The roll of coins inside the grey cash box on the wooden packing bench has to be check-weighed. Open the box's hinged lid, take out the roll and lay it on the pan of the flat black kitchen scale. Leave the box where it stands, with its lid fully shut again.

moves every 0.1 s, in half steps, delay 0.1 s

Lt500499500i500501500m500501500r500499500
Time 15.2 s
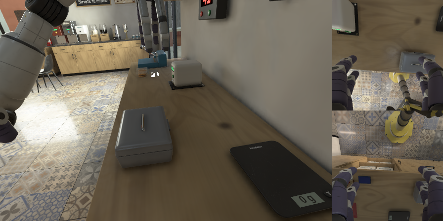C529 R436532271500600500481500598202t529383735i529616735m471616735r471384735e355470188 L489517431500600500520500402202t529617735i529383734m471383734r471617734e382477452

L499504494500494500500t500495500i500505500m500505500r500495500
L497512484500484502500t500495500i500505500m500505500r500495500
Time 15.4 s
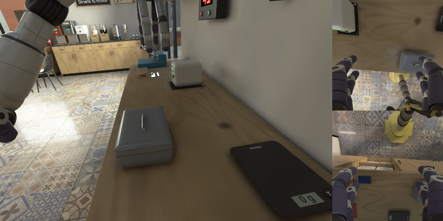C529 R436532271500600500481500598202t529383735i529616735m471616735r471384735e355470188 L489517431500600500521500402202t529615735i529385735m471385735r471615735e382476452

L495526467502470504500t500496500i500505500m500505500r500495500
L492538451503454506500t500499501i500504501m500504501r500496501e507498493
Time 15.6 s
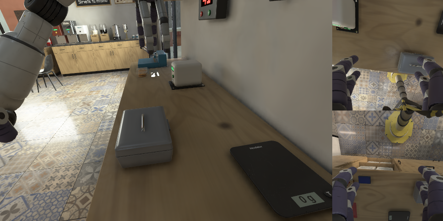C529 R436532271500600500481500598202t529383735i529616735m471616735r471384735e355470188 L489519428499600500531501405197t529611735i529389735m471389735r471611735e382476451

L489548437503442508500t500492503i500514504m500514504r500486504e511502493
L490552431501436508500t500498501i500505502m500505502r500495502e516508497
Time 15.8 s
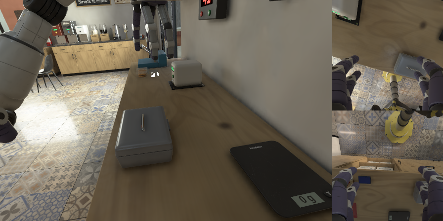C529 R436532271500600500481500598202t529383735i529616735m471616735r471384735e355470188 L488525421496600502551503414190t529609736i529394736m471394736r471606736e383476450

L490552431501436508500t500493501i500512502m500512502r500488502e520514500
L488552433499436508500t500502499i500497499m500497499r500503499e526518504
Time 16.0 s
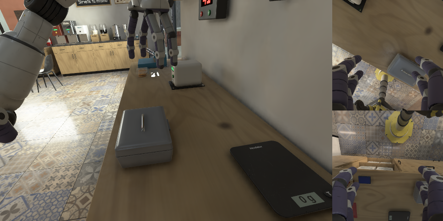C529 R436532271500600500481500598202t529383735i529616735m471616735r471384735e355470188 L486530414493600502571506429182t529606737i529399738m471399738r471601738e384476449

L488552431499436510500t500504498i500491497m500491497r500509497e522516502
L488554431499436510500e526518502
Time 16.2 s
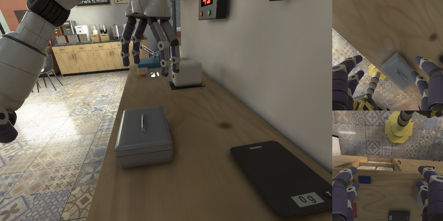C529 R436532271500600500481500598202t529383735i529616735m471616735r471384735e355470188 L485536407490599501585509449187t529608736i529396737m471396737r471604737e387478449

L490556429499436508500e527526508
L488556431497438508500e527528514
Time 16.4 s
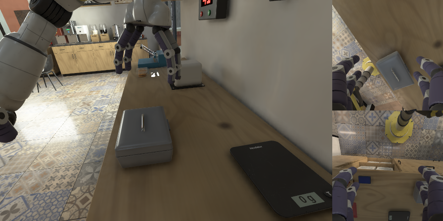C529 R436532271500600500481500598202t529383735i529616735m471616735r471384735e355470189 L484541399487599499595512471194t529610735i529391735m471391735r471609735e389479449

L488560431497444508500e529532516
L488560433497454508500e527528514
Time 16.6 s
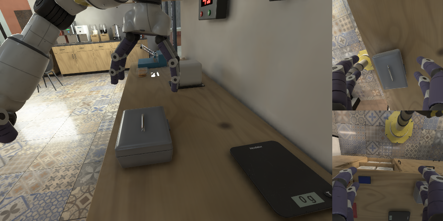C529 R436532271500600500481500598202t529383735i529616735m471616735r471384735e355470189 L482547392485599497599514493194t529610735i529390735m471390735r471609735e392482450

L491558443498466506500e527532516
L493542459496478504500e519526516
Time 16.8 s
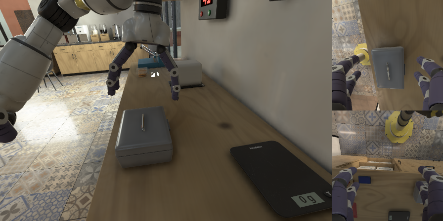C529 R436532271500600500481500598202t529383735i529616735m471616735r471384735e355470188 L481554385484599496598516507194t529610735i529390735m471390735r471609735e395484450

L496524478496488502500e509518513
hold
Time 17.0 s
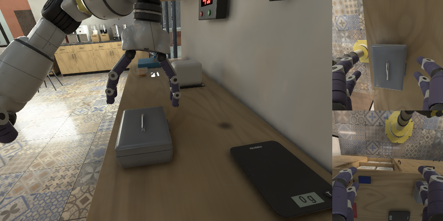C529 R436532271500600500481500598202t529383735i529616735m471616735r471384735e355470188 L480557383484599495598517512194t529610735i529390735m471390735r471609735e396486451

L500500498
hold
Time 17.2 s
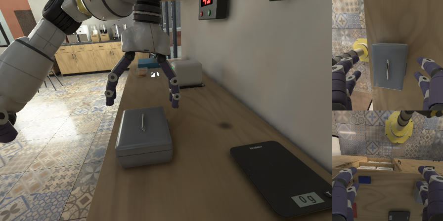C529 R436532271500600500481500598202t529383735i529616735m471616735r471384735e355470188 L480557382484598494598517512194t529610735i529390735m471390735r471609735e396486452

hold
L498508496498500500500
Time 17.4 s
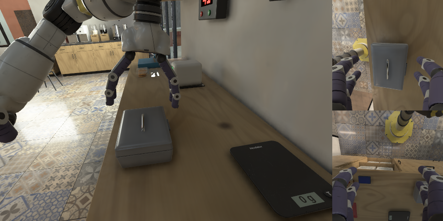C529 R436532271500600500481500598202t529383735i529616735m471616735r471384735e355470188 L480557382484598493598517512194t529610735i529390735m471390735r471609735e396486452

L495518488
L492538481498500500500
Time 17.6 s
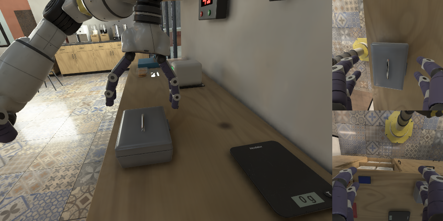C529 R436532271500600500481500598202t529383735i529616735m471616735r471384735e355470188 L480559381484598493598517512194t529610735i529390735m471390735r471610735e396486452

L490554477
L491566483
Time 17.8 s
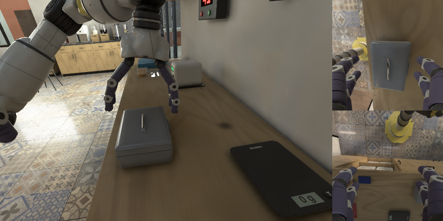C529 R436532271500600500481500598202t529383735i529616735m471616735r471384735e355470188 L479564379484598493598517512194t529610735i529390735m471390735r471610735e396487453

L497568492t500498500i500501500m500501500r500499500
L500558498t500496501i500504501m500504501r500496501e510524519
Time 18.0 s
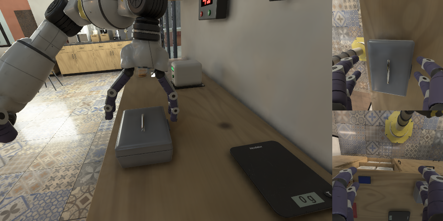C529 R436532271500600500481500598202t529383735i529616735m471616735r471384735e355470188 L478572378484598493598517512194t529610735i529391735m471391735r471609735e397489453

L500542500t500489503i500515504m500516504r500485504e509520517
L500526502t500489500i500511500m500511500r500490500e503512510
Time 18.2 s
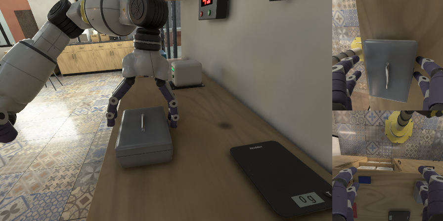C529 R436532271500600500481500598202t529383735i529616735m471616735r471384735e355470188 L478577378483598493598517512183t529605736i529396736m471396736r471604736e398491455

L500510500i500508498m500508498r500492498
L498502500t500496498i500505498m500505498r500508498
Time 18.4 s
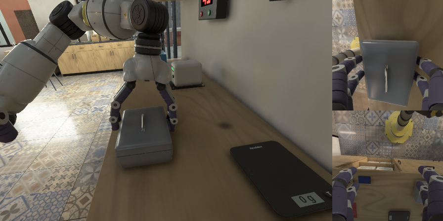C529 R436532271500600500481500598202t529383735i529616735m471616735r471384735e355470188 L479578378483598492598517512168t529597735i529404736m471404736r471599735e398491455

Lt500496499i500509499m500509499
L500500500t500504500i500504500m500503500r500501500
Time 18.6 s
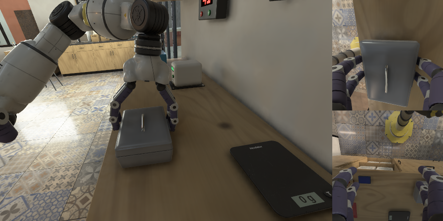C529 R436532271500600500481500598202t529383735i529616735m471616735r471384735e355470188 L478578378484598492598517512164t529597734i529408735m471408735r471606735e398491456

Lt500495502i500511502m500511502r500479503
Lt500484503i500523502m500523502r500466503
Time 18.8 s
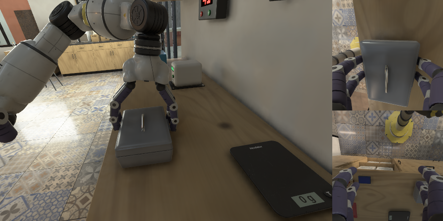C529 R436532271500600500481500598202t529383735i529616735m471616735r471384735e355470188 L478578378484598492598517512163t529598735i529409735m471409735r471599735e398491456

Lt500478502i500533501m500533501r500462502
L500500500t500480502i500534501m500534501r500465502
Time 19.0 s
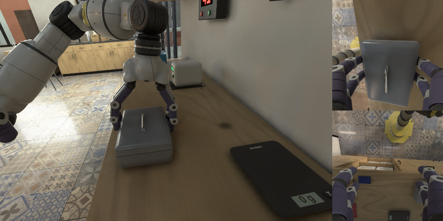C529 R436532271500600500481500598202t529383735i529616735m471616735r471384735e355470188 L478578378483598492598518512160t529595736i529409735m471410735r471596735e399491455

hold
hold
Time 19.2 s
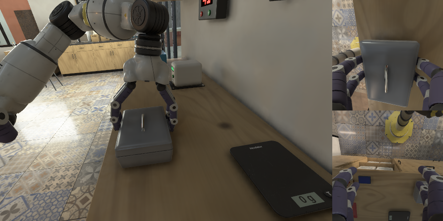C529 R436532271500600500481500598202t529383735i529616735m471616735r471384735e355470188 L478578378483598492598518512160t529595736i529410735m471410735r471596735e399491455

hold
L500500500498500500500
hold
L498500502490498497500
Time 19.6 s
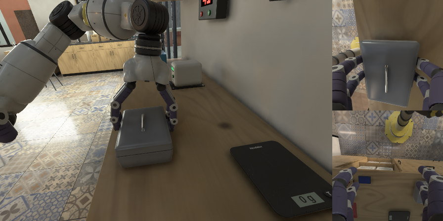C529 R436532271500600500481500598202t529383735i529616735m471616735r471384735e355470188 L478578378483598492598518512160t529595736i529410735m471410735r471596735e399491455

L496502504477494490500
L493506507467492485500
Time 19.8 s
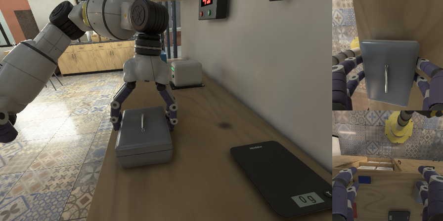C529 R436532271500600500481500598202t529383735i529616735m471616735r471384735e355470188 L478578378484598489598517512160t530595736i529410735m471410735r471596735e396494460

L493508507463492485500
L493510507461494485500
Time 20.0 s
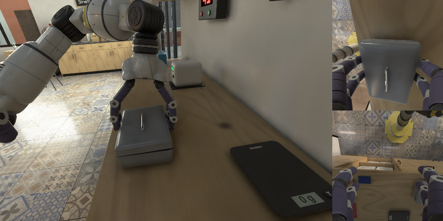C529 R436532271500600500481500598202t529383735i529616735m471616735r471384735e355470188 L478578378490597479598513513161t530596736i529410735m471410735r471596735e392498469

L493512507459494483500
L496510506465496485500
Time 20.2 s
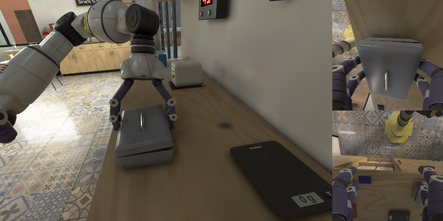C529 R436532271500600500481500598202t529383735i529616735m471616735r471384735e355470188 L478578378494594467599510513161t530596735i529410735m471410735r471596735e387505478

hold
hold
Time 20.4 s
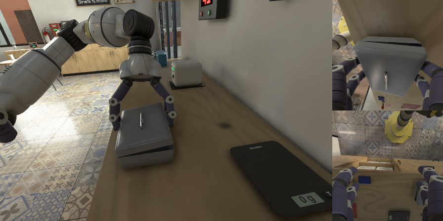C529 R436532272500600500481500598202t529383735i529616735m471616735r471384735e355470188 L478578378498591459599508513161t530596735i529410735m471410735r471596735e385510483

hold
L498508502
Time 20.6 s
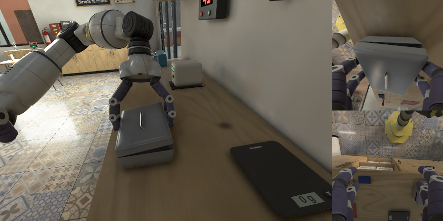C529 R436532271500600500481500598202t529383735i529616735m471616735r471384735e355470188 L478578377499591458599508513161t530596735i529410735m471410735r471596735e385510483

L498506504488500497500
L498504504476498494500
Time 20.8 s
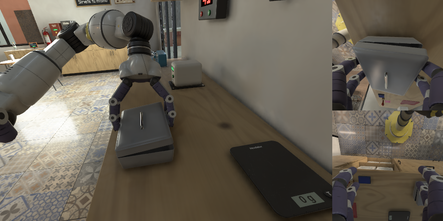C529 R436532271500600500481500598202t529383735i529616735m471616735r471384735e355470189 L478578377499591458599508513161t530596735i529410735m471410735r471596735e384511484

L498492504484500497500t499490502i500517502m500516502r500484503e491550535
L500476502507502507500t500501500i500500501m500501500r500501500e520488482
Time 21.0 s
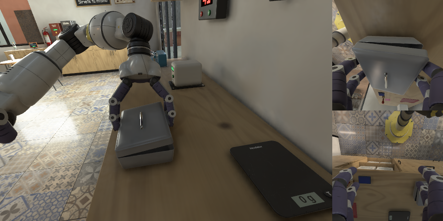C529 R436532271500600500481500598202t529383735i529616735m471616735r471384735e355470188 L478578377501588452599507514161t530596735i529410735m471410736r471595735e383515488

L502458494531504515500i500499500m500499500e547430424
L499440488547506518500e572414388
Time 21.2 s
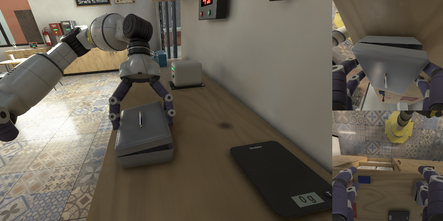C529 R437532272500600500481500598202t529383735i529616735m471616735r471384735e355470189 L478577378497591458599510513165t530598735i529408735m471409736r471597735e388509481

L495440488553508518500m500501500e578426378
L493444487543506516500e557438394
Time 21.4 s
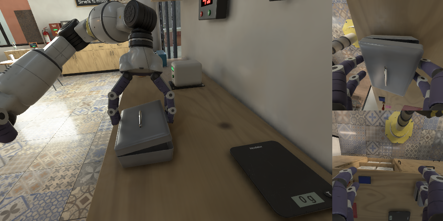C529 R436532271500600500481500598202t529383735i529616735m471616735r471384735e355470189 L477570378490596474598514513164t530598735i529409735m471409736r471599735e395501469

L483444489529506508500e524448424
L472442494516504499500r500496501
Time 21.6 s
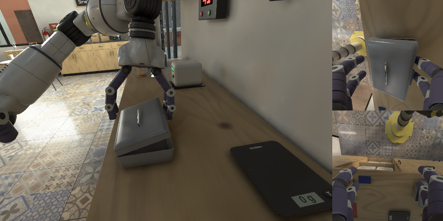C529 R437532271500600500481500598202t529383735i529616735m471616735r471384735e355470189 L476564378484598488598517514163t530597735i529409735m471410736r471599734e399496461

L462442493511502491500
L451446492511502485500r500494502
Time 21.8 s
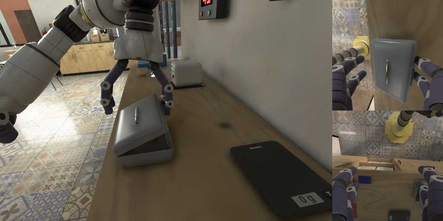C529 R436532271500600500481500598202t529383735i529616735m471616735r471384735e355470188 L473558377486599493598515514164t530598735i529409735m471410736r471600734e396492459

L443452491511502483500r500494502
L437458491507502483500r500494502e446478524
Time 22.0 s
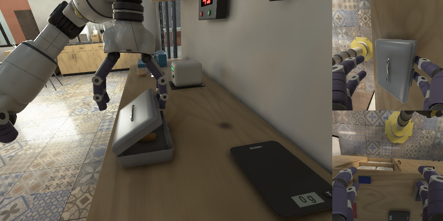C529 R436532271500600500481500598202t529383735i529616735m471616735r471384735e355470188 L468553376492600497599508514164t530598735i529409735m471410736r471598735e390488460

L434464492503502484500r500494501e449488530
L434468492501502488500t500499500e454492526
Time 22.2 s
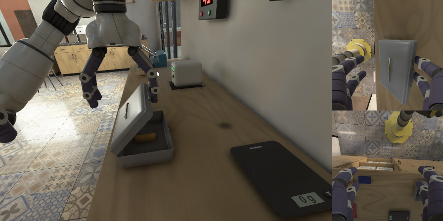C529 R436532271500600500481500598202t529383735i529616735m471616735r471384735e355470188 L462549375500600500599500514164t530598735i529409735m471410736r471596736e384486464

L432468492501500494500
L430472492
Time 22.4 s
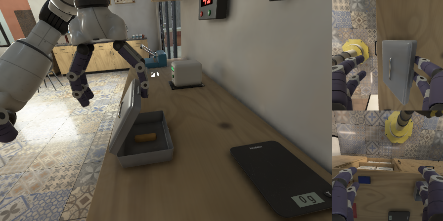C529 R436532271500600500481500598202t529383735i529616735m471616735r471384735e355470188 L455545375505600500599495513163t530597735i529409735m471410736r471595736e379485466

L434478492500500502500
L438486493r500499500
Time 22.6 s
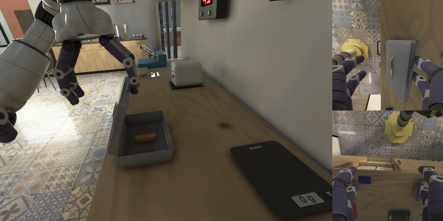C529 R436532271500600500481500598202t529383735i529616735m471616735r471384735e355470188 L448542374506600500599494514163t530597735i529409735m471410736r471593736e374484467

L445490491r500502500e485502513
L453494492i500497500m500498500r500502499
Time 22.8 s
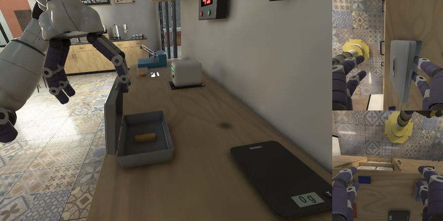C529 R436532271500600500481500598202t529383735i529616735m471616735r471384735e355470188 L441541373507600501599493514163t530597735i529409735m471410736r471593736e372484469

L460498495t500499500m500497500r500501499
L468500495t499498499m500497499
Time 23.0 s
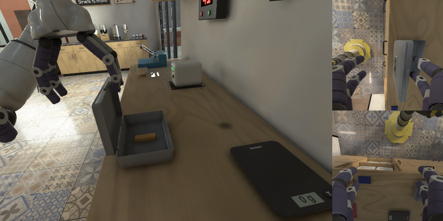C529 R436532271500600500481500598202t529383735i529616735m471616735r471384735e355470188 L437541372507600501599493514164t530597735i529407735m471409736r471594735e370484470

L480490496m500498499
L502468500
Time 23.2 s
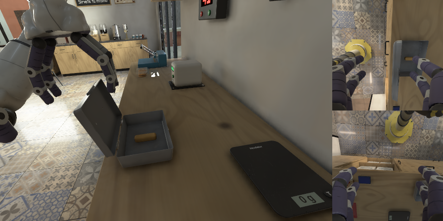C529 R436532271500600500481500598202t529383735i529616735m471616735r471384735e355470188 L433540372506600500599494514163t530595735i529406735m471407735r471594735e369483470

L524448504
L542438506m500499500
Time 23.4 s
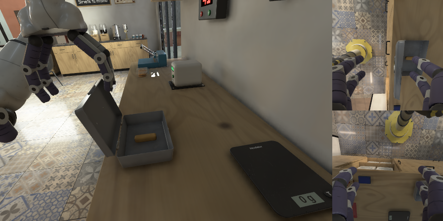C529 R436532271500600500481500598202t529383735i529616735m471616735r471384735e355470188 L434536372506600500599494514163t529595734i529406735m471406735r471594735e369482468

L546450506e518488473
L530472503500500500500
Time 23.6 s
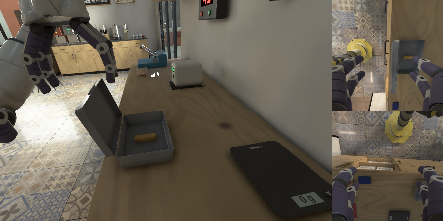C529 R436532271500600500481500598202t529383735i529616735m471616735r471384735e355470189 L438530373505600500599495514163t529595734i529406735m471406735r471594735e371480465

hold
hold
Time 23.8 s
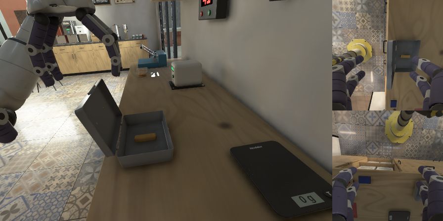C529 R436532271500600500481500598202t529383735i529616735m471616735r471384735e355470189 L441528373504600499599496513163t529595734i529406735m471406735r471594735e372480464

hold
L516500501500492498500t500489501i500508500m500509500r500492500
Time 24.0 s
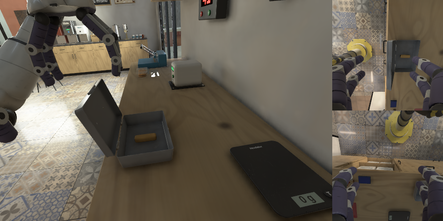C529 R436532271500600500481500598202t529383735i529616735m471616735r471384735e355470189 L441528373505600500599495513163t529595734i529406735m471406735r471594735e372480465

L536500501498480498500t500487501i500511500m500511500r500489500
L564500501496464496500t500490500i500511500m500512500r500489500
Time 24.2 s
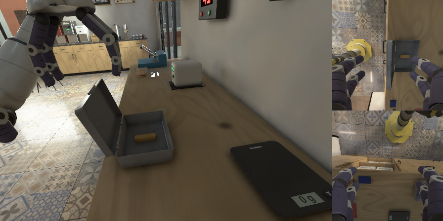C529 R436532271500600500481500598202t529383735i529616735m471616735r471384735e355470188 L443528373505600500598495517152t529588735i529411735m471411735r471589735e372479463

L588500499495450494500t500495500i500511500m500512500r500489500e514484471
L604498501493442491500t500497500i500511500m500512500r500489500e521484466
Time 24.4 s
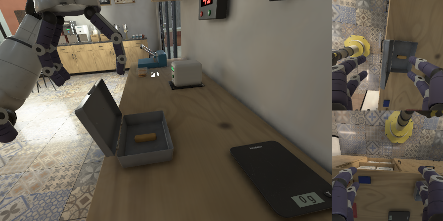C529 R436532271500600500481500598202t529383735i529616735m471616735r471384735e355470189 L450527373507600499595494532139t529582735i529418735m471418735r471582735e374477460

L606500501493440491500t500496500i500511500m500512500r500489500e521482462
L602510501493440489500t500493500i500511500m500512500r500489500e531496470
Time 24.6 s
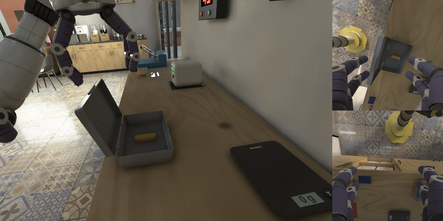C529 R436532271500600500481500598202t529383735i529616735m471616735r471384735e355470189 L461527373508600498585494552130t529580735i529425735m471426735r471575735e377476455

L595522496493438487500t500491500i500511500m500512500r500488500e540512483
L579550495493438487500t500491500i500512500m500512500r500488500e544530504
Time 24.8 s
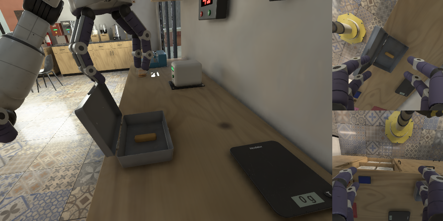C529 R436532271500600500481500598202t529383735i529616735m471616735r471384735e355470189 L472528373511599498571494570118t529575735i529432735m471433735r471568735e382476452

L561572493493440487500t500492500i500512500m500512500r500488500e533530513
L549588492493440489500t500489500i500512500m500512500r500488500e532536521
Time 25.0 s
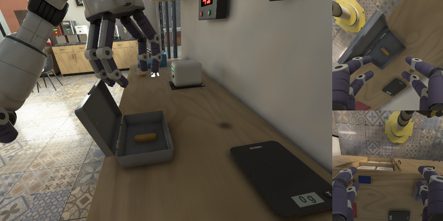C529 R436532271500600500481500598202t529383735i529616735m471616735r471384735e355470188 L480534372514599499553494585105t529569735i529439735m471441735r471561735e386479453

L541596489491440489500t500488500i500512500m500512500r500488500e525530518
L533606491491444489500t500488500i500513500m500512500r500488500e515518511
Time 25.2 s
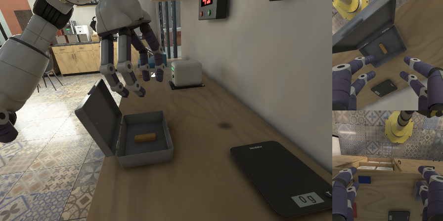C529 R436532271500600500481500598202t529383735i529616735m471616735r471384735e355470188 L485544371517599500532494595091t529562735i529446735m471448735r471553735e389482454

L521604492493450491500t500488500i500513500m500512500r500487500e505510506
L507600493493458491500t500488500i500512500m500510500r500488500e503508508
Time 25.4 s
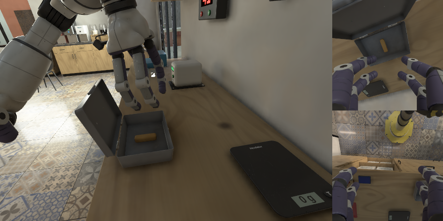C529 R436532271500600500481500598202t529383735i529616735m471616735r471384735e355470188 L489555371520598502512496599075t529554735i529455735m471456735r471546735e390483453

L494596496495468494500t500487500i500506500m500505500r500494500e501510512
L490572499494480496500t500488500i500504500m500503500r500496500
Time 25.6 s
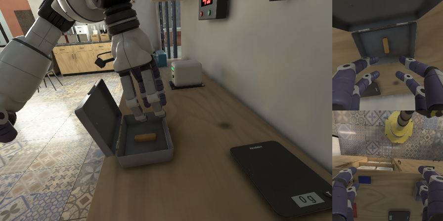C529 R436532271500600500481500598202t529383735i529616735m471616735r471384735e355470188 L489566370522598503496497600059t529546735i529462735m471462735r471538735e391484454

L490550499496488498500t500495499i500509498m500509498r500491498
L492534499t500496500i500501500m500501500r500499500
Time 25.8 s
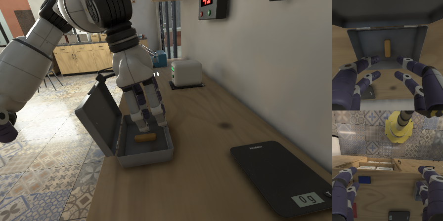C529 R436532271500600500481500598202t529383735i529616735m471616735r471384735e355470188 L489573370523597504489499599049t529538735i529464735m471464735r471536735e391484455

L492532499t500498500r500501500
L496518500498500500500
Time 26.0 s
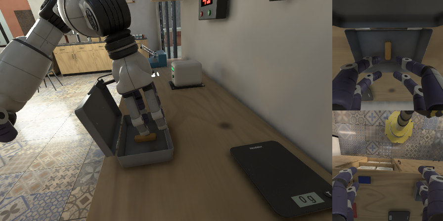C529 R436532271500600500481500598202t529383735i529616735m471616735r471384735e355470188 L488576370523597504488499599045t529537735i529467734m471466734r471533734e391485455

L496508500
hold
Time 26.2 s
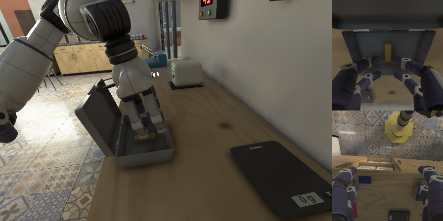C529 R436532271500600500481500598202t529383735i529616735m471616735r471384735e355470188 L487578370523597503488500599046t529536735i529465735m471464735r471535734e391485455

L500500500
hold
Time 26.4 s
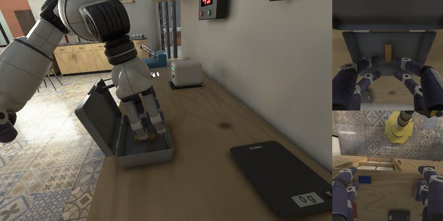C529 R436532271500600500481500598202t529383735i529616735m471616735r471384735e355470188 L487578370523597503488500599046t529536735i529465735m471464735r471535734e391485456

L500508500
L498516502
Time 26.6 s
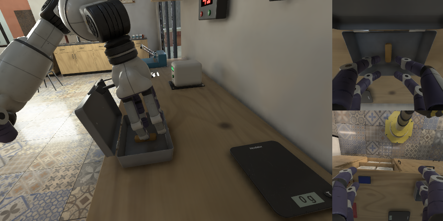C529 R436532271500600500481500598202t529383735i529616735m471616735r471384735e355470188 L487578370523597503488500599046t529536735i529465735m471464735r471535734e391485456

L496528502500498502500
L496536504t500496500i500504500m500504500r500496500e509514507
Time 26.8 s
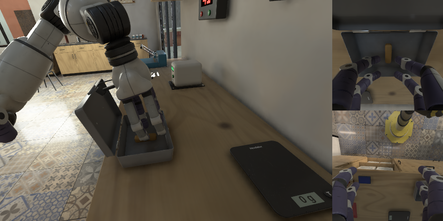C529 R436532271500600500481500598202t529383735i529616735m471616735r471384735e355470188 L487580370523597503488500599046t529536735i529465735m471464735r471535734e391485456

L496532502t500494498i500508497m500507498r500493498
L496524502t500497500i500503500m500503500r500497500
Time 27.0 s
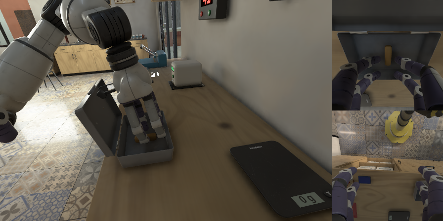C529 R436532271500600500481500598202t529383735i529616735m471616735r471384735e355470188 L486584370522597503487500599042t529533735i529466735m471466734r471533734e392487457

Lt500494499i500509498m500508498r500492498
L500502500t500502501i500498501m500499501r500502501
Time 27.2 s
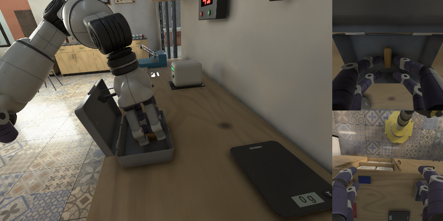C529 R436532271500600500481500598202t529383735i529616735m471616735r471384735e355470188 L486586370522597503487500599036t529531734i529470734m471469734r471531734e392487457

Lt500502501r500502501
Lt500490500i500508501m500508501r500492501
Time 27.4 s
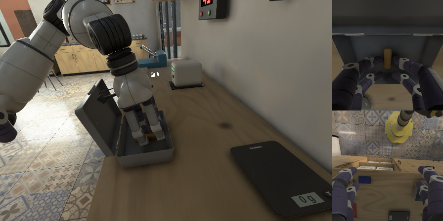C529 R436532271500600500481500598202t529383735i529616735m471616735r471384735e355470188 L486586370522597503487500599034t529530734i529471734m471471734r471529734e392487457

Lt500496499i500505499m500506499r500494499
Lt500488496i500519494m500518494r500482494
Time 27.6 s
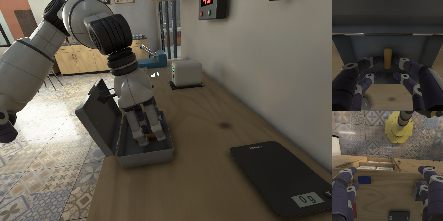C529 R436532271500600500481500598202t529383735i529616735m471616735r471384735e355470188 L486586370522597503487500599025t529525734i529474734m471474735r471526734e392487457

Lt500483493i500527489m500526489r500474489
Lt500488496i500517494m500515495r500485495
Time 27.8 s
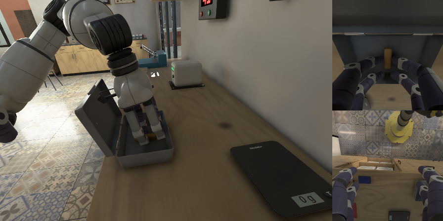C529 R436532271500600500481500598202t529383735i529616735m471616735r471384735e355470188 L486586370522597503487500599019t529523733i529479733m471484731r471516731e392487457

Lt500492498i500510497m500500501r500500501
hold
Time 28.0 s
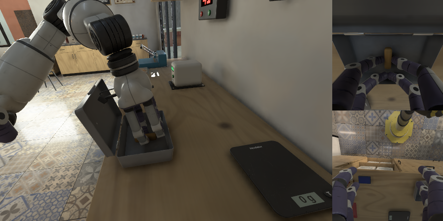C529 R436532271500600500481500598202t529383735i529616735m471616735r471384735e355470188 L486586370522597503487500599019t529523733i529479733m471489729r471511729e392487457

hold
Li500512496
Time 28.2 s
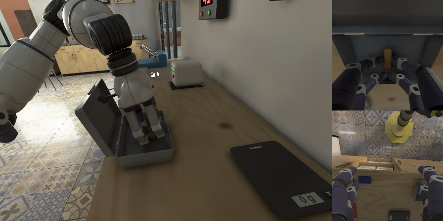C529 R436532271500600500481500598202t529383735i529616735m471616735r471384735e355470188 L486586370522597503487500599019t529523734i529478733m471488730r471512730e392487457

L502492500
L504478500
L508450501498502500500t500491497i500513495m500502499r500498499
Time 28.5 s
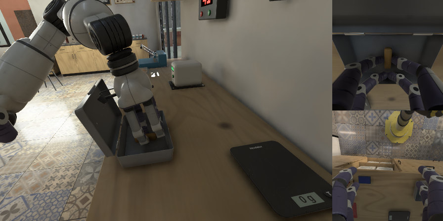C529 R436532271500600500481500598202t529383735i529616735m471616735r471384735e355470188 L487585370522597503487500599019t529523734i529478733m471488730r471512730e392487456

L512422501498504498500t500489496i500516494m500505498r500495498e488488499
L526414496498506496500t500491496i500513495m500502499r500498499e495488494
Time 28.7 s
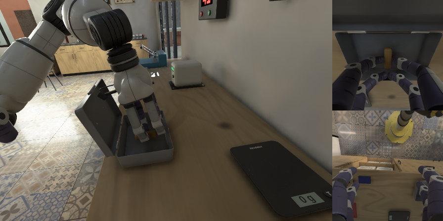C529 R436532271500600500481500598202t529383735i529616735m471616735r471384735e355470188 L487579370523597502488501599019t529523734i529478733m471488730r471512730e390486457

L546426484499512492500t500489496i500516494m500505498r500495498e505492482
L567454471499516488500t500487495i500519493m500508497r500493497e520498476
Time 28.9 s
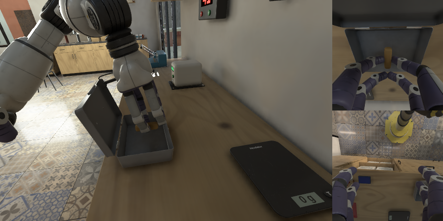C529 R436532272500600500481500598202t529383735i529616735m471616735r471384735e355470188 L491570370525597501491502600019t529523734i529478733m471489730r471511730e391485455

L584476459497520484500t500485494i500522491m500510495r500490495e536510477
L594488452496524482500t500483493i500525490m500513494r500487494e553534488
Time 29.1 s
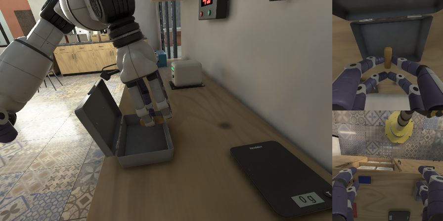C529 R436532271500600500481500598202t529383735i529616735m471616735r471384735e355470189 L499566366529596498498502600019t529522734i529479733m471490729r471511729e395486452

L599492450496526480500t500481492i500528488m500515493r500485493e555542491
L600496452496524480500e545534486
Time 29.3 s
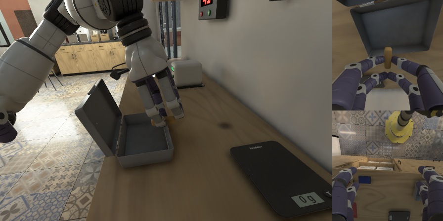C529 R436532271500600500481500598202t529383735i529616735m471616735r471384735e355470189 L509564361534594494507503600018t529522734i529479733m471490729r471510729e401490451

L601492450494526477500i500527488e540526481
L599492450494526477500e538526481
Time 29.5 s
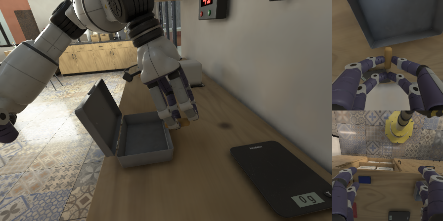C529 R436532271500600500481500598202t529383735i529616735m471616735r471384735e355470189 L520564355538592490516504599018t529522734i529479733m471490729r471510729e406493447

L598494452494526477500e540530481
L598494452494524477500e540532481
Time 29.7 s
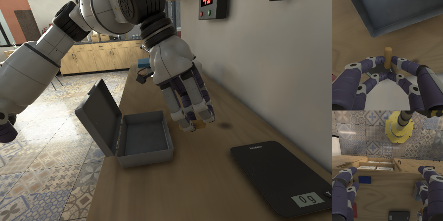C529 R436532271500600500481500598202t529383735i529616735m471616735r471384735e355470189 L530563350543589485526504597018t529522734i529479733m471490729r471510729e411496444

L601492450492526477500e542534479
L598496452492524477500e544538478
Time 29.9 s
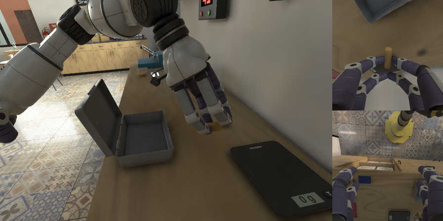C529 R436532271500600500481500598202t529383735i529616735m471616735r471384735e355470189 L541562345547586479535504594018t529522734i529479733m471490729r471510729e416499441

L600502454494522479500e546542474
L598512454494520479500e549544468
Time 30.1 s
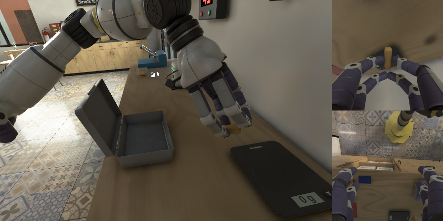C529 R436532271500600500481500598202t529383735i529616735m471616735r471384735e355470189 L551562339550582473544503590018t529522734i529479733m471490729r471510729e421504437

L592522456496516482500e545544466
L575528464495512486500
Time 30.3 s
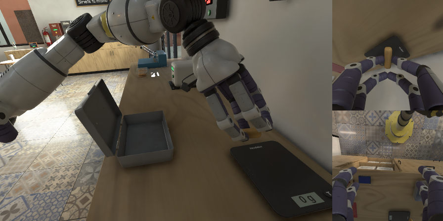C529 R436532271500600500481500598202t529383735i529616735m471616735r471384735e355470189 L561563334551579468550502586018t529522734i529479733m471490729r471510729e427508432

L554524474497508490500
L531514487
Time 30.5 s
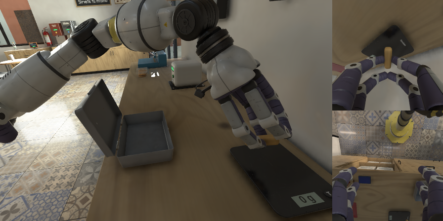C529 R436532271500600500481500598202t529383735i529616735m471616735r471384735e355470189 L569566331552578465554502584018t529522734i529479733m471490729r471510729e430512429

L510504495499500494500
hold
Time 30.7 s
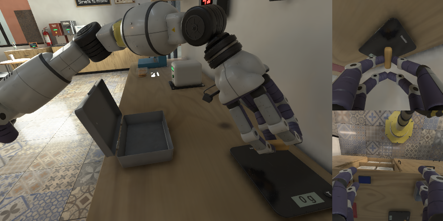C529 R436532271500600500481500598202t529383735i529616735m471616735r471384735e355470189 L571567330553577464555501583018t529522734i529479733m471490729r471510729e431513428

hold
hold
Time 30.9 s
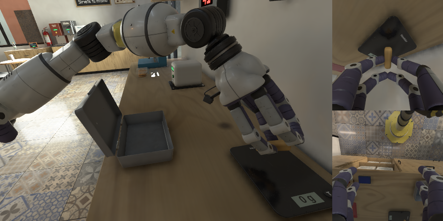C529 R436532271500600500481500598202t529383735i529616735m471616735r471384735e355470188 L572567330554576464555501584018t529522734i529479733m471490729r471510729e431513429

hold
hold
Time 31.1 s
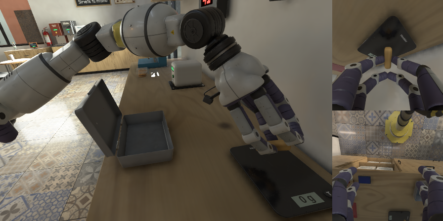C529 R436532271500600500481500598202t529383735i529616735m471616735r471384735e355470188 L571567330554576464555501584018t529522734i529479733m471490729r471510729e431513429

L500498498
hold
hold
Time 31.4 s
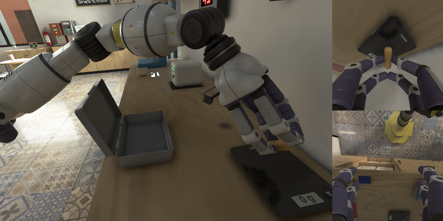C529 R436532271500600500481500598202t529383735i529616735m471616735r471384735e355470188 L572567329554576464555501584018t529522734i529479733m471490729r471510729e431513429

L498500500
hold
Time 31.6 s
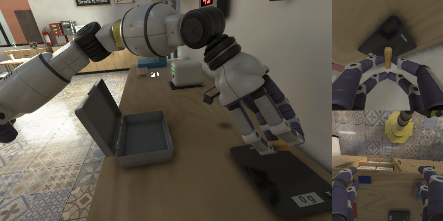C529 R436532271500600500481500598202t529383735i529616735m471616735r471384735e355470188 L572567329554576464555501584018t529522734i529479733m471490729r471510729e431513429

L500500500
L500506500
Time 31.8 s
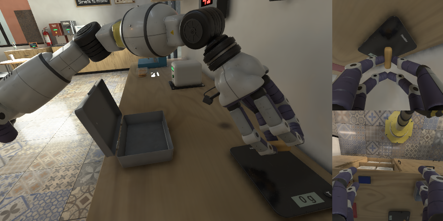C529 R436532271500600500481500598202t529383735i529616735m471616735r471384735e355470188 L571567329554576464555501584018t529522734i529479733m471490729r471510729e430513429

L502518500
L504532500e505516506
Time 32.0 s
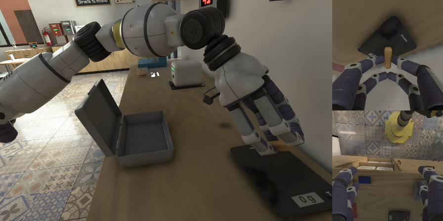C529 R436532271500600500481500598202t529383735i529616735m471616735r471384735e355470188 L571568329554576464555501584018t529522734i529479733m471490729r471510729e431513429

L506540501e507518507
L508538499500500498500e508516503
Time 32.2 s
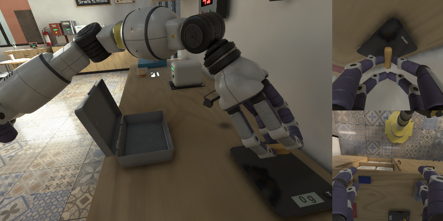C529 R436532271500600500481500598202t529383735i529616735m471616735r471384735e355470188 L572572329554576464555500584018t529522734i529479733m471490729r471510729e432515430

L510530495
L509524493
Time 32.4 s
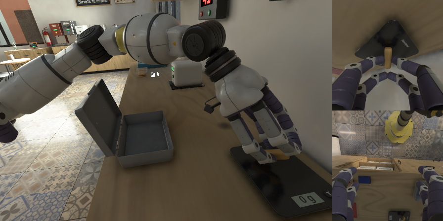C529 R436532271500600500481500598202t529383735i529616735m471616735r471384735e355470188 L573576329555575464555500584018t529522734i529479733m471490729r471510729e432516429

L508522495
L508518497e510516495
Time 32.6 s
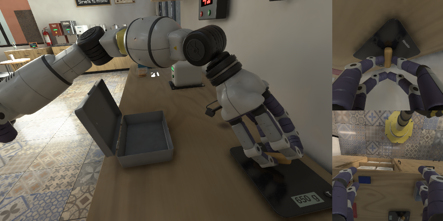C529 R436532271500600500481500598202t529383735i529616735m471616735r471384735e355470188 L574578328555575464555500584018t529522734i529479733m471490729r471510729e433517428

L506512499e510516499
hold
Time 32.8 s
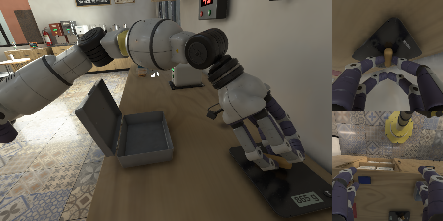C529 R436532271500600500481500598202t529383735i529616735m471616735r471384735e355470188 L575579328555576464555500584018t529522734i529479733m471490729r471510729e434519428

L500504500
hold
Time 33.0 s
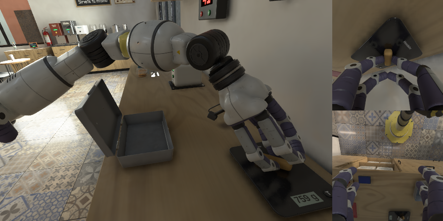C529 R436532271500600500481500598202t529383735i529616735m471616735r471384735e355470188 L575580328555576464555500584018t529522734i529479733m471490729r471510729e434519428

hold
Lt500485494i500520492m500511495r500489495
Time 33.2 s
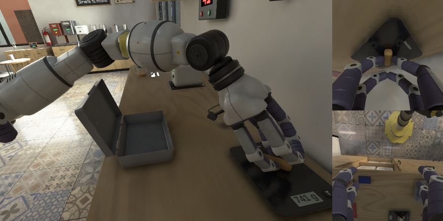C529 R436532271500600500481500598202t529383735i529616735m471616735r471384735e355470188 L575580328555576464555500584018t529522734i529479733m471490729r471510729e434519428

Lt500495498i500507497m500504498r500496498
Lt500501500i500499500m500499500r500501500
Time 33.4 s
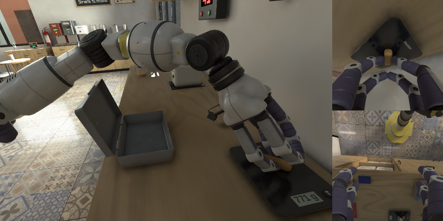C529 R436532271500600500481500598202t529383735i529616735m471616735r471384735e355470188 L575580328555576464555500584018t529522734i529479733m471490729r471510729e434519428

Lt500503500i500497500m500497500r500503500
Lt500505500i500496500m500495500r500505500
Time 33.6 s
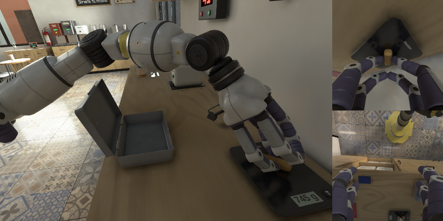C529 R436532271500600500481500598202t529383735i529616735m471616735r471384735e355470188 L575580328555575464555500584021t529524734i529477733m471489729r471512729e434519428

Lt500512501i500488501m500483503r500516503
Lt500514501i500486501m500482504r500518504
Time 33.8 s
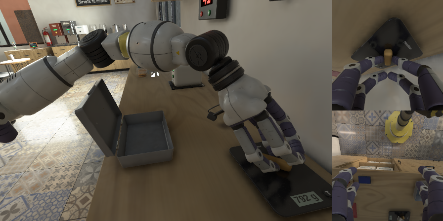C529 R436532271500600500481500598202t529383735i529616735m471616735r471384735e355470188 L575580328555575464555500584027t529527734i529475733m471485729r471515729e434519428

Lt500512501i500487501m500485504r500515504
Lt500507500i500491501m500492502r500508502
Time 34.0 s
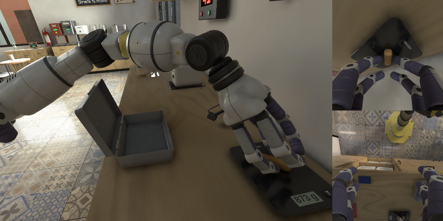C529 R436532271500600500481500598202t529383735i529616735m471616735r471384735e355470188 L575580328555575464555500584046t529537734i529466734m471472733r471528733e434519428

Lt500499500i500497501m500495502r500505502
Lt500495499i500505499m500503499r500497499
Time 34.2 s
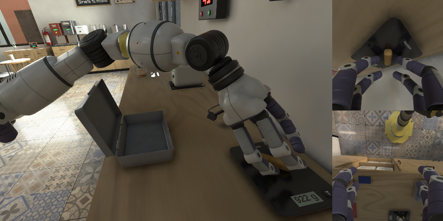C529 R436532271500600500481500598202t529383735i529616735m471616735r471384735e355470188 L575580328555575464555500584054t529541735i529462734m471467734r471533734e434519429

Lt500488497i500516496m500514496r500486496
Lt500483495i500525492m500524492r500476492
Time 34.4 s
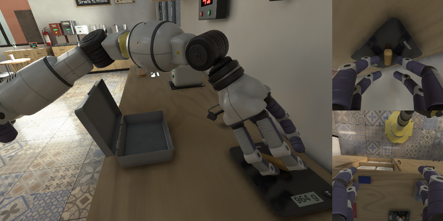C529 R436532271500600500481500598202t529383735i529616735m471616735r471384735e355470188 L575580328555575464555500584046t529537734i529465734m471469734r471531734e434519428

Li500520494m500517494r500483494
L500496500t500512503i500482504m500480504r500520504
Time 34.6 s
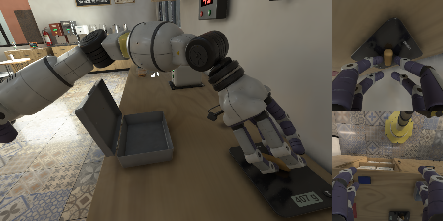C529 R436532271500600500481500598202t529383735i529616735m471616735r471384735e355470188 L575580328555575464555500584021t529526731i529480729m471485729r471515729e434519429

L498484500t500517504i500475506m500473507r500527507
L496470502t500512503i500479505m500481505r500519505
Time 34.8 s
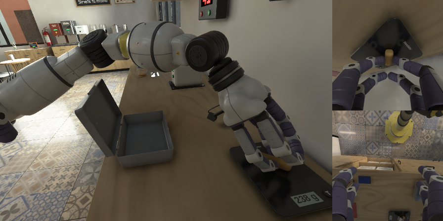C529 R436532271500600500481500598202t529383735i529616735m471616735r471384735e355470188 L575580328555575464555500584037t529533733i529471732m471474732r471526732e434519428

L487454507t500506501i500491502m500490502r500510502
L479442514i500498500e487480513
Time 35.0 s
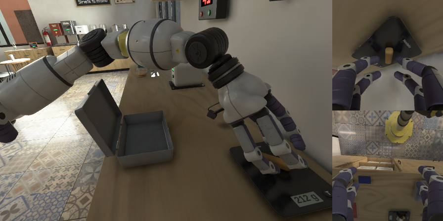C529 R436532271500600500481500598202t529383735i529616735m471616735r471384735e355470188 L574576328555575464555500584058t529541735i529458735m471463734r471537734e433517429

L474440518t500502500i500500499
L477452516m500498500r500502500
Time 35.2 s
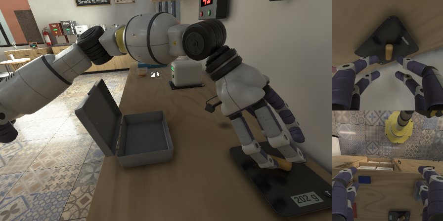C529 R436532271500600500481500598202t529383735i529616735m471616735r471384735e355470188 L572569330555575464555500584061t529543735i529457735m471459735r471541735e431514431

L485472509
hold
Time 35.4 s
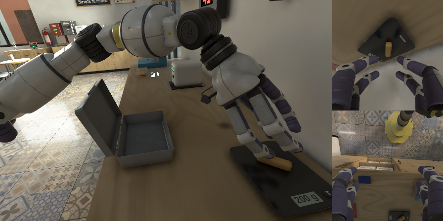C529 R436532271500600500481500598202t529383735i529616735m471616735r471384735e355470188 L570565331556575464555500584061t529543735i529457734m471458735r471542735e429513433

hold
hold
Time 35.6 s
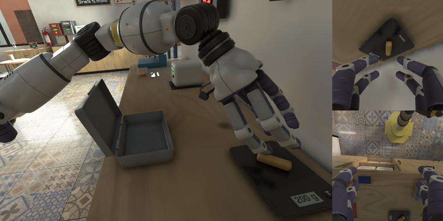C529 R436532271500600500481500598202t529383735i529616735m471616735r471384735e355470188 L569565331555575464555500584061t529543735i529457734m471457735r471543735e429513433

hold
hold
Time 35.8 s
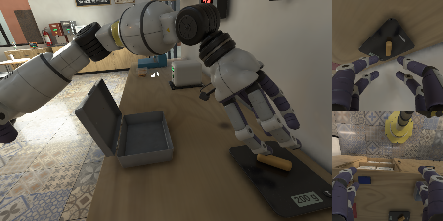C529 R436532271500600500481500598202t529383735i529616735m471616735r471384735e355470188 L569565331555575464555500584061t529543735i529457734m471457735r471543735e429513432

hold
L502500502
hold
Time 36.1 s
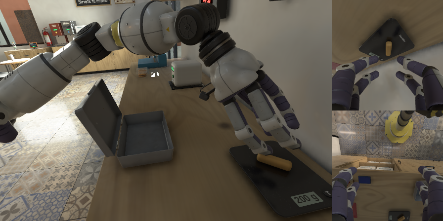C529 R436532271500600500481500598202t529383735i529616735m471616735r471384735e355470188 L569565331555575464555500584061t529543735i529457734m471457735r471543735e429513432

hold
hold
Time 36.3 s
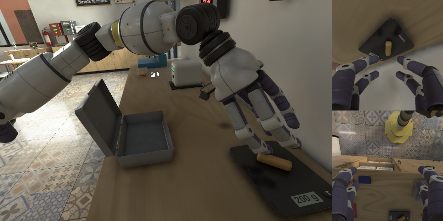C529 R436532271500600500481500598202t529383735i529616735m471616735r471384735e355470188 L569564332555575464555500584061t529543735i529457734m471457735r471543735e429513432

L486494505502502502500
L467486509506506502500
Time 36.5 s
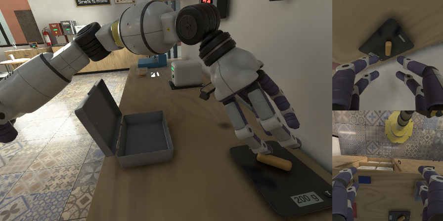C529 R436532271500600500481500598202t529383735i529616735m471616735r471384735e355470188 L568565332554576464555500583061t529543735i529457734m471457735r471543735e429512433

L443472515510512505500e480484524
L422464522513516507500e475480530
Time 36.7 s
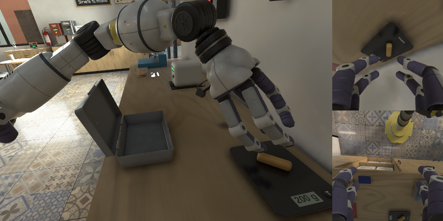C529 R436532271500600500481500598202t529383735i529616735m471616735r471384735e355470188 L563562333553577464558498581061t529543735i529457734m471457735r471543735e427511436

L409460527515520511500e469476532
L403456526517522511500e470474526
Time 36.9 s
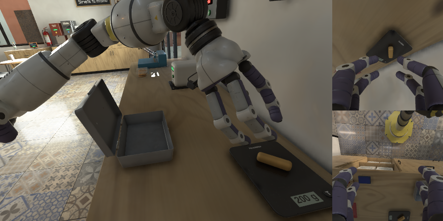C529 R436532271500600500481500598202t529383735i529616735m471616735r471384735e355470188 L553558336549580465564495577061t529543735i529457734m471457735r471543735e423508440

L399456528519522514500e470474522
L401458528519520514500e472474518
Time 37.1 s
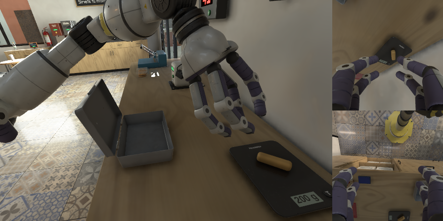C529 R436532271500600500481500598202t529383735i529616735m471616735r471384735e355470188 L543553339544584467570492571061t529543735i529457734m471457735r471543735e419505443

L401458526517520513500e473472514
L401458526517522513500e473472510
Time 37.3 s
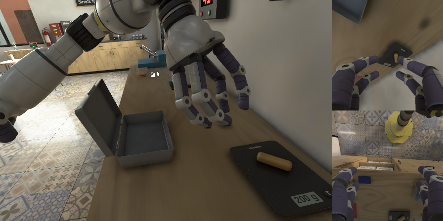C529 R436532271500600500481500598202t529383735i529616735m471616735r471384735e355470188 L532549342539587469575490566061t529543735i529457734m471457735r471543735e416503446

L401458526519522516500e475474506
L401458526519520516500e478474502
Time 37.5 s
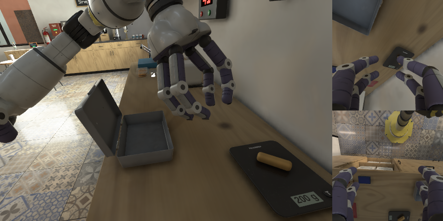C529 R436532271500600500481500598202t529383735i529616735m471616735r471384735e355470188 L521545345534590472580489559061t529543735i529457734m471457735r471543735e412500449

L401456526519520514500e478474500
L399456528519522514500e476472500
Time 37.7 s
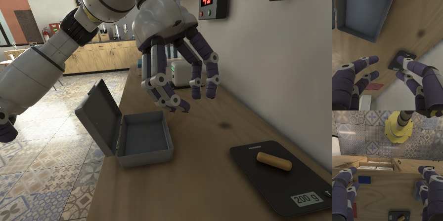C529 R436532271500600500481500598202t529383735i529616735m471616735r471384735e355470188 L511540348529592475584488553061t529543735i529457734m471457735r471543735e409498450

L401456526519522514500e476472496
L399458526519522516500e476472494
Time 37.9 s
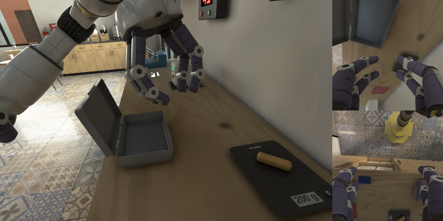C529 R436532271500600500481500598202t529383735i529616735m471616735r471384735e355470188 L500536351524595479588488545061t529543735i529457734m471457735r471543735e406495451

L400458524521520516500e479472492
L401456526521520514500e479472492
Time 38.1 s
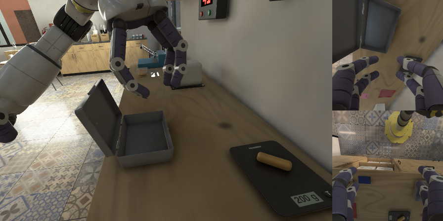C529 R436532271500600500481500598202t529383735i529616735m471616735r471384735e355470188 L489532354519597483592488538061t529543735i529457734m471457735r471543735e403493452

L402458524519520514500e479472492
L402462524519520514500e477474492
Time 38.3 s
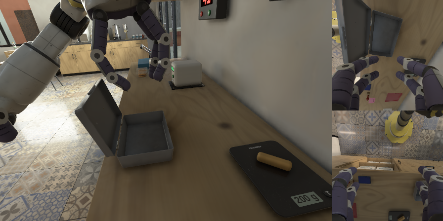C529 R436532271500600500481500598202t529383735i529616735m471616735r471384735e355470188 L479527356515598488595489530061t529543735i529457734m471457735r471543735e400490453

L402470524517520513500e478478498
L399482526517518513500e477486506
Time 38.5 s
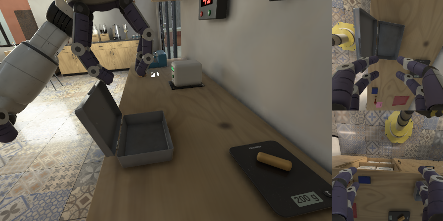C529 R436532271500600500481500598202t529383735i529616735m471616735r471384735e355470188 L469524359512599493597490523061t529543735i529457734m471457735r471543735e396488453

L401500526515514511500e476494518
L410516525511510511500e478502524
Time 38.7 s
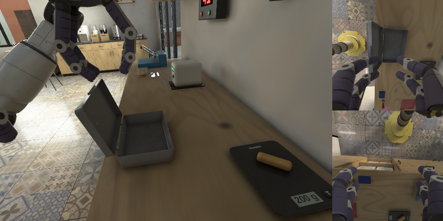C529 R436532271500600500481500598202t529383735i529616735m471616735r471384735e355470188 L458523362509600497598491517061t529543735i529457734m471457735r471543735e393487456

L430520518507508511500e484506521
L455514512505506508500e491504513
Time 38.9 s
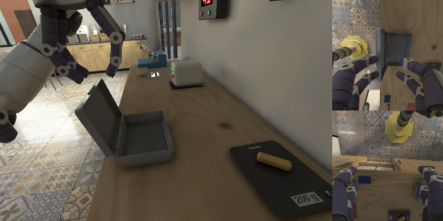C529 R436532271500600500481500598202t529383735i529616735m471616735r471384735e355470188 L450526364508600500599492514061t529543735i529457734m471457735r471543735e391488459

L479506506e500502502
L492502501
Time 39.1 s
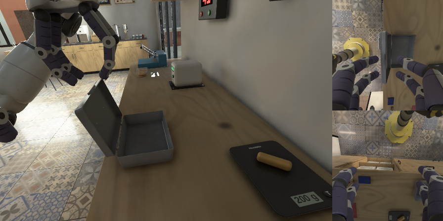C529 R436532271500600500481500598202t529383735i529616735m471616735r471384735e355470188 L447526365507600501599493513061t529543735i529457734m471457735r471543735e390488460

hold
hold
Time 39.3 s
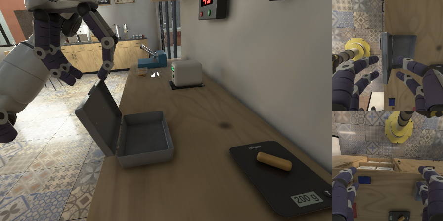C529 R436532271500600500481500598202t529383735i529616735m471616735r471384735e355470188 L447526365506600501599494513061t529543735i529457734m471457735r471543735e390488460

L502534500
L502566502500500502500
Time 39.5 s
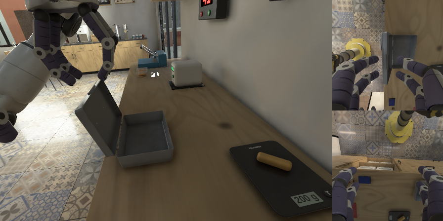C529 R436532271500600500481500598202t529383735i529616735m471616735r471384735e355470189 L447528365505600501599495513061t529543735i529457734m471457735r471543735e391489460

L504576504e512532525
L508558503
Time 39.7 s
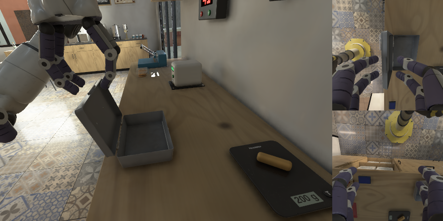C529 R436532271500600500481500598202t529383735i529616735m471616735r471384735e355470188 L447537366505600501599495513061t529543735i529457734m471457735r471543735e392492463

L522528504
L542502506
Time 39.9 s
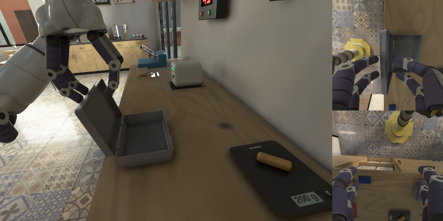C529 R436532271500600500481500598202t529383735i529616735m471616735r471384735e355470188 L449541366504600501599495513062t529543735i529456734m471457735r471543735e393494464

L560494507
L568500508e525506484
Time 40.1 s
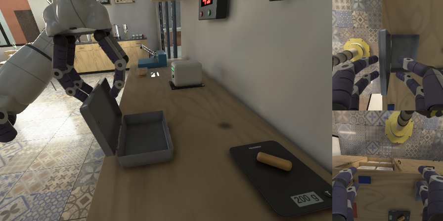C529 R436532271500600500481500598202t529383735i529616735m471616735r471384735e355470189 L455540367504600501599496513062t529543735i529456734m471457735r471543735e394493462

L570506508e527510484
L569512510t500503500i500499501m500497500r500503500e523508484
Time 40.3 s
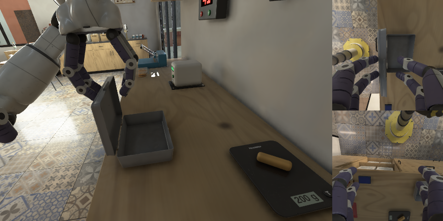C529 R436532271500600500481500598202t529383735i529616735m471616735r471384735e355470188 L462540367503600501599497513062t529543735i529456734m471457735r471543735e398494460

L563518509i500498501e519508486
L560524507t500505500i500495500m500495500r500506500e521512490
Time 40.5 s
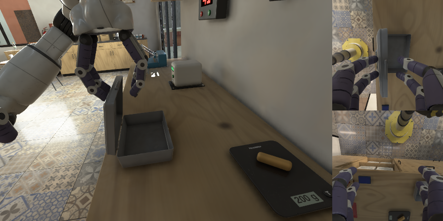C529 R436532271500600500481500598202t529383735i529616735m471616735r471384735e355470189 L469542369503600501599497513065t529545735i529455735m471455735r471545735e400495458

L532546503500500498500t500515500i500484500m500484500r500516500
L506562501500500502500t500504500i500495500m500495500r500505500
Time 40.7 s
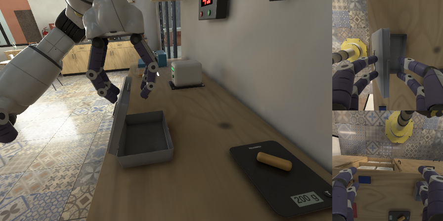C529 R436532271500600500481500598202t529383735i529616735m471616735r471384735e355470189 L474546369502600501599498513077t529552735i529449735m471449735r471551735e403497457

L494554501499500506500t500511500i500488500m500488500r500512500
L496530500497500508500t500504499i500495499m500495499r500505499
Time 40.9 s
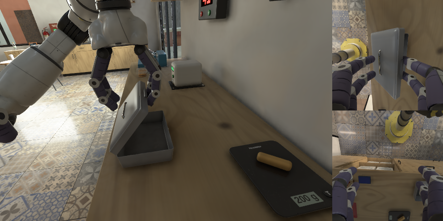C529 R436532271500600500481500598202t529383735i529616735m471616735r471384735e355470188 L473552369500600501599500513087t529556735i529445735m471444735r471556735e403499458

L496516498497500508500t500518499i500483499m500483499r500517499
L494512499497498510500t500529499i500475500m500475500r500525500
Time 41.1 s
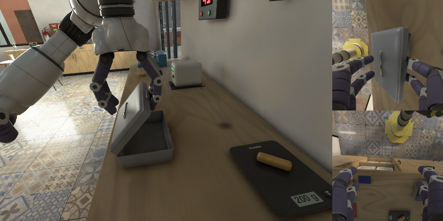C529 R436532271500600500481500598202t529383735i529616735m471616735r471384735e355470188 L473554369497600500599503513103t529566734i529437735m471437735r471563735e404500458

L494514499499498510500t500539498i500467500m500467500r500533500
L496514500499500510500t500543496i500465500m500465500r500534500e514512495
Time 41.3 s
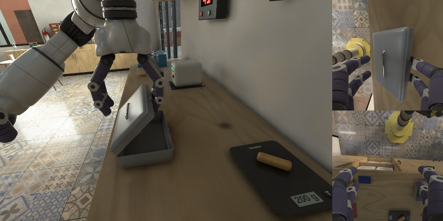C529 R436532271500600500481500598202t529383735i529616735m471616735r471384735e355470188 L472555369493600499599507513151t529592734i529416735m471416735r471584735e405500458

L498514498499500512500t500531495i500477499m500477499
L500514500499500512500t500504500r500515498
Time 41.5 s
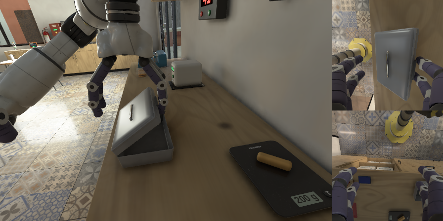C529 R436532271500600500481500598202t529383735i529616735m471616735r471384735e355470188 L471557369489599499598511513197t529618731i529396735m471396735r471605735e407502457

L504516500499500512500t500491504r500507499
L508520501499500510500t500489504
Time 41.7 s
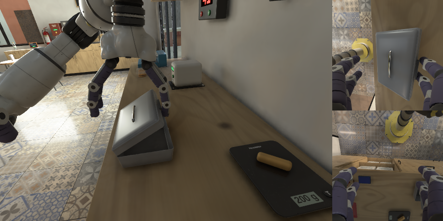C529 R436532271500600500481500598202t529383735i529616735m471616735r471384735e355470188 L471559369484599498598516513194t529613733i529394734m471394734r471612733e409503456

L514528503t500493502r500499501
L516536503t500493502r500497501
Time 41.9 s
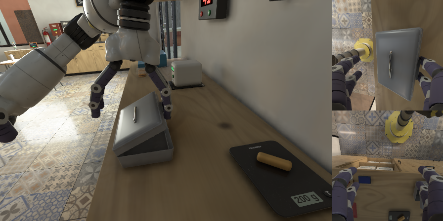C529 R436532271500600500481500598202t529383735i529616735m471616735r471384735e355470188 L473561369482598498597519513192t529611733i529394734m471394734r471613733e410504455

L516540503t500493502r500496501e511520507
L516544501t500495502i500504501m500504501r500494502
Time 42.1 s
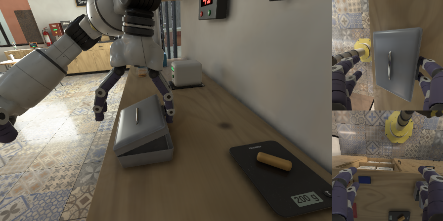C529 R436532271500600500481500598202t529383735i529616735m471616735r471384735e355470188 L475565369482598498597518513190t529609734i529394734m471394734r471612734e412505455

L514542503t500493502i500509502m500509502r500490503
L512538503t500492502i500512503m500512503r500489503
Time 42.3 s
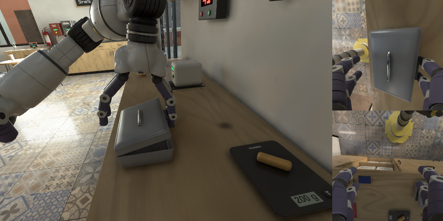C529 R436532271500600500481500598202t529383735i529616735m471616735r471384735e355470188 L477570369481598498597519513185t529608735i529398735m471398735r471608735e413507456

L510530501t500493502i500507502m500507502r500492503
L506526501t500496501i500502500m500502500r500496501
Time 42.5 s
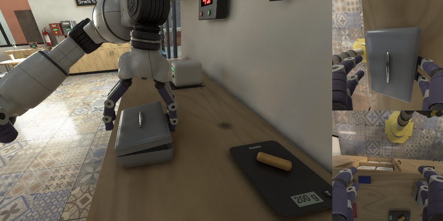C529 R436532271500600500481500598202t529383735i529616735m471616735r471384735e355470188 L478574370481598498597519513174t529604736i529404737m471404737r471604736e413508456

L504520500t500499500i500498499m500498499r500499500
L504516500t500500499i500497499m500497499r500501499
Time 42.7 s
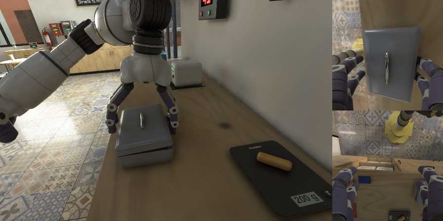C529 R436532271500600500481500598202t529383735i529616735m471616735r471384735e355470188 L479576370481598498597519513174t529603736i529404737m471404737r471603736e414509456

Lt500501499i500496499m500496499r500502499
Lt500498500i500499499m500499499r500499499
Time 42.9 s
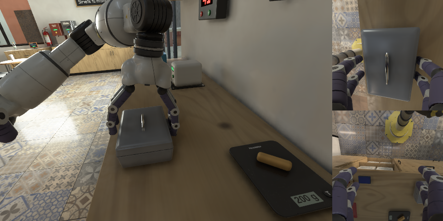C529 R436532271500600500481500598202t529383735i529616735m471616735r471384735e355470188 L479577370481598498597519513177t529604735i529402736m471402736r471604736e414509456

L500500500t500503500i500491499m500491499r500503499
Li500492499m500492499r500503499
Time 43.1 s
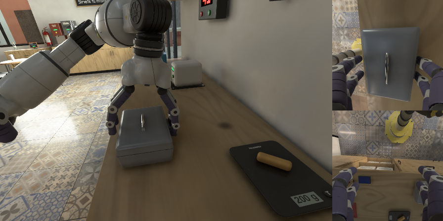C529 R436532271500600500481500598202t529383735i529616735m471616735r471384735e355470188 L479577370482598498597518513179t529604735i529399736m471399736r471604735e414509456

Lt500503499
hold
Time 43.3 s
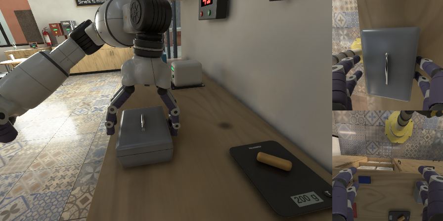C529 R436532271500600500481500598202t529383735i529616735m471616735r471384735e355470188 L479577370482598498597518513187t529607735i529394735m471394735r471607735e414509456

L500492500t500505500i500494500m500494500r500505500e502506502
L502480500
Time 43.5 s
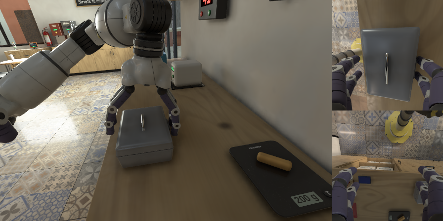C529 R436532271500600500481500598202t529383735i529616735m471616735r471384735e355470188 L479576370482598498597518513192t529609734i529392735m471392735r471608735e414510456

L502458502
L500430504
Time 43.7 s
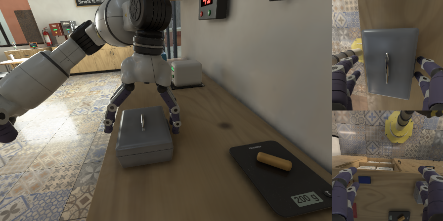C529 R436532271500600500481500598202t529383735i529616735m471616735r471384735e355470188 L479573370482598498597518513198t529612735i529388735m471388735r471612735e414509455

L491412513500500496500e480470496
L480402526501500492500e469472511
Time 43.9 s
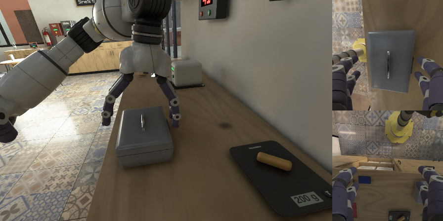C529 R436532271500600500481500598202t529383735i529616735m471616735r471384735e355470188 L479563371483598498598517513199t529612735i529388735m471388735r471612735e412505455

L469404540501500490500e458474525
L462406545503500488500e451474530
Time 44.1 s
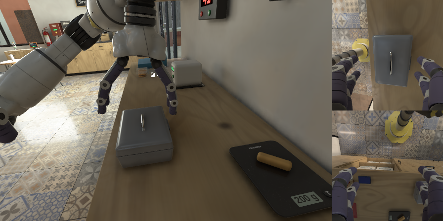C529 R436532271500600500481500598202t529383735i529616735m471616735r471384735e355470188 L476553375487599498598513513199t529612735i529388735m471388735r471612735e407502458

L464422541503502490500e454472526
L471442532503502492500e454466516
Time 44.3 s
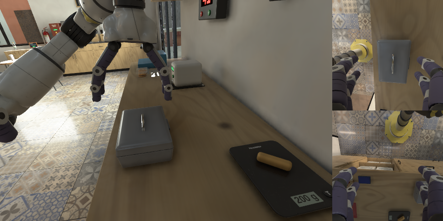C529 R436532271500600500481500598202t529383735i529616735m471616735r471384735e355470188 L472544380492600498599509513199t529612735i529388735m471388735r471612735e402500461

L484470519e468470503
L496490506
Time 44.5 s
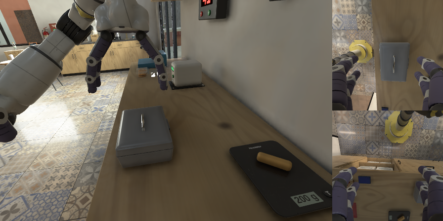C529 R436532271500600500481500598202t529383735i529616735m471616735r471384735e355470188 L470540382494600498599506513199t529612735i529388735m471388735r471612735e398497462

hold
L500502500
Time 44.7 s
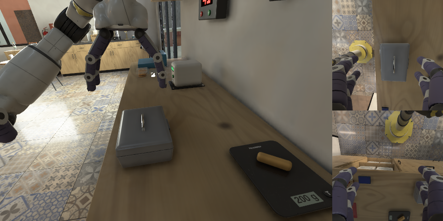C529 R436532271500600500481500598202t529383735i529616735m471616735r471384735e355470188 L470540382493600499599507512199t529612735i529388735m471388735r471612735e398496462

hold
hold
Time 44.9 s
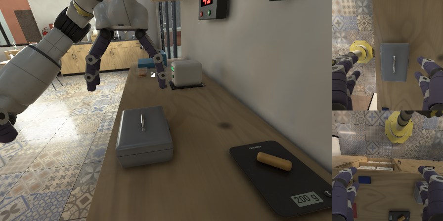C529 R436532271500600500481500598202t529383735i529616735m471616735r471384735e355470188 L470540382493600499599507513199t529612735i529388735m471388735r471612735e398496461

hold
hold
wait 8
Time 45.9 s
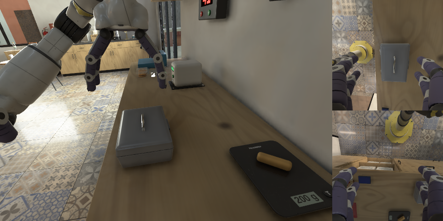C529 R436532271500600500481500598202t529383735i529616735m471616735r471384735e355470188 L470540382493600499599507513199t529612735i529388735m471388735r471612735e398496461

hold
hold
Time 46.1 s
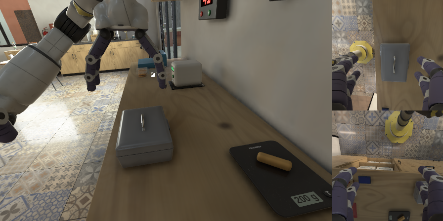C529 R436532271500600500481500598202t529383735i529616735m471616735r471384735e355470188 L470540382493600499599507513199t529612735i529388735m471388735r471612735e398496461

hold
hold
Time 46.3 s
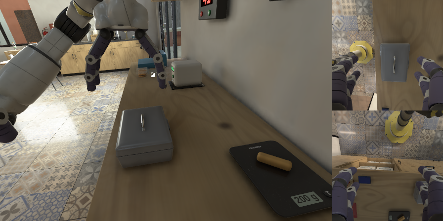C529 R436532271500600500481500598202t529383735i529616735m471616735r471384735e355470188 L470540382493600499599507513199t529612735i529388735m471388735r471612735e398496461

done
